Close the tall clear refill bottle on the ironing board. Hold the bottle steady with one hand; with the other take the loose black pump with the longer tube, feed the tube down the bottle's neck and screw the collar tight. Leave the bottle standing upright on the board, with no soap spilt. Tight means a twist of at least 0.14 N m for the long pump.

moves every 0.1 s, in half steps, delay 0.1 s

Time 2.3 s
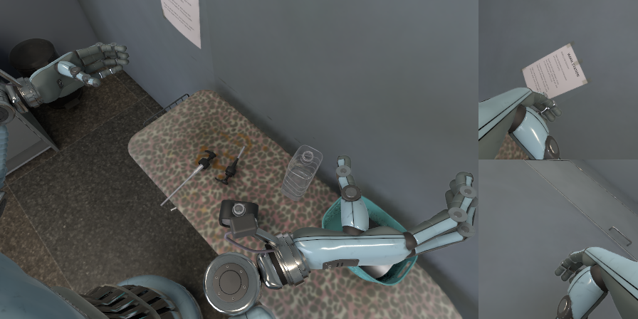C562 R551582290534500594592477467108t516523626i525655627m507655627r489656622l472656603e524597192 L425621379598496482481478404108t516477626i525345627m507345627r489344622l472344603e339671312

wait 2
Lr500512503l500503502
Lr499548501l502530515
Li501500500r500578477l507571508
Lr502573450l509586472
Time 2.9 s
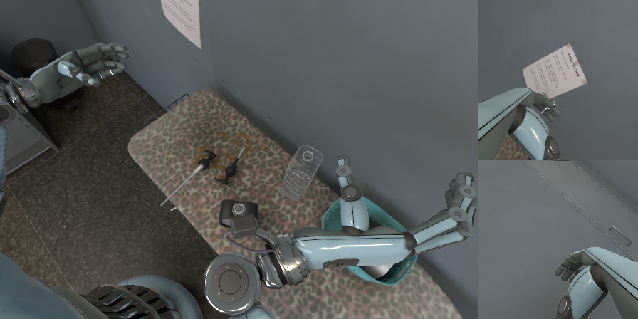C562 R551582290534500594592477467108t516523626i525655627m507655627r489656622l472656603e524597192 L425621379598496482481478404108t516477626i525345627m507345627r488379625l473365615e339671312

Lr501540454l504556448
Lr501511478l502520459
L500500500r501501496l500501480
Lt500501499r501501497l501501493
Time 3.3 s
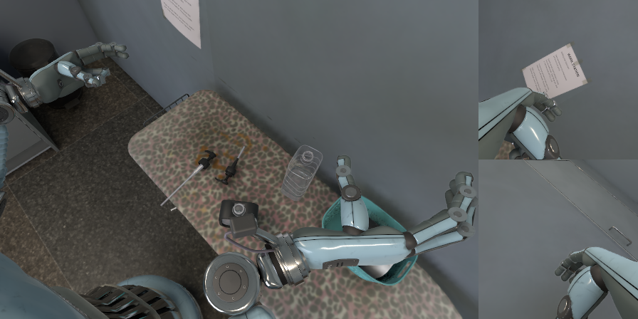C562 R551582290534500594592477467108t516523626i525655627m507655627r489656622l472656603e524597192 L425621379598496482481478404108t516477627i526345627m507345627r490436576l479439568e339671312

Lt500500499l501500496
Ll501500498
Rt500499500i500501500 Lt500501500r500500498
Rt500496499i500505497m500503498r500502499
Rt500492497i500510494m500508495r500506497l500503498
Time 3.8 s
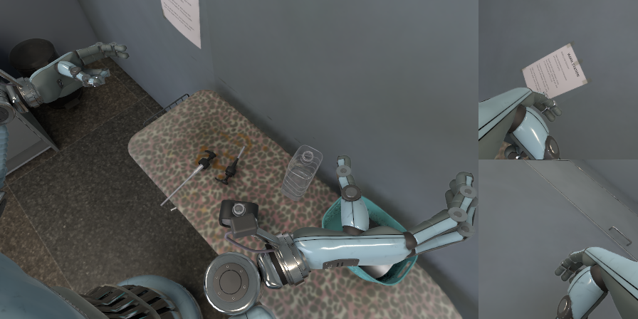C562 R551582290534500594592477467108t516521626i525657627m507656627r489656622l472656603e524597192 L425621379598496482481478404108t516477626i526345627m507345627r491437573l479439563e339671312

Rt500489494i500512492m500512493r500511494l500507493
Rt500491494i500510494m500512493r500512492
Ri500505496r500509494l500506493
Rl500506493
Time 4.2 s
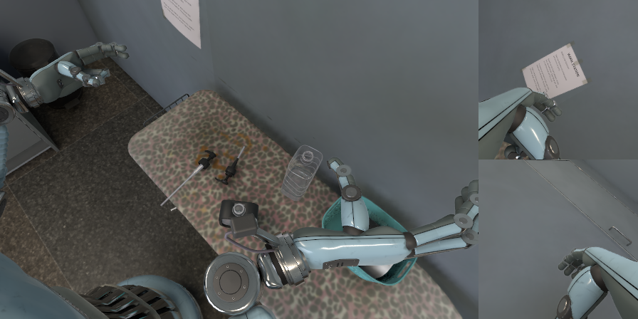C562 R551582290534500594592477467108t516510620i525670618m507670619r488669614l472662596e524597192 L425621379598496482481478404108t516477626i526345627m507345627r491437573l479439563e339671312

hold
Rt500502501i500499501m500498501r500498501l499501499 Lt500499500i500501500m500501500
R499502502t500503501m500499500r500496502 L501502498499500502500t500492502i500512500m500512500
R501506503497498501500t500506503i500497502m500498501 L504504498498500506500t500490502
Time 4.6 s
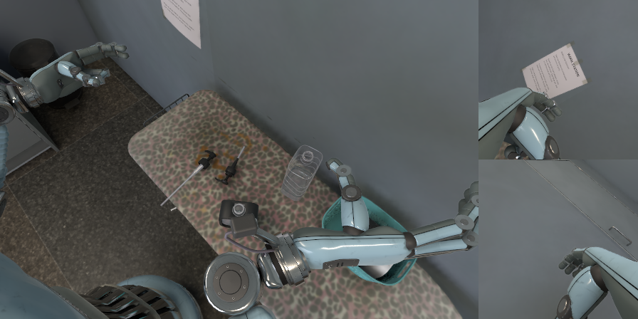C562 R551582290534500594592477467108t516511620i525669618m507669619r488670614l472665593e524597192 L425621379598496482481477404108t516477626i526346627m507346627r491437573l479439563e339671312

R501512506496494500500t500502501i500499501 L510510495498498511500t500490500i500512500m500512500
R501520506494492501500t500504502i500497502m500497501 L515516491494498517500t500489499i500505500m500505500
R502526508494492501500t500497498i500499501m500498501 L522522488492496523500t500490500i500505500m500505500
R501528513494490501500i500499501m500499501e499532494 L527530487491496530500t500493500i500505500m500505500
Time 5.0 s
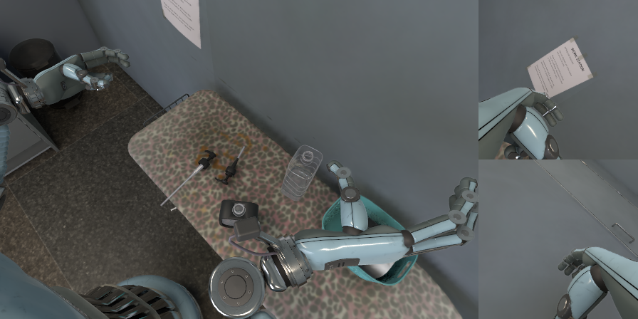C562 R551587292529504596593477473108t516515622i525666620m507667620r489667615l472664594e524601190 L429625377598508484486471405085t516462629i526361627m506360627r491437573l479439563e339668316

R504538517491488504500e499550490 L530534486488496533500t500498500i500502500m500502500r500500499
R504546519488484504500t500499500e496572488 L533534485489496536500t500498500i499506501m500506500r500500496l501500497
R505552522486484503500e495582490 L532534487489496536500t500498499i500501500m500502500r500500499l501500500
R505552522487482501500e488580492 L532534487489496536500t500500499i500505500m500505500r500500498l501500499
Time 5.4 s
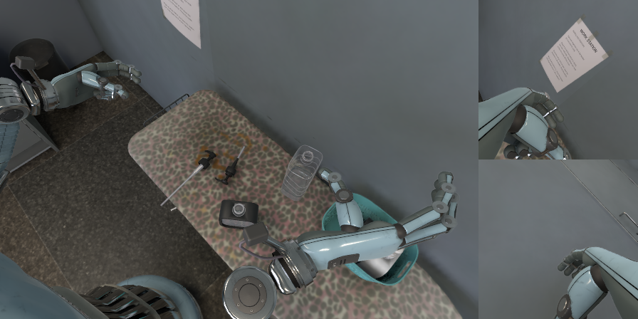C562 R552597297519513597596477484108t516512620i525666621m507667620r489667615l472664594e523615188 L435634374594531485498462408076t516459629i525366628m506366627r491437570l480439561e343660328

R504554524486482503500e487560487 L533536485487496535500t500503498i500499499m500499500r500500501l500500502
R505554522486482503500e487530487 L534534484487496535500t500498500i500501500m500501500l500500501
R507556523486482503500e490510486 L533534485489496536500t500498500i500498500m500497500
R505556525486480503500e493500486 L535534487489496536500i500498500e553450548
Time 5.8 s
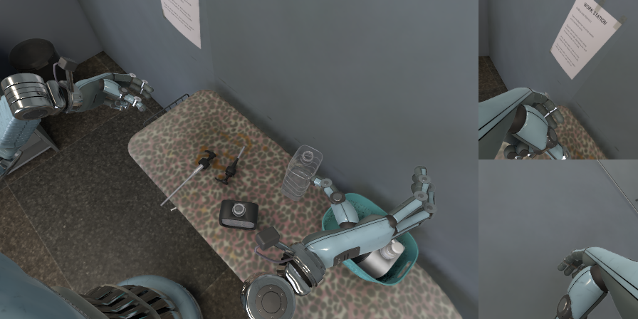C562 R552609302505523597598478500108t516512620i525666621m507667620r489667615l472664594e521624186 L442643371583554485513455412075t516458628i525366627m506366627r491437572l479439562e354652339

R504556524486480503500e495494490 L535534487489496536500e547436549
R504556524485482502500 L533534485489496536500e549432546
R505556525483482504500 L533536485487496535500e555434540
R507554526485482505500 L535536487487496535500e562438533
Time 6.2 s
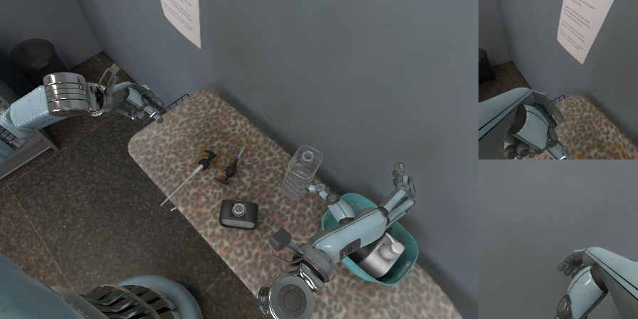C562 R553622308490534594597481517108t516512620i525666621m507667620r489667615l472664594e520622184 L449652368567572482529453417076t516457628i525365627m506364627r491437572l479439562e365638349

R505554525486482503500 L536536488487496535500e569442525
R505554525486482503500 L537536486487496535500e574446519
R505554525485482502500 L536538485487496535500e576450511
R505554525485482502500 L535538487490496534500e579452503
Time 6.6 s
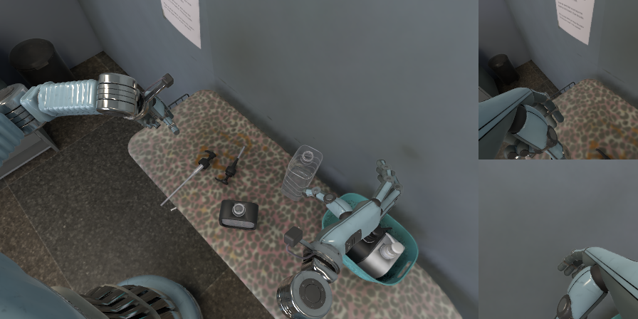C562 R553635313476543587594486532108t516512620i525666621m507667620r489667615l472664594e522619187 L456661365546586477544455422076t516457628i525365627m506364627r491437572l479439562e381626353

R505554525486484503500 L535538487490496534500e583454496
R505554525485484505500 L536538488487496535500e587458489
R507552526483482504500 L538538489487496535500e591462480
R507550526485484502500 L536538488488496533500e595466470
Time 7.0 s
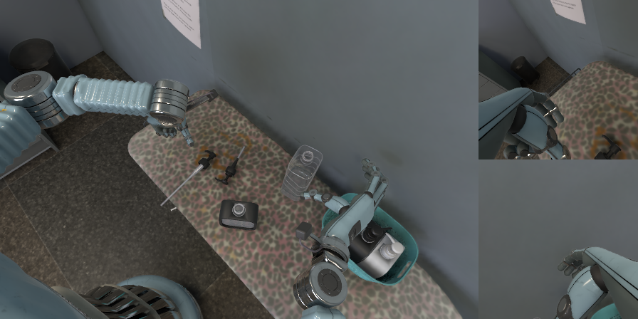C562 R553646318465550579589492544108t516512620i525666621m507667620r489667615l472664594e525617191 L462669362526592471557461427076t516457628i525365627m506364627r491437572l479439562e396619352

R506544520487486501500 L536538488490496531500e597476460
R504538517490488501500 L535540489490496531500e601488446
R503530514492490502500 L530536491491496530500e596496438
R501526513492492502500 L524528492494496525500e585504433
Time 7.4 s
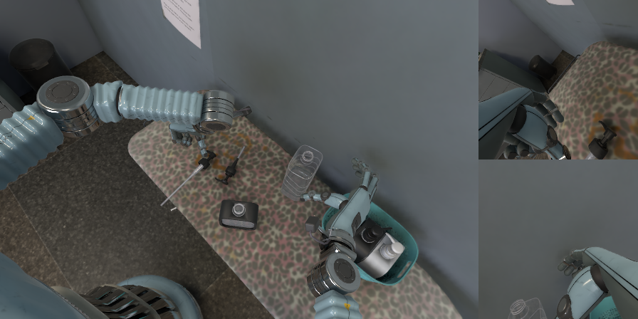C562 R554657323456556570583498555108t516512620i525666621m507667620r489667615l472664594e528614199 L470679359501593462568472433076t516457628i525365627m506364627r491437572l479439562e423613339

R501518510494494501500 L519520496496498517500e567508440
R501512506496496500500 L512512496498498511500
R501508503 L504508498
L502502501
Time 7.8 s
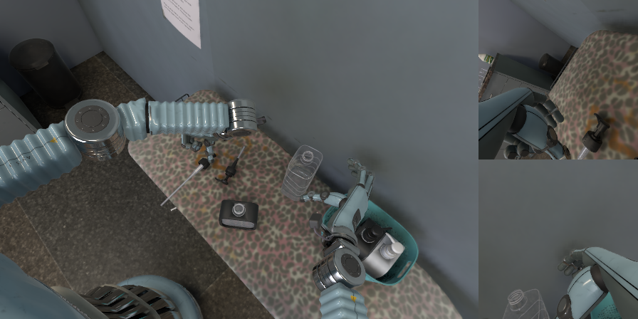C562 R554660324453559566581500558108t516512620i525666621m507667620r488667615l472664594e529613202 L472682357492591460572477434076t516457628i525365627m506364627r491437572l479439562e433615329

L499500502500500500500
hold
hold
hold
hold
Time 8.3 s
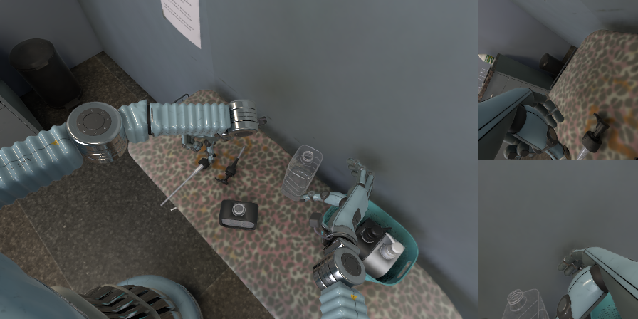C562 R554661324453559566581500558108t516512620i525666621m507667620r488667615l472664594e529613202 L472682358492591460572477434076t516457628i525365627m506364627r491437572l479439562e433615328

R494506506t500505503i500495503m500495503r500495503l500496504 L500510500t500495500i500505500m500505500
R490514512 L500520500
R484526521t500505503i500495503m500495503r500496503l500497503 L499536502501500498500t500495500i500505500m500505500
R477534528t500504503i500495503m500495503r500496503l501494506 L501546503t500495500i500505500m500505500
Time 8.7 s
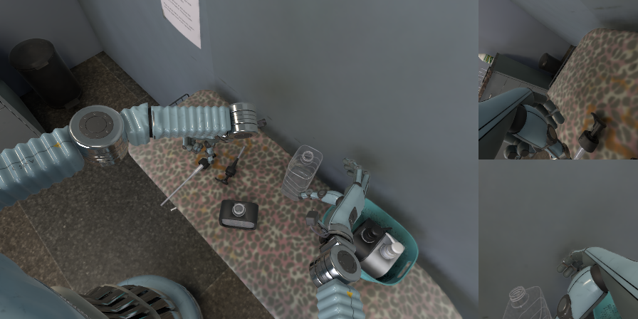C562 R553664327453559566581500558108t516516623i525662624m507662623r489662618l472660598e530617204 L472686358493591460572477434066t516452628i525370627m506369627r491437572l479439562e434618327

R475538532t500504502i500495503r500496503 L501552503503500499500t500495500i500505500m500505500
R477538533t500504502i500495503m500496503r500495503 L501550503503500499500t500495500i500505500m500505500
R477538533t500504501i500495502m500496502r500495502l500498502 L501542503t500495500i500505500m500505500
R476536530i500495501m500495502r500495501 L500534500t500495500i500505500m500505500
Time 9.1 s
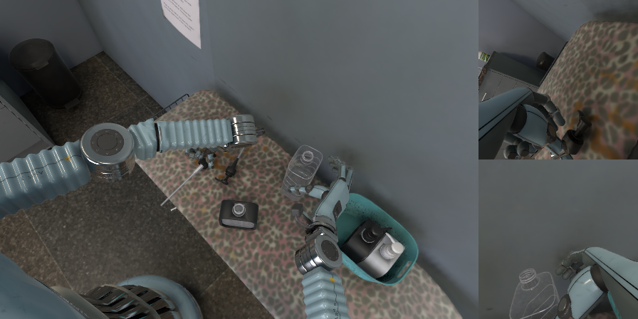C562 R547672334453559566581500558108t516521626i525655627m507656627r489657622l473655604e529628210 L473697358493592461572477434053t516446628i525376627m506376627r491437572l479439562e438625320

R480528523i500495500m500495500r500495500l500499501 L501524498t500495500i500505500m500505500
R488518516500500500500t500501500i500495500m500495500r500495500l500497502 L500514500t500496499i500505500m501505500
R493508507t500503500i500496500m500495500r500495500l500497502 Lt500496499i500505500m501505500e499504497
Rt500504500i500495500m500495500r500494500l500494501 Lt500496499i500505500m500505500
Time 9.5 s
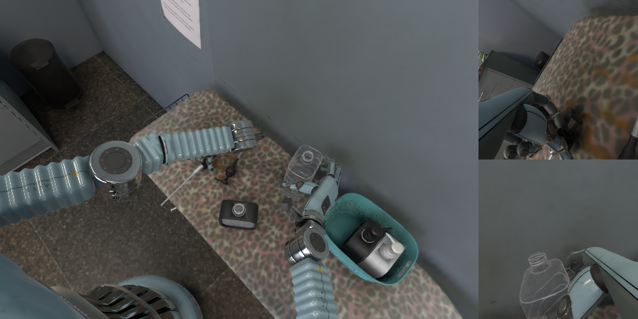C562 R545677338453559566581500558108t516524627i525649628m506650627r489650622l473651606e528634213 L473701358493592461572478434041t517440627i525382627m507382627r491437572l479439562e440628315

Rt500504500i500500499m500495500r500494500l500495500 Lt500495499i500505500m500505500
Rt500504500i500501500m500495500r500494500l500496499 Lt500495499i500505500m500505500
Rt500504501i500502500m500495500r500494500l500496499 Lt500495499i500505500m500505500
Rm500500501r500494500l500496500 Lt499500500i501500500m500501500
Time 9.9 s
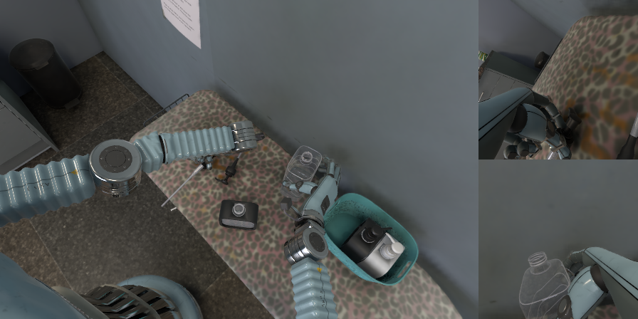C562 R545677338453559566581500558100t516530627i525649627m506644627r489642622l473645606e528634213 L473701358493592461572478434030t517434626i525387627m507387627r491437572l479439562e440628316

Rt500506500m500502500r500494500l500495500 Lt500497500i500502500m500502499r500500498l501500499
Rt500506501i500498500m500498500r500501500l499500500 Lt500492499i499504499m500504498r500501496l501500497
Rt500507501i500495501m500494500 Lt501489498i499507499m499506498l501500496
R498496499500498500500t500509501i500491502m500489501 L500494500r499500496l501500497
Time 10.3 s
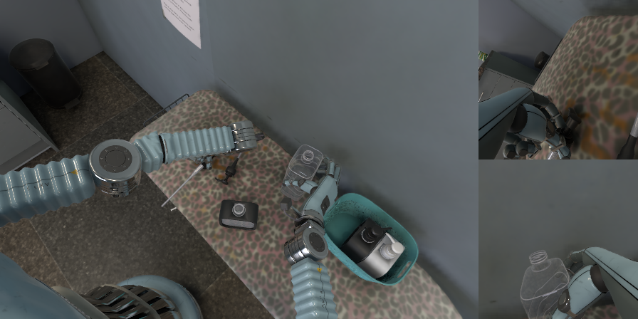C562 R545677338453559566581500558099t516532628i525648627m506647627r489640622l472642606e528634213 L473701358493592461572478434028t516432626i525387627m507388627r491438569l480439559e440628316

R496494500500496500500t500509501i500491503 L500484500t501490498i499508499m500507499r499500496l501500497
R493490500500494500500t500510501 L501468498502500497500r500500496l501500497
R490486501500492500500 L502454497503502495500r500500496l500500497
R485484502500488500500 L505432496505504492500r500500496l500500497e463446562
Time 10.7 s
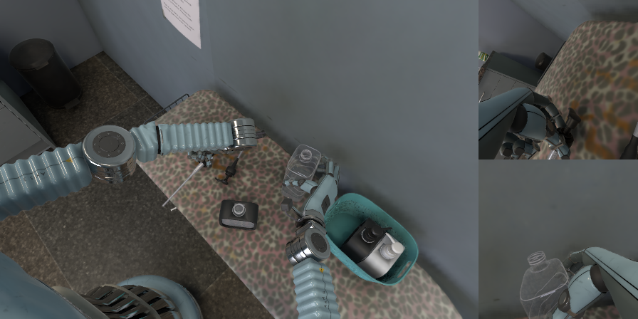C562 R544676338451559564579500561098t516533627i525647628m506647627r489641622l472643606e529633213 L473696358494593462571477434027t516432626i525387627m507388627r491438565l479439556e437625322

R482486503500482500500 L513416491506506487500e463434555
R477486502500478500500 L515404488509508482500r499499497l500499497e464418548
R473490502500476500500 L518396487511510479500e469400537
R470494502500474500500 L520392484514510478500e474390522
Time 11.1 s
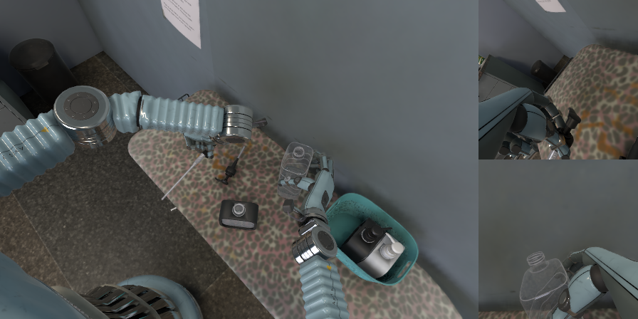C562 R538673338441559555568500573098t516533627i525647628m506647627r489641622l472643606e531624215 L477675356505595470563474427027t516432626i525387627m507388627r490438560l478438552e427605336

R469496504500472500500 L522394483514510478500r500498498l501500498e475400510
R469496504500470500500 L521394485512510477500e474420507
R468496506500470500500 L521394485512510477500e473434504
R466498505500470500500 L524400485513512475500r499498499e473438502
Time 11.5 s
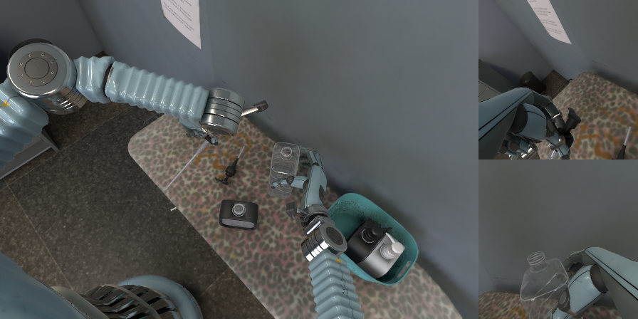C562 R531673338431558543552500585098t516533627i525647628m506647627r489641622l472643606e533617219 L482654354518596479554473420027t516432626i525387627m507388627r491437558l479437551e422590338

R466500505500470500500 L525406483516512475500
R470502502498472499500 L524412485516512475500
R472502503498474499500t501509501i499493501 L527418484516512472500
R473506504500478500500 L525426483516512472500
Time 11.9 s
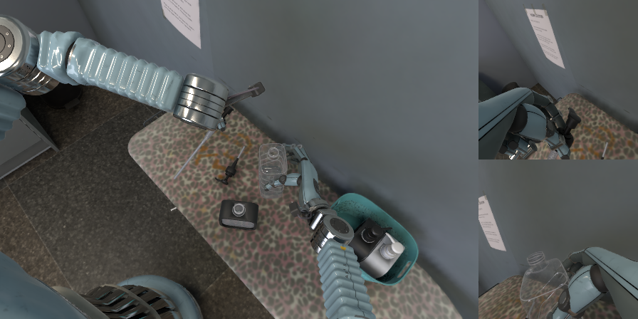C562 R523674339423559524530500595098t516533627i525647628m506647627r489641622l472643606e534613228 L490632350537592489539474412027t516432626i525387627m507388627r490435558l479438551e415576338

R479508503501482498500 L526430481517512473500
R485508502501488498500 L528434482518514471500e483466494
R490506501500492500500 L528438482518514471500e481472497
R493508500500494500500 L527446484518514471500e486490503
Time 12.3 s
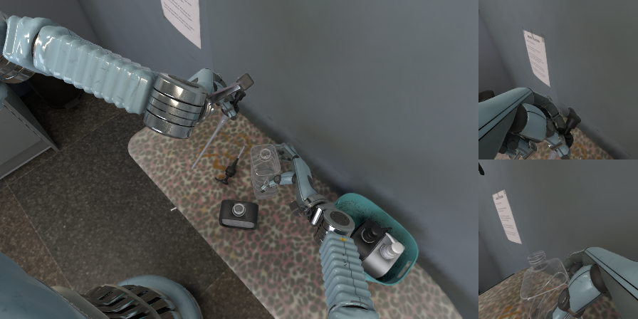C562 R520676339421559516520500598098t516533627i524648627m506648627r489641622l472643606e534614232 L497617347555583497525480405027t516432626i525387627m507388627r490435558l479438551e411569337

R494508501 L527456484518512471500
L527468484517512470500
R498502499 L528476482517514470500
L529486485518514471500
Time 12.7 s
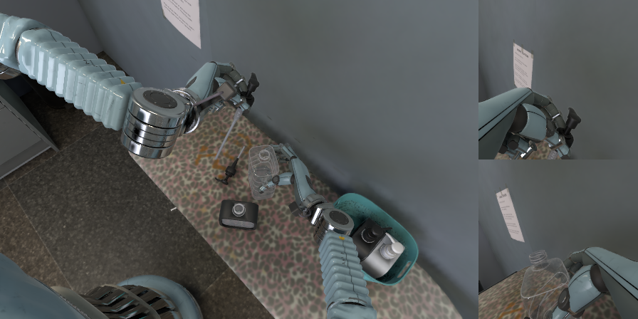C562 R519677339421559515518500598098t517533627i524648627m506648627r489641622l472643606e533615233 L504609343572569501512489401027t516432626i525387627m507388627r490435558l479438551e409569338

L529492485518514471500e505526510
L529496485518512471500e508542517
L526496488516512472500e510550518
L522496488512510477500e510552518
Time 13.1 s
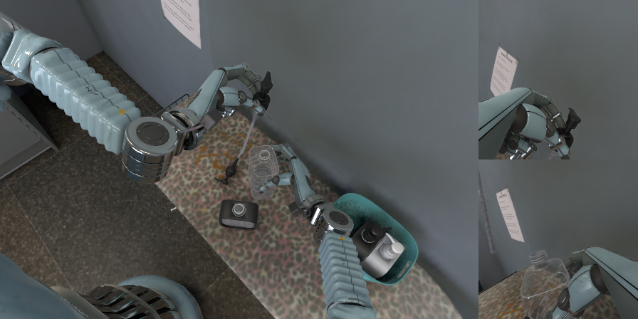C562 R519677339421559515518500598098t517533627i524648627m506648627r489641622l472643606e533615233 L511606340585553501501501400027t516432626i525387627m507388627r490435558l479438551e411577341

L516498489511508483500e509546513
L512498496509506487500e505540510
L507498497505504492500e503526507
hold
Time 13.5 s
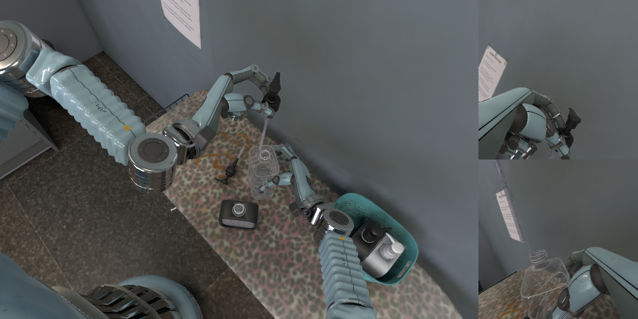C562 R519677339421559515518500598098t517533627i525648627m506648627r489641622l472643606e533615233 L514605339590544500496508400027t516432626i525387627m507388627r490435558l479438551e412585343

hold
Rt499509502i500492502m500489501 L502500501
hold
L499500502499500497500
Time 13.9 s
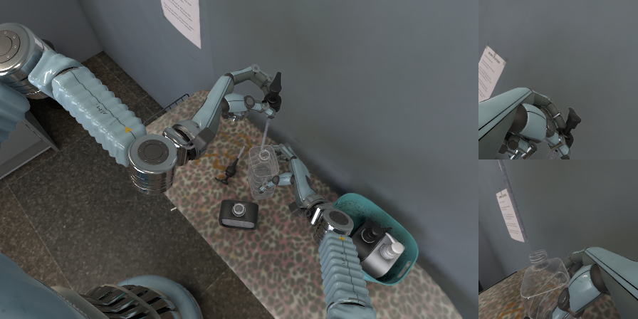C562 R519677339421559515518500598098t517534627i525648627m506647627r489641622l472643606e533616233 L514606339590544500496508400027t516432626i525387627m507388627r490435558l479438551e412585343

L499504502e500516504
L498510506498498496500e500526507
L499518509496498495500e502540508
L499526509494498494500e501554510
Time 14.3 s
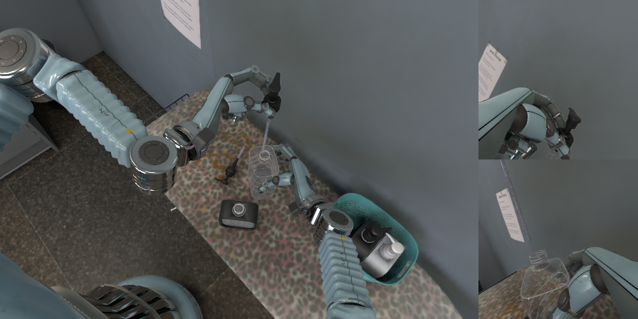C562 R519677339421559515519500598097t516534628i525648627m507647627r489641622l472643606e533616233 L514608340591541500497506400027t516432626i525387627m507388627r490435558l479438551e412591344

L500536507e502562508
L501548503499500497500e503568507
L500564500e502580504
L498576499e498596499
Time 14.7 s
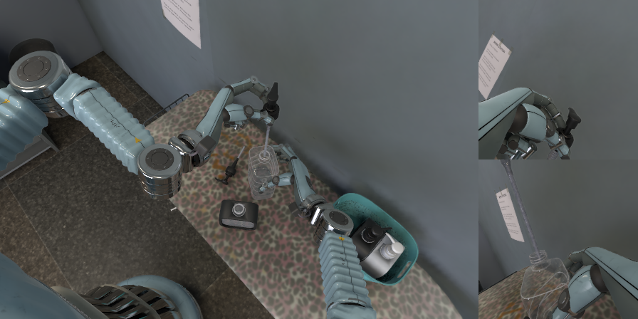C562 R519677339421559515519500598097t516534628i525648627m507647627r489641622l472643606e534616233 L515618341592539500498505400027t516432626i525387627m507388627r490435558l479438551e413606346

L498588499e494612491
L500594500e489620484
L500592500e485612479
L497582501e483598475
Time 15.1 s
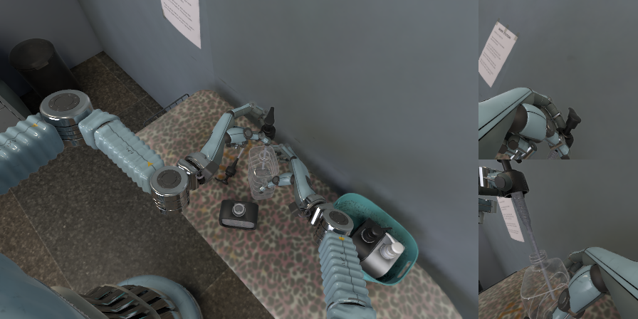C562 R519677339421559515518500598097t516534628i525648627m507647627r489641622l472643606e533616233 L515638341592539500498505400027t516432626i525387627m507388627r490435558l479438551e411630343

L498566499e485580476
L500552500e486562477
L500536500e490542482
L497520501e491528487
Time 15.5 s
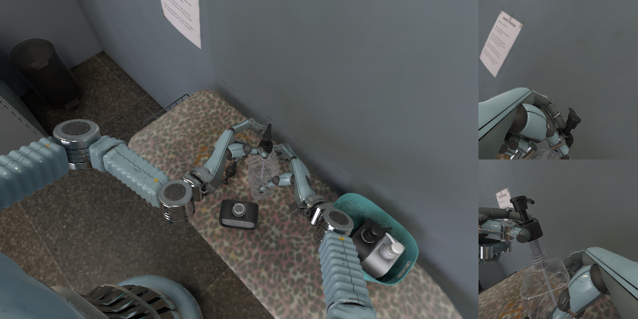C562 R519677339421559515518500598097t516534628i525648627m507647627r489641622l472643606e533616233 L515650341592539500498505400027t516432626i525387627m507388627r490435558l479438551e408644338

L498510499
Lt502491499
hold
hold
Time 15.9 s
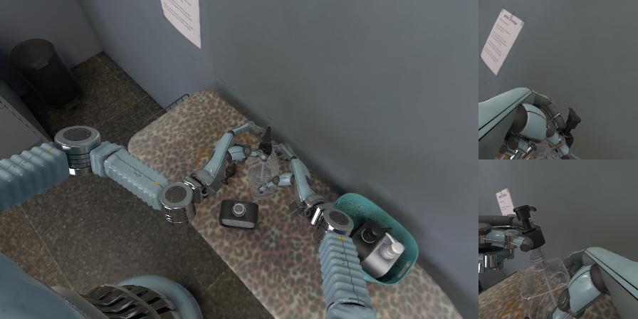C562 R519677339421559515518500598097t516534628i525648627m507647627r489641622l472643606e533616233 L515651341592539500498505400027t517432626i525387627m507388627r490435558l479438551e407646337

L499500497500488500500e518516479
L500502496500474500500e539532454
L503504492500460500500
L503506488500450500500
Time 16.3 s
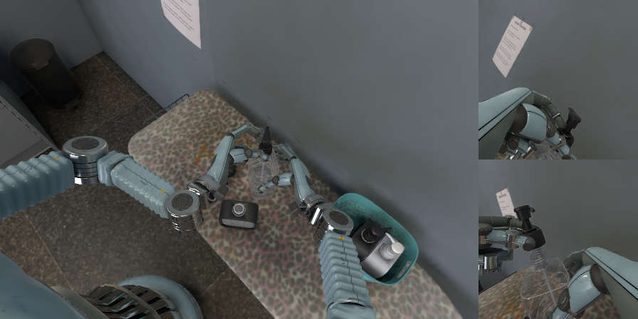C562 R519677339421559515518500598097t516534628i525648627m507647627r489641622l472643606e533616233 L515652341591539512511505401027t517432626i525387627m507388627r490435558l479438551e411649332

L504506486498444499500e593480424
L504506486498444499500e595454430
L505504489500450500500e581452433
L504506490500462500500e557472432
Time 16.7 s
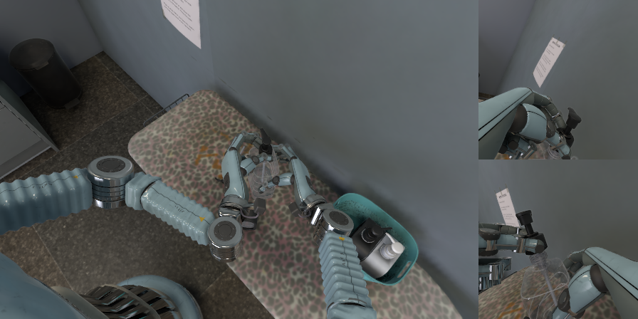C562 R519677339421559515518499598097t516534628i525648627m507647627r489641622l472643606e533616233 L515653340577539550553504415027t517432626i525387627m507388627r490435558l479438551e434644313

L500510496500478500500e531490456
L498512499e510496485
L497514501e503498499
L500514500e501498503
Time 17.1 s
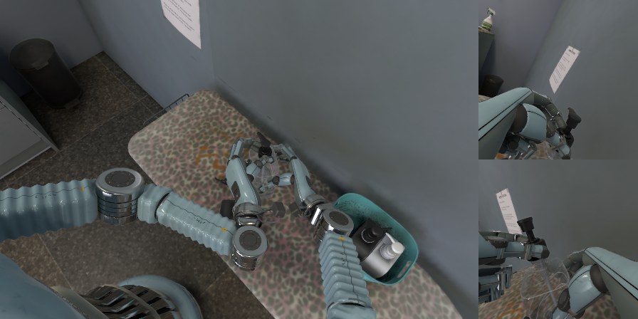C562 R519677339421559515518500598097t516534628i525648627m507647627r489641622l472643606e533616233 L515656339572539558561504421027t517432626i525387627m507388627r490435558l479438551e438642307

L500512500499500502500e502498501
L499508502499502502500e499496509
L496504502500516500500e482500536
L496502507500532500500
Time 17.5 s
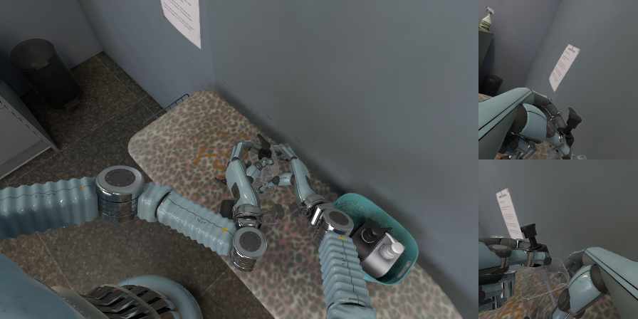C562 R519677339421559515518499598097t516534628i525648627m507647627r489641622l472643606e533616233 L515658339575539554557505418027t518432626i525388627m507388627r490435558l479438551e436642311

L494504513497550501500e424532582
L493504515497564501500e392550588
L494504517500570500500e377546585
Ri500493501 L496504517500572500500e371536572
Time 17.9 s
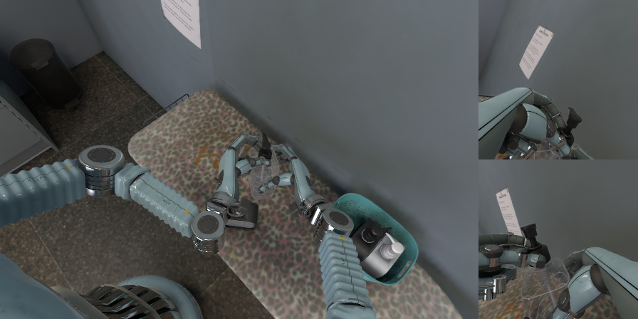C562 R519677339421559515519499598097t516534628i525648627m506647627r489641622l472643606e533616233 L515658340589540523523504403028t518432627i525388627m507388627r490435558l479438551e422648324

L499504516500572500500t499490499e371516565
L500504514501574498500e381482567
L502504515500574500500e399452566
L505504515500572500500e420434558
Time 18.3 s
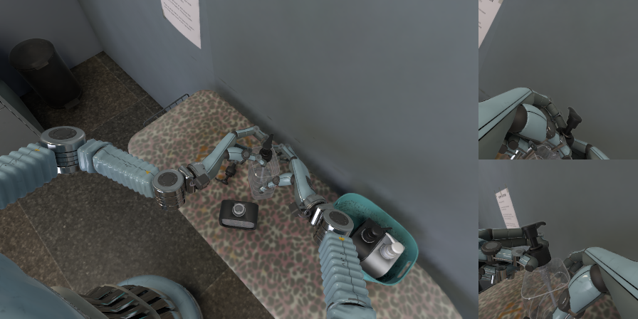C562 R519677339421559515519499598097t516534628i525648627m506647627r489641622l472643606e533616233 L515658341586540468463504407027t517432627i525388627m507389627r490435558l479438551e391647343

L506504513500572500500e448424548
L507504512499574502500e481416538
L510504511499572502500
L512504510500570500500e552426512
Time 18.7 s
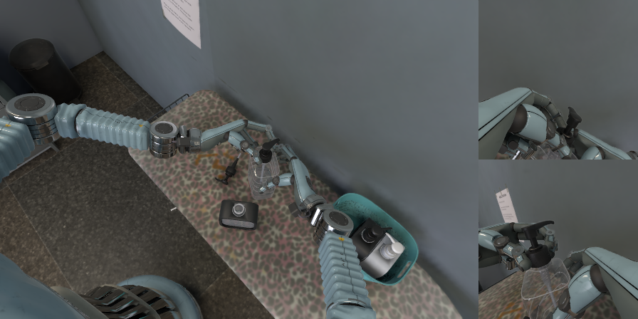C562 R519677339421559515519499598097t515534628i525648627m506647627r489641622l472643606e533616233 L515658342557539428421504439027t517432627i525388627m507389627r490435558l479438551e386629351

L512502508500564500500e574454495
R497500501 L510502506502556501500e588476481
L510502504502548501500
L509502501502536501500
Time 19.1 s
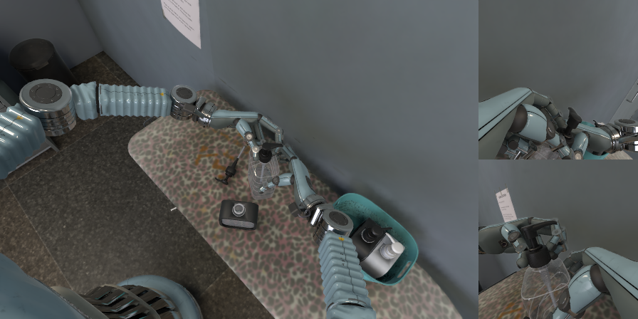C562 R519677339421559515519499598097t516534628i525648627m506647627r489641622l472643606e533616233 L516658342525539411403505474027t517432627i525388627m507389627r490435558l479438551e399623350

L508504503502526501500
L503502499500522500500
hold
L500502496502504501500
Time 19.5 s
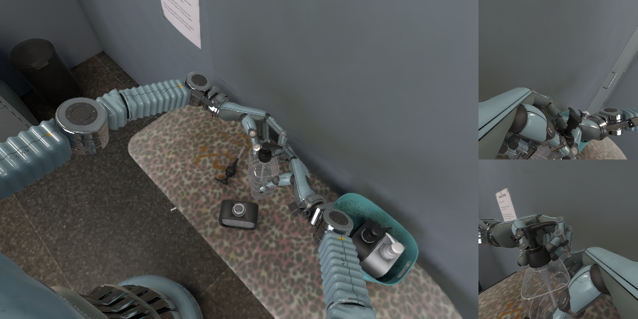C562 R519677339421559515519499598097t516534628i525648627m507647627r489641622l472643606e533616233 L517658342508539408400504493027t517432627i525388627m507389627r490435558l479438551e421626338

Rt502509501i499494502
hold
R500500500 L501502498502500501500t500493498i500505499m499504499
L501500498508500503500t500498500i500502500m500501500l500499500
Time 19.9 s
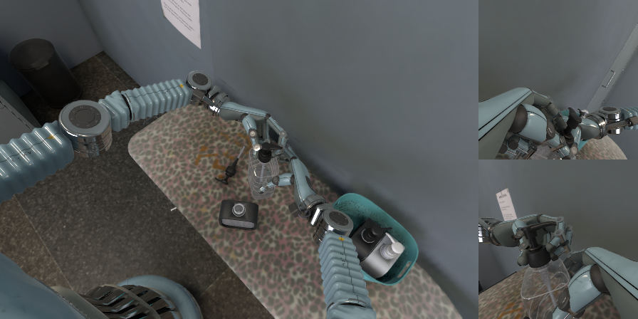C562 R519677339421559515519499598098t517533627i525648627m507648627r489641622l472643606e533616233 L516658343507539408400504494028t517433627i525388627m507389627r490435558l479438551e421625338

L500496496513498506500t500501499i500499500m500499500l500500501
L499494494515498507500t500503500i500496500m500497500l500501500
L498494496516494505500t500506500i500494500m500495500r500500501l501501500
L497496498510480504500t500510501i500490500m500490500r500499504l501501505
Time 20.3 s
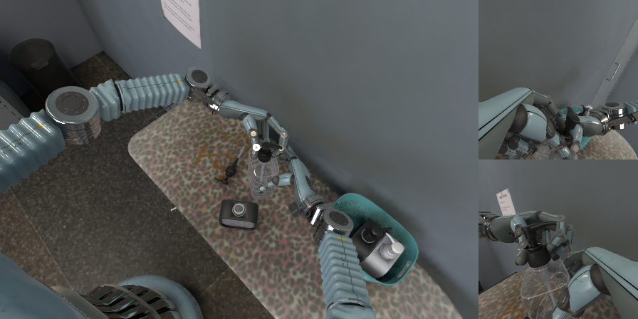C562 R519677339420559515518499598098t517534627i525648627m506647627r489641622l472643606e533616233 L516658342508549413400500491035t516436627i526384627m507386627r490435558l478438551e414619344

L492498497502466501500t500510501i500495500m500493500r500502508l501501504
L489500498500452500500t500505500r500501505l501501507
L489498495501442498500t499500500r500501507l501499504
L488498492501436498500t500498500r500500506l501499504
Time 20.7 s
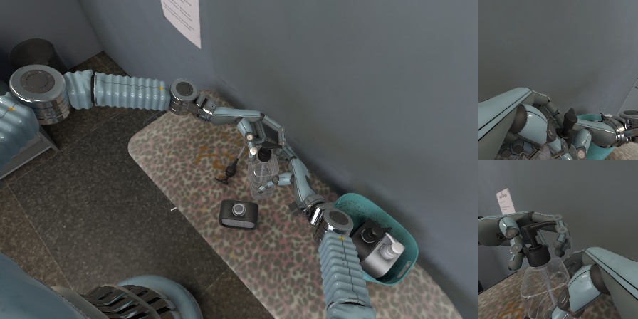C562 R519677339420559515518500598098t518534627i525649627m506648627r489641622l472643606e533616233 L516658342531550419407500464049t516444628i526379627m507379627r490436565l479439557e400614351

L488502490500432500500r500501505l501500502e454524509
Rt499509501 L489502488498428499500r500500503l501500502e482546498
L490502486499424502500m500501500e516562486
L495496485501424498500l501500502e549590467
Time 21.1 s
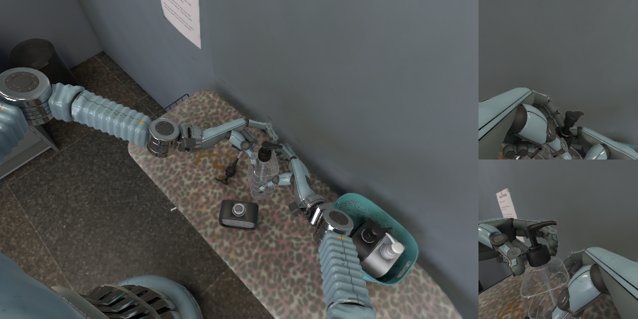C562 R519677339421559515518500598098t517534627i525649627m506648627r489641622l472643606e533616233 L515657342572550452444500417048t516443628i526379627m507379627r491437571l479439561e390622352

L496502483500422500500e580600449
L499502483498420499500e610572435
L503500481498420499500e627542420
L506498480501420498500e633526403
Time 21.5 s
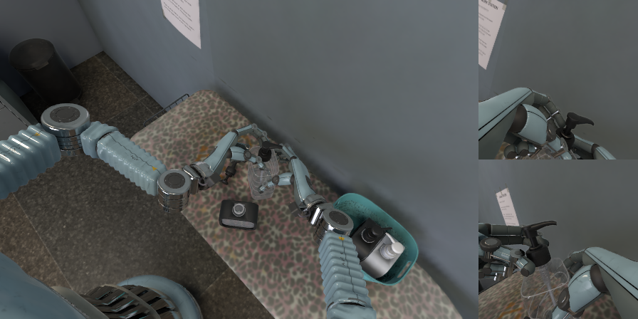C562 R519677339421559515518500598098t517534627i525649627m506648627r489641622l472643606e533615233 L515658341587550500500500400047t516443628i526379627m507379627r491437572l479439562e411637339

L507500481500418500500e630514386
L507502481500424500500e619488384
L508502484500440500500e596460405
L506500490500460500500e570446435
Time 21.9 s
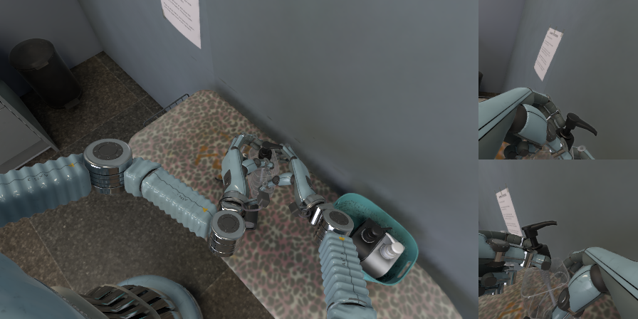C562 R519677339421559515518500598098t517534627i525649627m506648627r489641622l472643606e533615233 L515658340574550545552500414047t516443628i526379627m507379627r491437572l479439562e436635317

L504498498500480500500e535462468
hold
L500500500
hold
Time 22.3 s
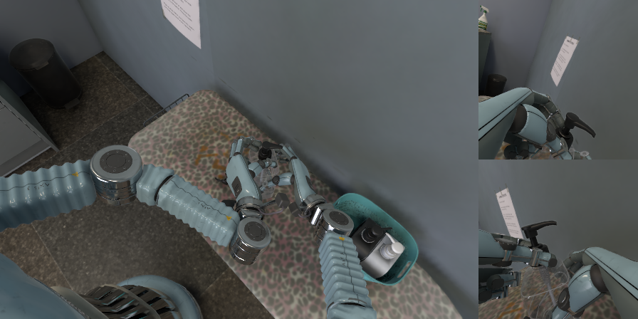C562 R519677339421559515518500598098t517534627i525649627m506648627r489641622l472643606e533615233 L516658340570550551559500419047t516443628i526379627m507379627r491437572l479439562e440630313

hold
Lt500498500i500502500m500502500
Rt498509501 Lt500495499i500505500m500505500
Li500505500m500505500
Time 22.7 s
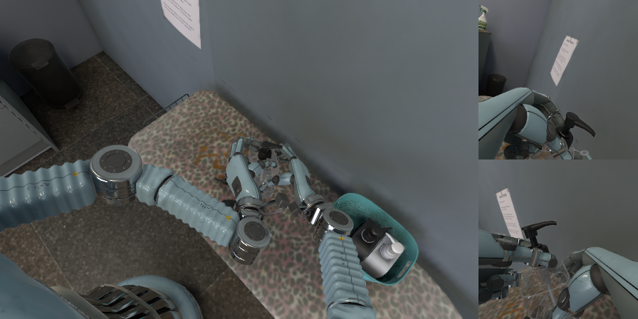C562 R519677339421559515518500598098t517534627i525649627m506648627r489641622l472643606e533615233 L516658340570550551559500419043t516441627i526381627m507382627r491437572l479439562e440630313

Lt500495499i500505500m500505500
Lt500495499i500505500m500505500
Lt500495499i500505500m500505500
Lt500496501i500500501m500501500
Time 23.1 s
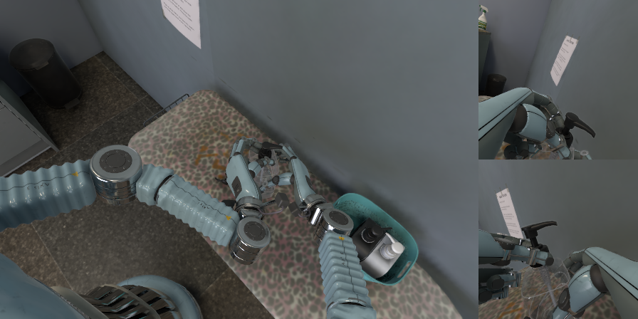C562 R519677339421559515518500598098t516534627i525649627m506648627r489641622l472643606e533615233 L516658340570550551559500419031t516434626i526387627m507387627r491437572l479439562e440630313

Lt500497500i500502500m500502500r500500498l501501499
Lt500493499i499504499m500504499r500501496l501500497
Lt500491498i499507498m500506498l501500496
Li499506499r500500496l501500496
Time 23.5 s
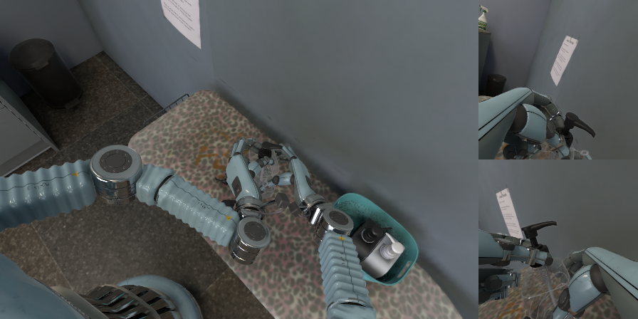C562 R519677339421559515518500598098t516534627i525649627m506648627r489641622l472643606e533615233 L516658340570550551559500419028t516432627i525387627m507387627r491438569l479439559e440630313

L497498501500510500500t501490498i499508499m499508499r500500496l501500497
L493498503500524500500r500500496l501500497e470496550
L493500507500542500500r499500496l500500497e444506576
L494500510500558500500r499500496l500500497e413526592
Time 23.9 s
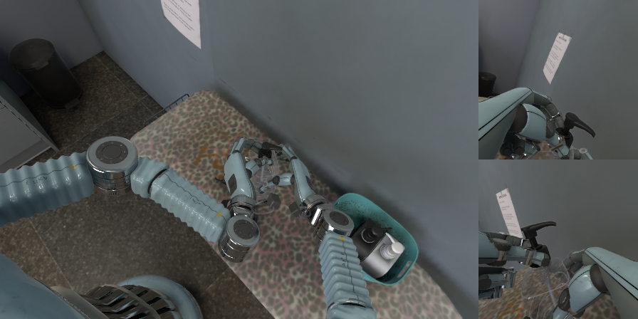C562 R519677339421559515518499598098t516534627i525649627m506648627r489641622l472643606e533615233 L515658340576550542548500412028t516432626i525387627m506388627r491438565l480439556e437630318

L494500513500566500500e393542590
L496500514498568499500r500499497l500499497e380546577
L498500515500570500500e374536567
L499500513501570498500e380504561
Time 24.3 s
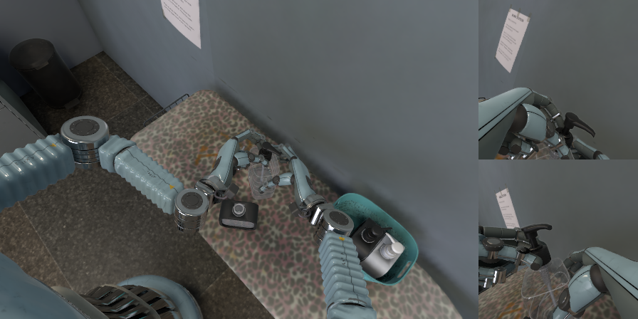C562 R519677339421559515519500598098t516534627i525649627m506648627r489641622l472643606e533616233 L515658341586551495494500400028t516432626i525387627m506388627r491438560l478438552e409639340

L501500513500570500500r499499498e392472557
L504500512500570500500e409452549
L504502512498570499500e430440539
L507502512497570501500r500498499e457428530
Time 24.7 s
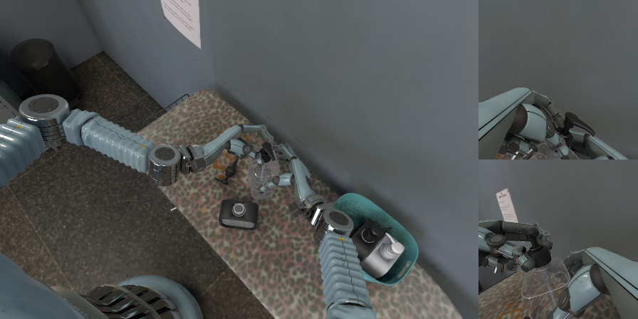C562 R519677339421559515519499598098t515534627i525649627m506648627r489641622l472643606e533616233 L515658341575551458451501413028t516432626i525387627m506388627r490437559l478437551e393633349

Rt501509501 L510502511497570501500e494412520
L511500509498568499500
L511500509500566500500
R499500502 L512498508500564500500
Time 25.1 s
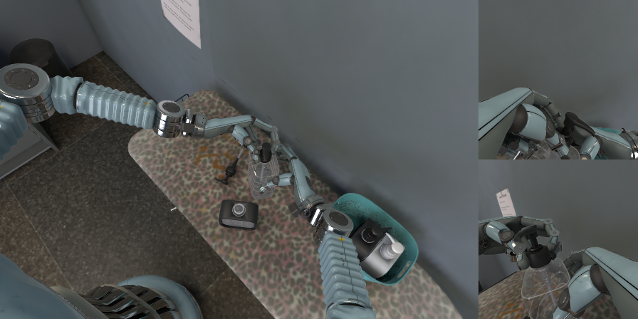C562 R519677339421559515519499598098t516534627i525649627m506648627r489641622l472643606e533616233 L516658342544550425414501449028t516432626i525387627m506388627r491436558l478437551e390616353

L511498505499556502500
L509498501501544503500
L504498498502528501500
L502498497500512500500
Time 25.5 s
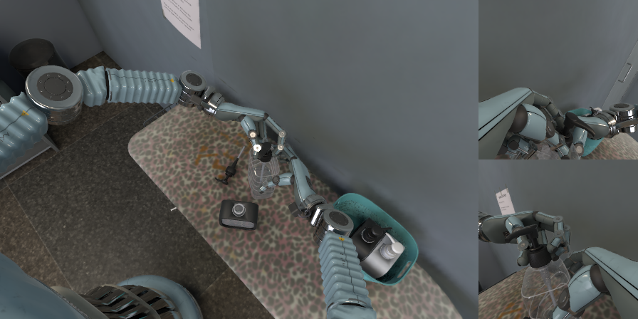C562 R519677339421559515519499598098t516534627i525649627m507648627r489641622l472643606e533616233 L516658342511550414401500487028t516432626i525387627m506388627r491436558l478437551e412612346

hold
hold
Lt501493499i500506499m500506499
Lt500498500i500502500m500502500
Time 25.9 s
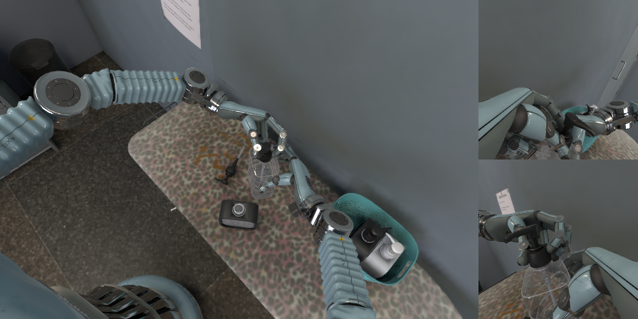C562 R519677339421559515519499598098t516534627i525649627m507648627r489641622l472643606e533616233 L516658342510550414401500488028t516432626i525388627m506388627r491436558l478437551e413612345

Lt500501500i500499500m500499500
Lt500503500i500497500m500497500
Lt500504500i500495500m500495500
Lt500510501i500490500m500491500r500499504l501502504
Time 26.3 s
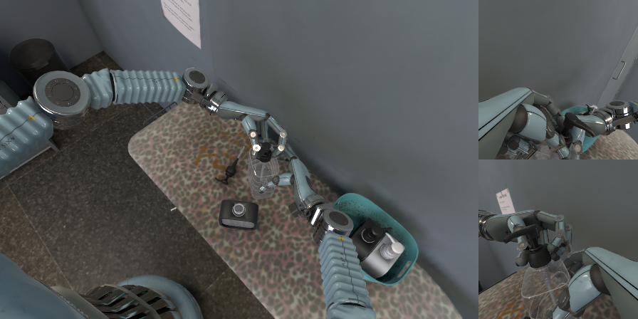C562 R519677339421559515518499598098t516534627i525649627m507648627r489641622l472643606e533616233 L516658342510550414401500488034t515435627i526384627m506385627r491436558l478437551e413612345

Lt501511501i500495500m500494500r500501505l500501503
Lt501509501r500501509l501501507
Lt500502500
Lt500499500r499499505l501500503
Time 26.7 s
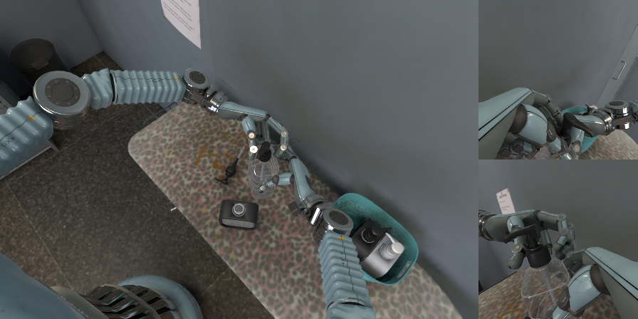C562 R519677339421559515518499598098t516535627i525649627m506648627r489641622l472643606e533616233 L516658342510550414401500488050t516445628i526379627m506379627r491437567l479439559e413612345

L499500502500498500500t500498500r500500503l501500502
L497500501500484500500r500500503l501500502
L494500498500466500500t500499500l501500502
L488498497500450500500r500500502l501500502
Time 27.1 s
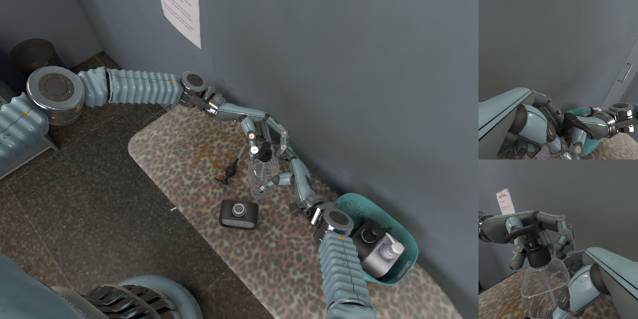C562 R519677339421559515518499598098t516535627i525649627m506648627r489641622l472643606e533616233 L517658342521550416403500476048t516443628i526379627m506379627r491437570l479439561e406609349

L487500494500440500500
L487502491500436500500
L486502489500432500500e436610500
L488502490502428501500
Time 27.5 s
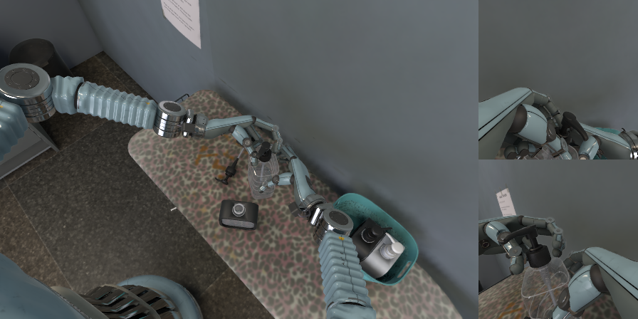C562 R519677339421559515518499598098t516535627i525649627m506648627r489641622l472643606e533616233 L515659341557550435425500434047t516443628i526379627m506379627r491437572l479440562e388622353

L493496488501424498500
L496498488498422499500m500501500e561592453
L497500486499420497500e594568442
L499500483499420497500e617550428
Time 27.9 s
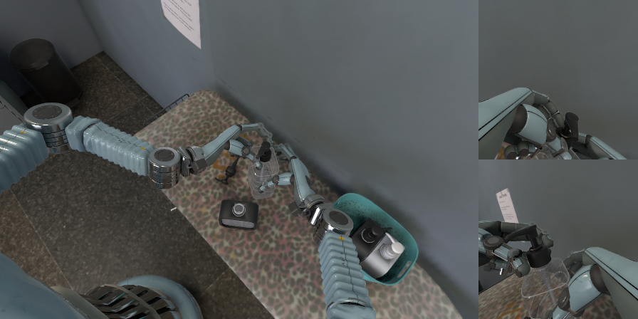C562 R519677339421559515518499598098t516535627i525649627m506648627r489641622l472643606e533616233 L515658342583550478475500403047t516443628i526379627m506379627r491437572l479440562e398641344

L503500481501422498500e629534414
L506502480500422500500e631518399
L508502479500420500500e631492391
L508500479500428500500e618460400
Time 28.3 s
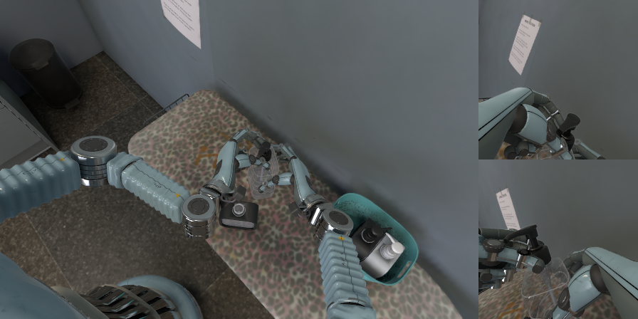C562 R519677339421559515518499598098t516535627i525649627m506649627r489641622l472643606e533616233 L515658341582550528533499406047t516443628i526379627m506379627r491437572l479439562e425645324

L508496484503444499500e590456415
L504496490503464499500e552486429
L500500496500484500500e520506458
hold
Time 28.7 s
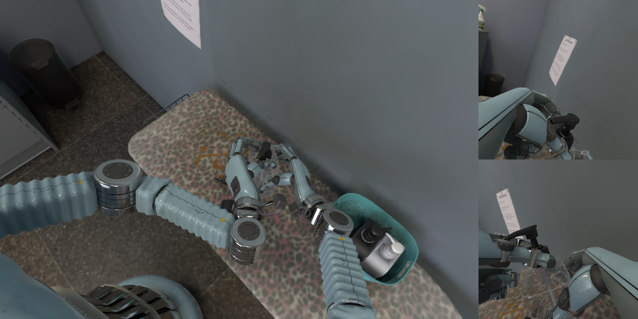C562 R519677339421559515518499598098t516535627i525649627m507649627r489641622l472643606e533616233 L515658339570550551559500419047t516443628i526379627m506379627r491437572l479439562e437640311

hold
hold
Lt500495499i500505500m500505500
hold
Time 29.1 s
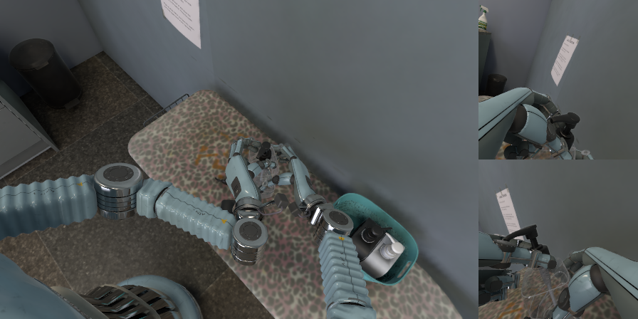C562 R519677339421559515518499598098t516535627i525649627m507649627r489641622l472643606e533616233 L515658339570550551559500419045t516442627i526380627m506381627r491437572l479439562e438641309

Lt500495499i500505500m500505500
Lt500495499i500505500m500505500
Lt500495499i500505500m500505500
Lt499495502i500499500m500505500
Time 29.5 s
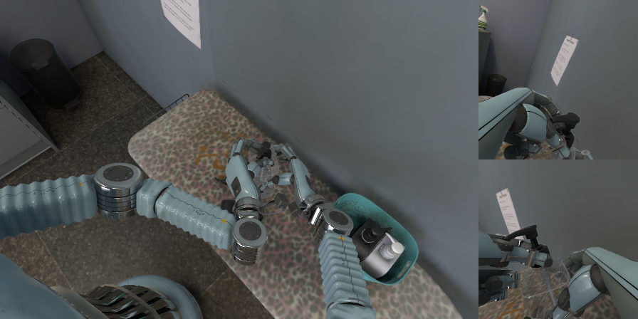C562 R519677339421559515518499598098t516535627i525649627m507649627r489641622l472643606e533616233 L515658340570550551559500419030t517434626i526386627m506387627r491437572l479439562e438641309

Li500501500m500501500
Lt500496499i499504500m500502499r500500497l501500498
Lt501493496i499507499m500505498r500501496l501500496
Lt501491496i499507499m500506498
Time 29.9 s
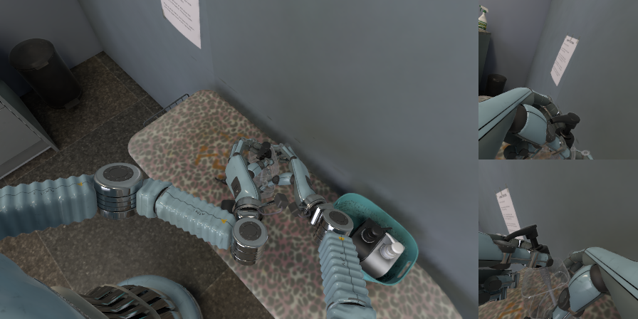C562 R519677339421559515518499598098t516535627i525649627m507649627r489641622l472643606e533616233 L515658340570550551559500419028t516432627i525387628m506388627r491437569l480439560e438641309

L500498500500506500500t501489498i500508499m500507499r499500496l501500496
L498498503500520500500t501490499r499500496l501500497e476500544
L496500507500536500500r500500496l501500497
L492500512500554500500r500500496l500500497
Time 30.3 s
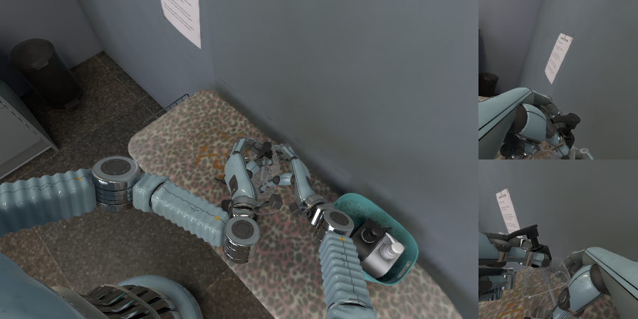C562 R519677339421559516519499598098t516535627i525649627m506649627r489641622l472643606e533616233 L515658340577550540547500411027t516431627i526387627m506388627r491438565l479439556e432641318

L494500513500566500500
L496500514500568500500r499500496l500500497
L499500513500568500500
L500500512500570500500r500499497l500499498
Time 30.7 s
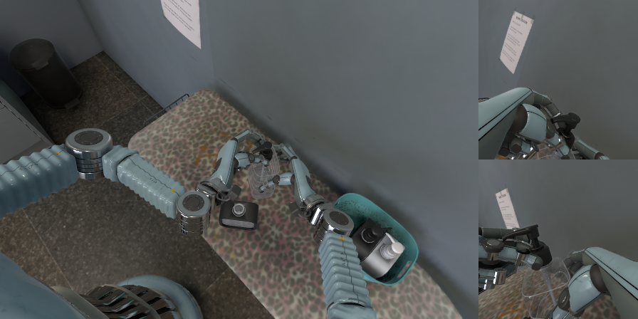C562 R519677339421559516519499598098t516535627i525650627m506649627r489641622l472643606e533616233 L515658341586550499498500400027t516431627i526387628m506388627r490438560l479439553e410643337

L501500513500570500500e393468564
L502500511498570499500e406452554
L506500509498570499500r499498499l501499499e426440545
L507502507500570500500e453426536
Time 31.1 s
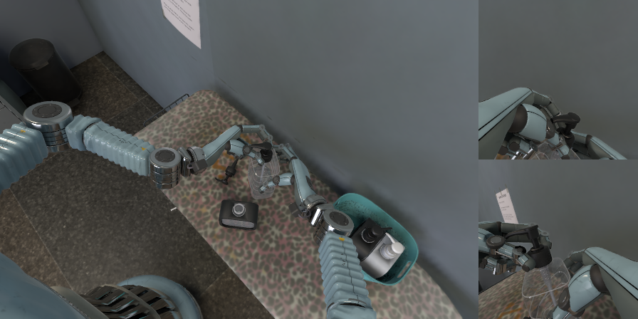C562 R519677339421559516519499598098t516535627i525649627m506649627r489641622l472643606e533616233 L515658341577550460454500411027t516431627i526387628m506388627r491437559l478438552e393637347

L510502506500570500500e487408527
L513502506498568499500
L514500504498568499500
L516498505500566500500
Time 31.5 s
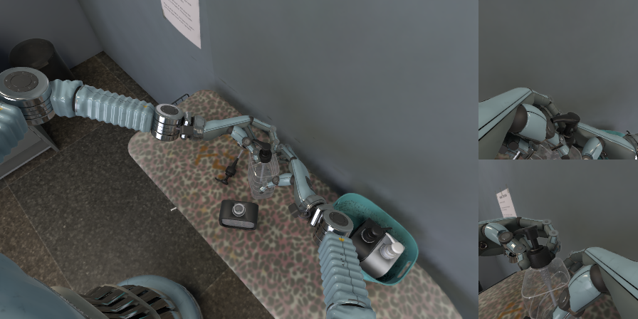C562 R519677339421559516519499598098t516535627i525649627m507649627r489641622l472643606e533616232 L515659342543549424413501451027t516431627i526387628m507388627r490436558l478437551e393612353

L515498502502560501500
L513498499502548501500
L508498495502534501500
L506498494502516501500
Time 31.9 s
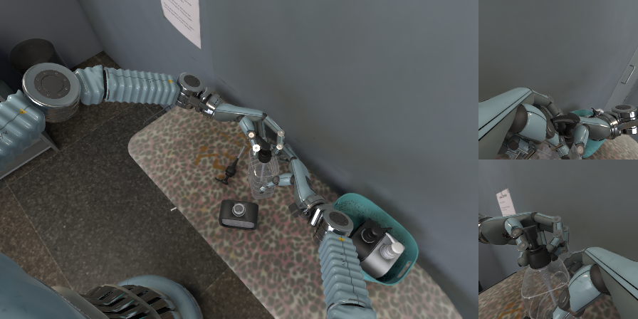C562 R519677339421559516518499598098t516535627i525649627m507649627r489641622l472643606e533616232 L516658343515550414401501484027t516431627i526387628m506388627r490436558l478437551e409610348

hold
hold
Lt502492498i499507499m500506499
Lt501497500i499503500m500502500
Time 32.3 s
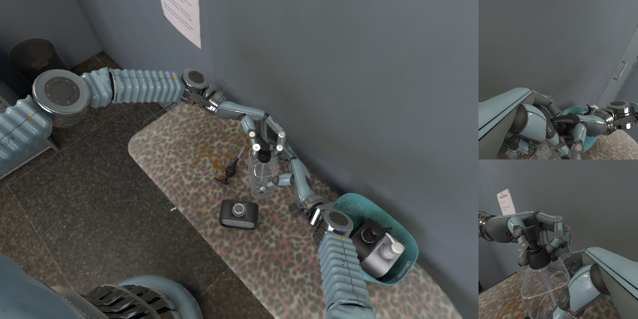C562 R519677339421559515518499598098t516535627i525649627m507649627r489641622l472643606e533616232 L516658343511550414401500488027t516431626i526387628m507388627r490436558l478437551e413611345

Lt500501500i500499500m500499500l500500501
Lt500502500i500497500m500497500l500500501
Lt500504500i500495500m500496500l501500500
Lt500511501i500491500m500491500r500500502l501501503
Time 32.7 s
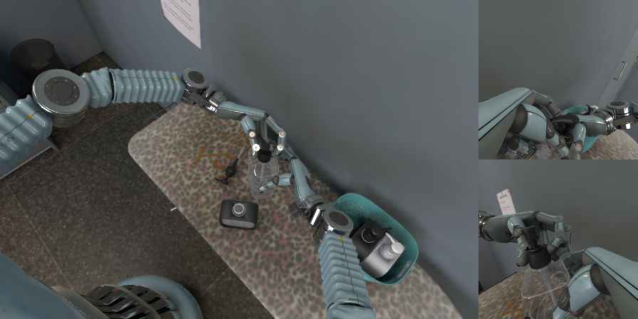C562 R519677339421559515518499598098t516535627i525649627m507649627r489641622l472643606e533616233 L516658342511550414401500488033t516434627i526384628m507385627r490436558l478437552e413611345

Lt500511501i500493500m500490500r500501509
Lt500507501i500498500m500496500r500500506l501502507
Lt501501500m500501500r500500503l501500504
Lr500500503l500499503
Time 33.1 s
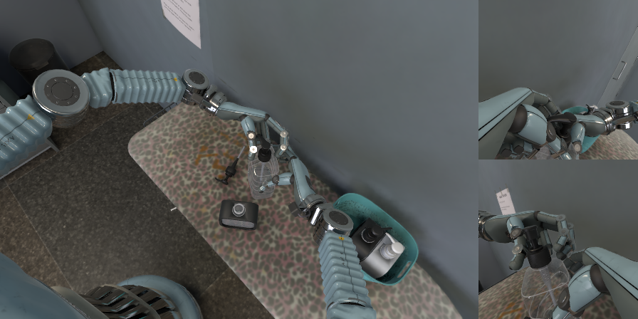C562 R519677339421559515518500598098t516535627i525649627m506649627r489641622l472643606e533616233 L516658342511550414401500488050t516444628i526378628m507377627r490436565l479439557e413611345

Ll501500502
L497500501500488500500l501500502
L496500500500472500500r500500503l501500502
L489498498500454500500l501500502
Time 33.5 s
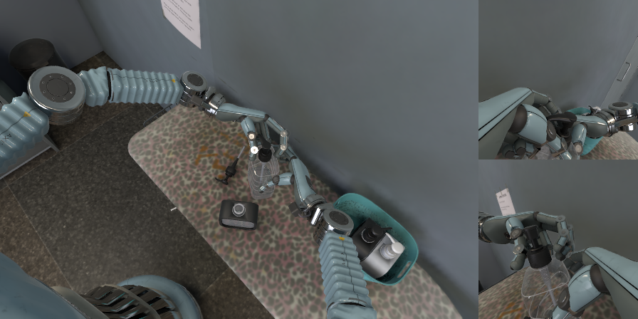C562 R519677339421559515518500598098t517535627i525649627m506649627r489641622l472643606e533616233 L516658342517550415402500481047t516442627i526379628m507379627r490437568l479439560e411610346

L487500494500440500500r500500503
L488502490500434500500
L489502488499434502500l501500501e426622500
L488502490499432502500e465632477
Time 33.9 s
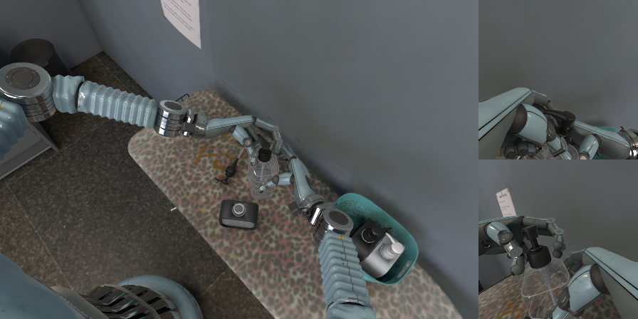C562 R519677339421559515518500598098t517535627i525649627m506649627r489641622l472643606e533616233 L515659341555551434423499436047t517442627i526379628m507379627r491437571l479439562e388622353

L491498492501426498500e508622462
L495498490501422498500e548604450
L497498486499422497500e584580440
L501498484499424497500e606558430
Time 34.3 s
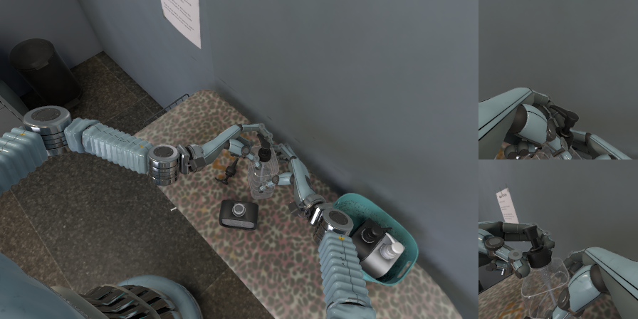C562 R519677339421559515518500598098t517535627i525649627m506649627r489641622l472643606e533615233 L514658341582551475470500404047t517442627i526379628m507379627r491437571l479439563e396644343

L502500482499424497500e621540418
L505502482501422498500e627520405
L507500481501422498500e628498397
L508500479500430500500e616472403
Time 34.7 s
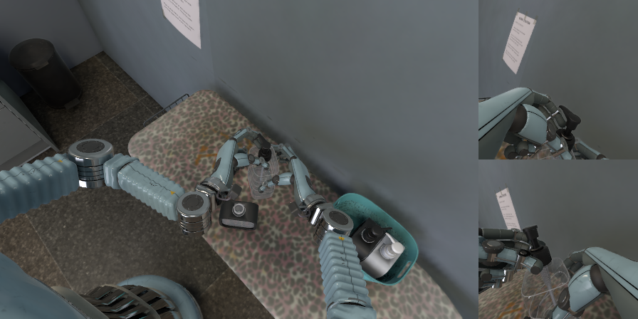C562 R519677339421559515518500598098t517535627i525649627m506649627r489641622l472643606e533615233 L515658341585550517520500402047t517442627i526379628m507379627r491437571l479439563e415649330

L506500483500444500500e592454426
L505498489502462501500e563456450
L503498495502482501500e531476474
hold
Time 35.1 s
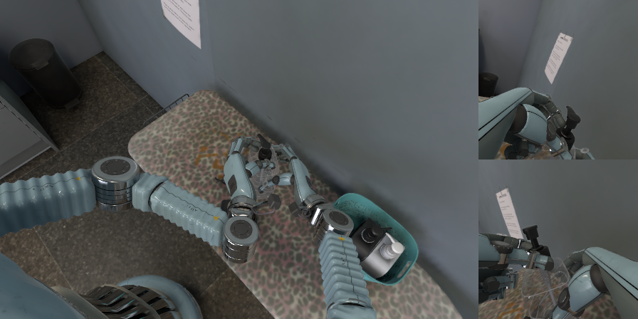C562 R519677339421559515518500598098t517535627i525649627m506649627r489641622l472643606e533616233 L515658339572550548555500416047t517442627i526379628m507379627r491437571l479439563e436641313

hold
hold
Lt500495500i500505500m500505500
hold
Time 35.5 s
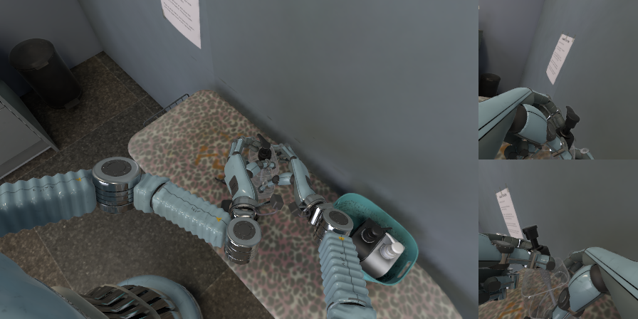C562 R519677339421559515518500598098t517535627i525649627m506649627r489641622l472643606e533616233 L515658339572550547555500416045t517442627i526380628m507380627r491437571l479439563e436641313

Li500505500m500505500
L498500499t500497499i500505500m500505500
Lt500497499i500505500m500505500
Lt500497499i500500499m500505500
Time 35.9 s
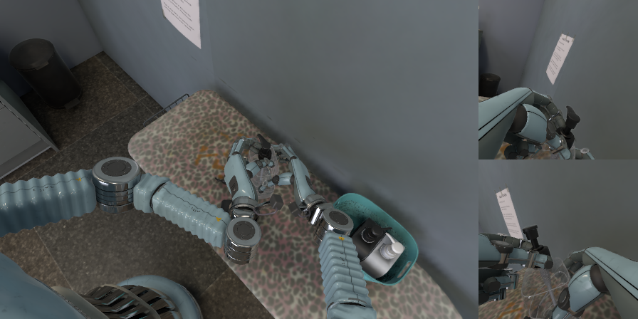C562 R519677339421559515518500598098t517535627i525649627m507649627r489641622l472643606e533616233 L515658339572550547555500416033t517436627i526386628m506387628r491437571l479439563e436641313

Lt500495500m501500500
Lt499495502m500499500
Lt499495501i499501500m500501499
Lt500496499i499505500m500506499r500500498l501500498
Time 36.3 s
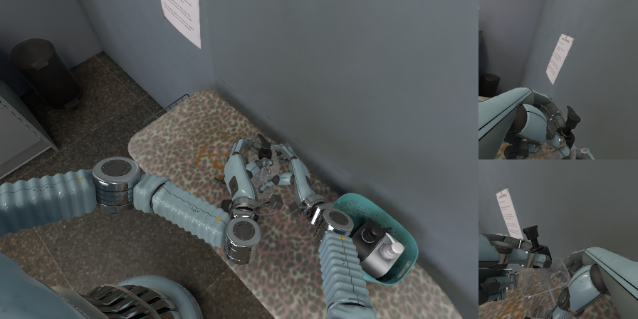C562 R519677339421559515518500598098t517535627i525649627m506649627r489641622l472643606e534616233 L515658339572550547555500416029t516431628i526385627m507386628r491437571l479439563e436641313

Lt501492497i499509500m500510498r500501496l501500496
Lt501489497i499509499m499510498
L499498502498506499500t501488497r500500496l501500496
L498498503498518499500t501486497i499509499m499511498r500500496l501500497e478494538
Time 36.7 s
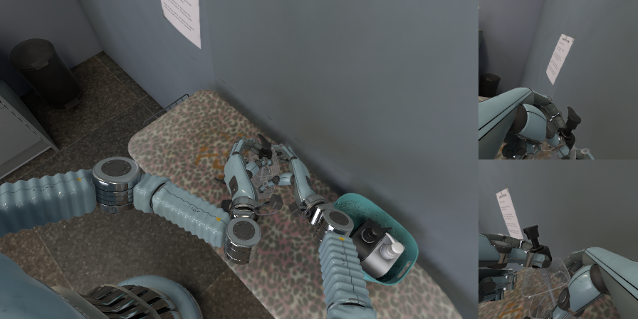C562 R519677339421559515518499598098t517535627i525649627m506649627r489641622l472643606e534616233 L515658339573550546553500415026t516431627i525388627m506389627r491437567l480439558e435641314

L496500507500532500500r500500496l500500497
L496500510500550500500t502487497r499500496l500500497
L497502512500562500500r499500496l500500497
L497502512498564499500e395516580
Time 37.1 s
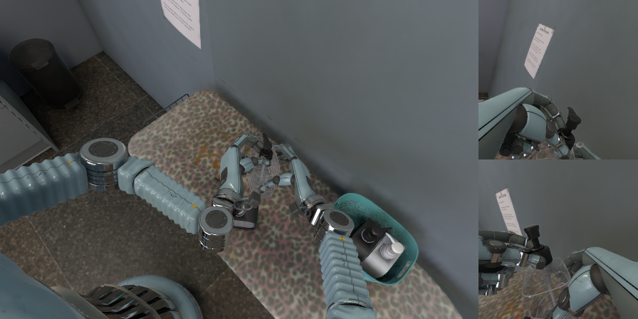C562 R519677339421559515519499598098t517535627i525649627m506649627r489641622l472643606e533616233 L515658340584550519521501402026t516431626i525388628m506389628r491438562l479439554e421642330

L497502512498566499500r500499497l500499497e390520565
L500502512500566500500
L502502511500566500500
L505502510498566499500i499509498r499498498l500500499e413458551
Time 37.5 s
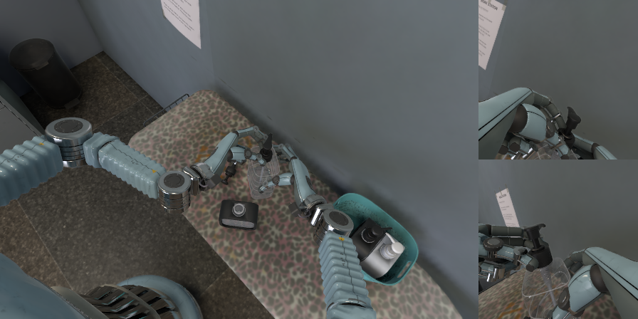C562 R519677339421559515519499598098t516535627i525649627m506649627r489641622l472643606e533616233 L515658341583551477473501404026t516431626i525388628m506389628r491437559l478438552e398642344

L506502509498566499500e429442545
L507504507497566501500e450430537
L508504505497566501500e481414530
L512504503497566501500
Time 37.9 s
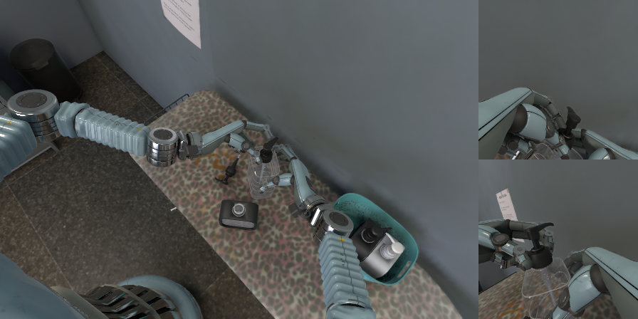C562 R519677338421559516519499598098t516535627i525649627m506648627r489641622l472643606e533616232 L515658342563550440431501428026t516431626i525387627m506389627r490436558l478438551e387626352

L515502502497566501500
L515500502498566499500
R500500504497498501500 L513500501500562500500
L511498498501550503500
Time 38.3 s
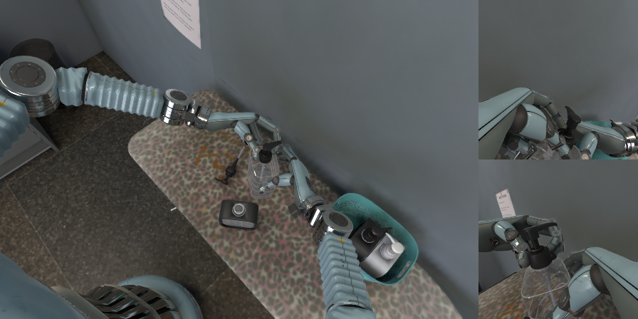C562 R519677339421559516519499598098t516534627i525649627m507648627r489641622l472643606e533616232 L516659343533549420407501462026t517431626i525388627m506389626r490436558l478438551e396610352

R499500502 L507498493501534503500
L505498489502518501500m501509500
hold
L503498488499506502500
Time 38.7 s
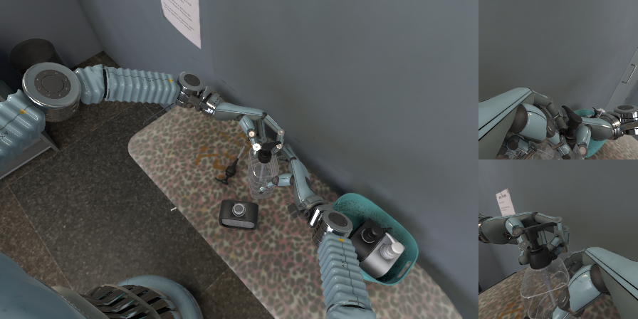C562 R519677339421559516519499598098t517534627i525649627m507648627r489641622l472643606e534616232 L516659344517551415402501480026t518431626i525389626m506390626r490436558l478438551e409609348

L503498488
hold
L502498489t499492499i500505500m500505500
L502498494t500499500i500501500m500501500
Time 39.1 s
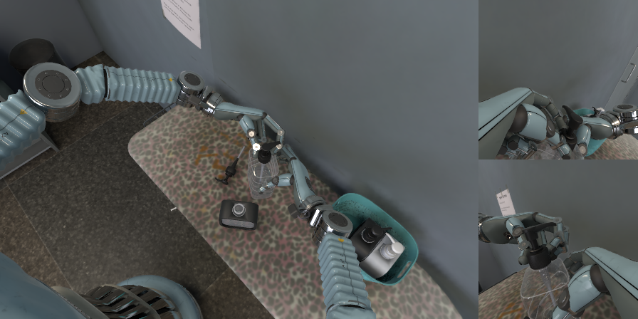C562 R519677339421559516519499598098t517534627i525649627m507648627r489641622l472643606e533616232 L516659344516550415402500481026t518431626i525389626m506390626r490436558l478438551e409609347

L501498498t500502500i500498500m500498500
Lt500504500i500496500m500496500
L502498497t500509501i500493500m500492500r500501502l500500502
L502496504500500500500t499520501i500480500m500479501r500500502l500499504
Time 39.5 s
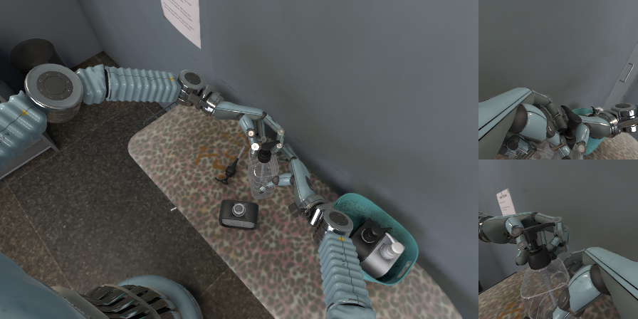C562 R519677339421559515518499598098t516535627i525649627m507648627r489641622l472643606e533616233 L515658343515550415401500483035t517436627i525384626m506385626r490436558l478438552e410609347

L499492516500496500500t499518501i500478500r500501508l501501505
L496486528501494498500i500489500m500489500r500501506l502502508
R500500500 L491480537501494498500i500500501m500498500l502502505
R500498500 L486476541500492500500i500503501r500501505l502501504
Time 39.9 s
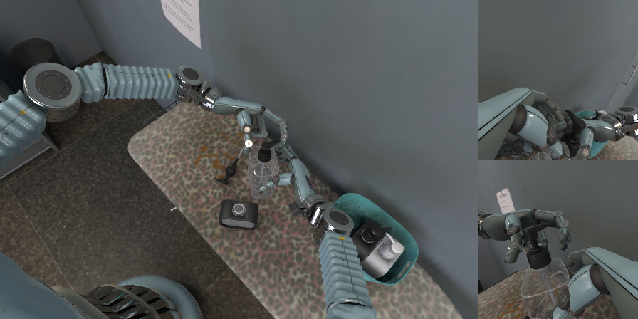C562 R519677339420559515518500598098t516535627i525649627m507648627r489641622l472643606e533616233 L515656349518550415402500479070t516454628i525366627m506368627r490437565l479440560e409609348

R503494499500504500500 L478474545500488500500l501499502
R506490499500506500500 L467472548500482500500r500500503l501500502
R510484499500508500500 L459470545500480500500r500500503
R515482498500512500500 L454472542500480500500r500499502l501500501
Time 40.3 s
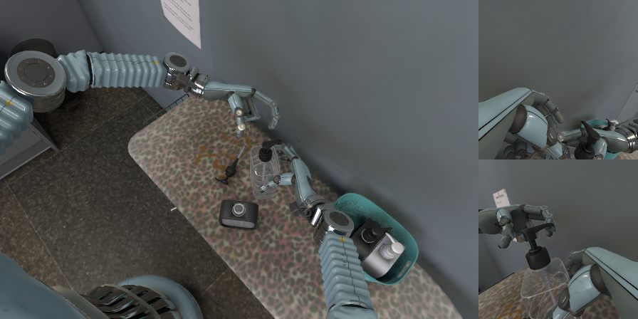C562 R520676339421559517521500598098t516535627i524649627m506649627r489641622l472643606e534615232 L510651358527550418405500469070t516454628i525367628m506368627r491438569l479440562e403605350

R522486495500518500500 L457476534500482500500r500499502
R526490493500522500500 L469482523500488500500
R530492493500524500500 L482488513500492500500
R532496494500526500500 L494496506
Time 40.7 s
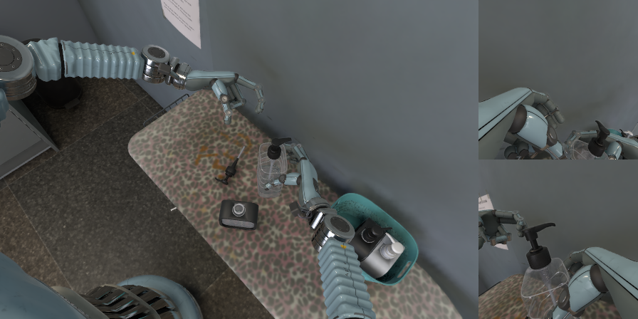C562 R526673338425559530537500593098t516535627i524649627m506649627r489641622l472643606e534613226 L502646365537550422409500458070t516454628i525367628m506368627r491437571l479439563e390598354

R534498495500528500500 L497500501
R535498494502530501500
R533498493502530501500
R530502493500528500500
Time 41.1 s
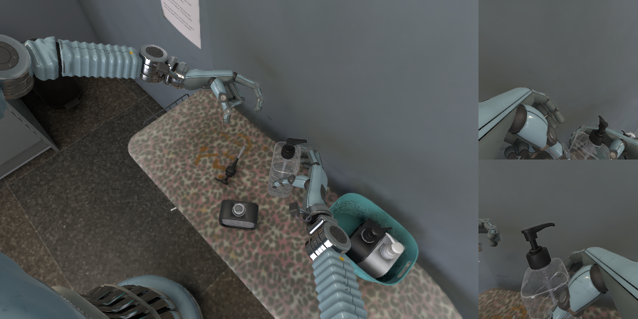C562 R534673338433559546557500582098t516535627i524649627m506649627r489641622l472643606e533617219 L502646365537550422409500458070t516454628i525367628m506368627r491437571l479439563e390598354

R527504496500524500500
R524506496500520500500
R518508497500516500500
R513508499503512499500 L501498498
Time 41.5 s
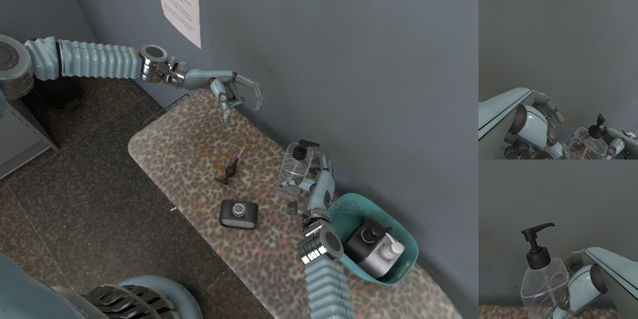C562 R540675338442559556569501572098t516535627i524649627m506649627r489641622l472643606e531625215 L502646365537550422409500458070t516454628i525367628m506368627r491437571l479439563e390598354

R508508498503508499500
R506508499500504500500
R503504499500502500500
R498504499
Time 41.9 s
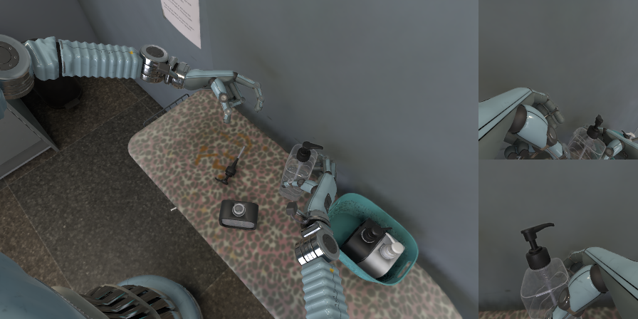C562 R542677338444559558572500569098t516535627i524649627m506649627r489641622l472643606e530629214 L502646365537550422409500458070t516454628i525367628m506368627r491437571l479439563e390598354

hold
hold
hold
R500502500t499505503i501496501m500493501
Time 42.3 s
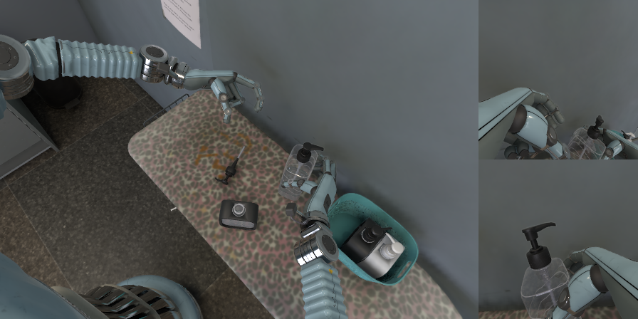C562 R542677338444559559572500569098t516535627i525649627m506649627r489641622l472643606e530630214 L502646365537550422409500458070t516454628i525367628m506368627r491437571l479439563e390598354

Rt500501501i500499500m500499500
Rt500499501i500502500m500502500r500502500l500502500
Rt500496498i499505500m500505500r500504500l500504500
Rt500492498i499508499m500508500r500512500l500507500
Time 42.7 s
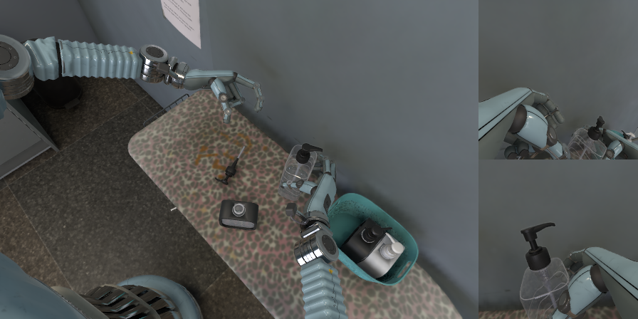C562 R542677338444559559572500569100t516533629i525651627m507650627r489642622l472644606e530630214 L502646365537550422409500458070t516454628i525367628m506368627r491437571l479439563e390598354

Rt500481495i500515493m500517493r500523494l501515492
Rt500479492i500511494m500512494r500520494
Rt500488495i500506497
Ri500501500r500503499l499505495
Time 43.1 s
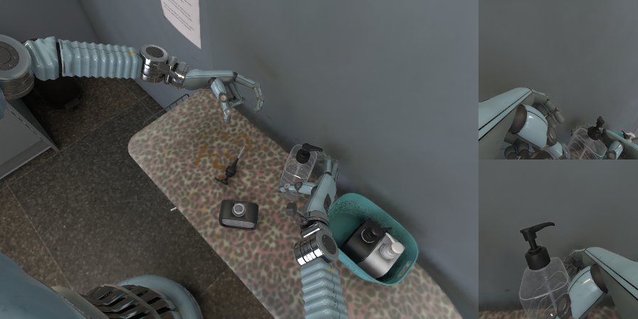C562 R542677338444559559572500569108t516512621i525665621m507665621r489666617l473660599e530630214 L502646365537550422409500458070t516454628i525367628m506368627r491437571l479439563e390598354

Rt500501499
hold
hold
hold
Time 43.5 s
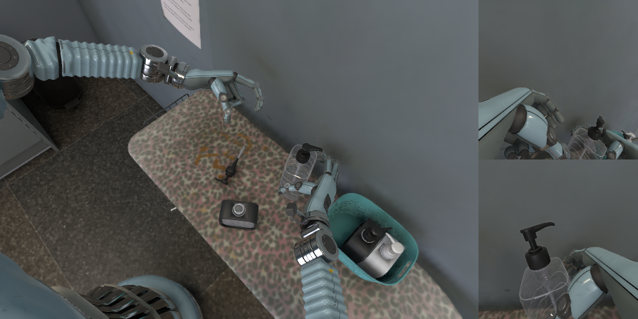C562 R542677338444559559572500569108t516514621i525665621m507665621r489666617l471664595e530630214 L502646365537550422409500458070t516454628i525367628m506368627r491437571l479439563e390598354

Rt500499500
R501498498
R503494495
R508488491
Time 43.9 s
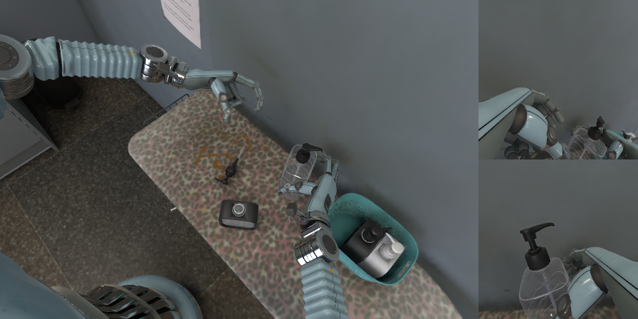C562 R542677337444559559572500569108t516513621i525665621m507665621r489666617l471664595e530629213 L502646365537550422409500458070t516454628i525367628m506368627r491437571l479439563e390598354

R514478485
R519470481
R524466477
R526464474
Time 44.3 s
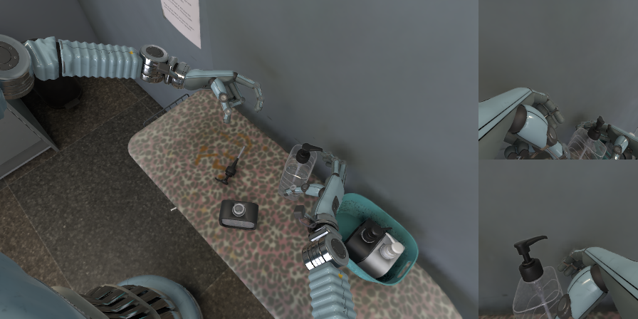C562 R546671333444559559572500569108t516513621i525665621m507665621r489666617l471664595e531622211 L502646365537550422409500458070t516454628i525367628m506368627r491437571l479439563e390598354

R526462471
R523464465
R521466452
R519470444
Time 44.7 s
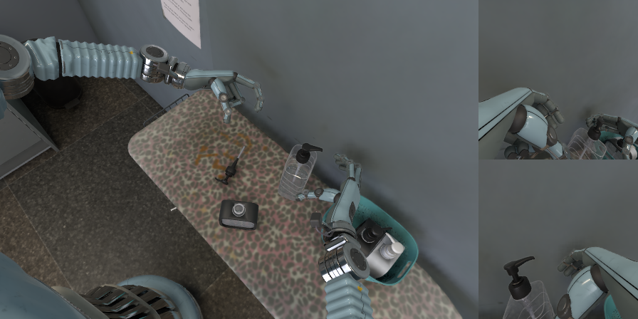C562 R552664325444559559572500569108t516513621i525665621m507665621r489666617l471664595e530611205 L502646365537550422409500458070t516454628i525367628m506368627r491437571l479439563e390598354

R518470443
R513476449 L497500501
R509484463
R504490479
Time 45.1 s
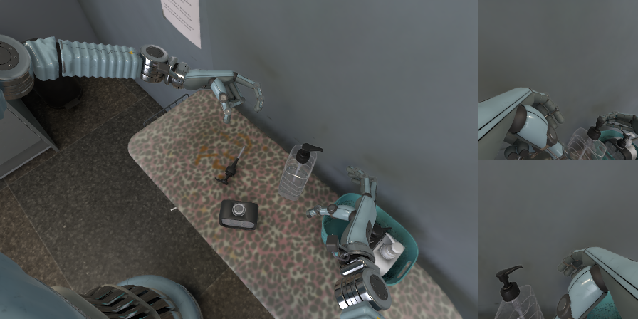C562 R555658314444559559572500569108t516513621i525665621m507665621r489666617l471664595e528603198 L502646365537550422409500458070t516454628i525367628m506368627r491437571l479439563e390598354

R501496491 L500498500
hold
hold
hold
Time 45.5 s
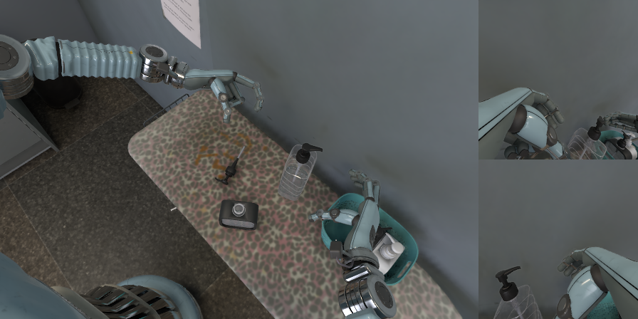C562 R555658313444559559572500569108t516513621i525665621m507665621r489666617l471664595e527602198 L502646365537550422409500457070t516454628i525367628m506368627r491437571l479439563e390598354

hold
hold
hold
hold
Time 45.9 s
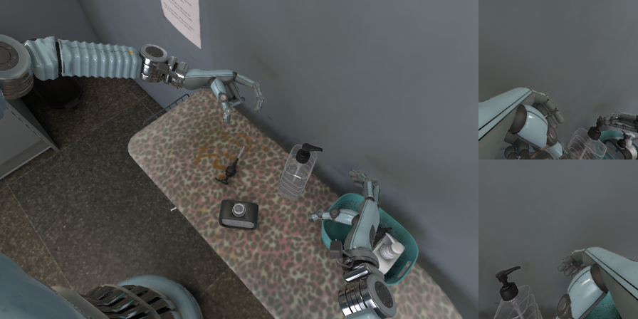C562 R555658313444559558572500569108t516513621i525665621m507665621r489666617l471664595e527602198 L502646365537550422409500457070t516454628i525367628m506368627r491437571l479439563e390598354

hold
hold
hold
hold
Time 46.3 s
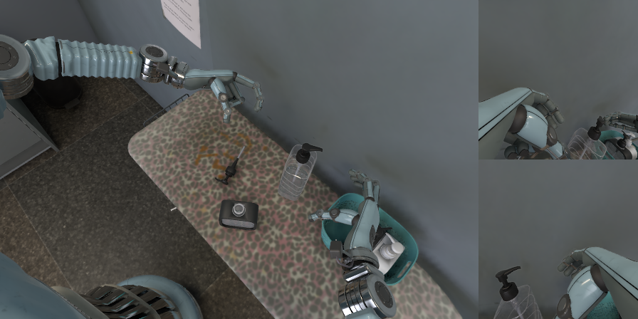C562 R555658314444559558572500569108t516513621i525665621m507665621r489666617l471664595e527602198 L502646365537550422409500457070t516454628i525367628m506368627r491437571l479439563e390598354

done
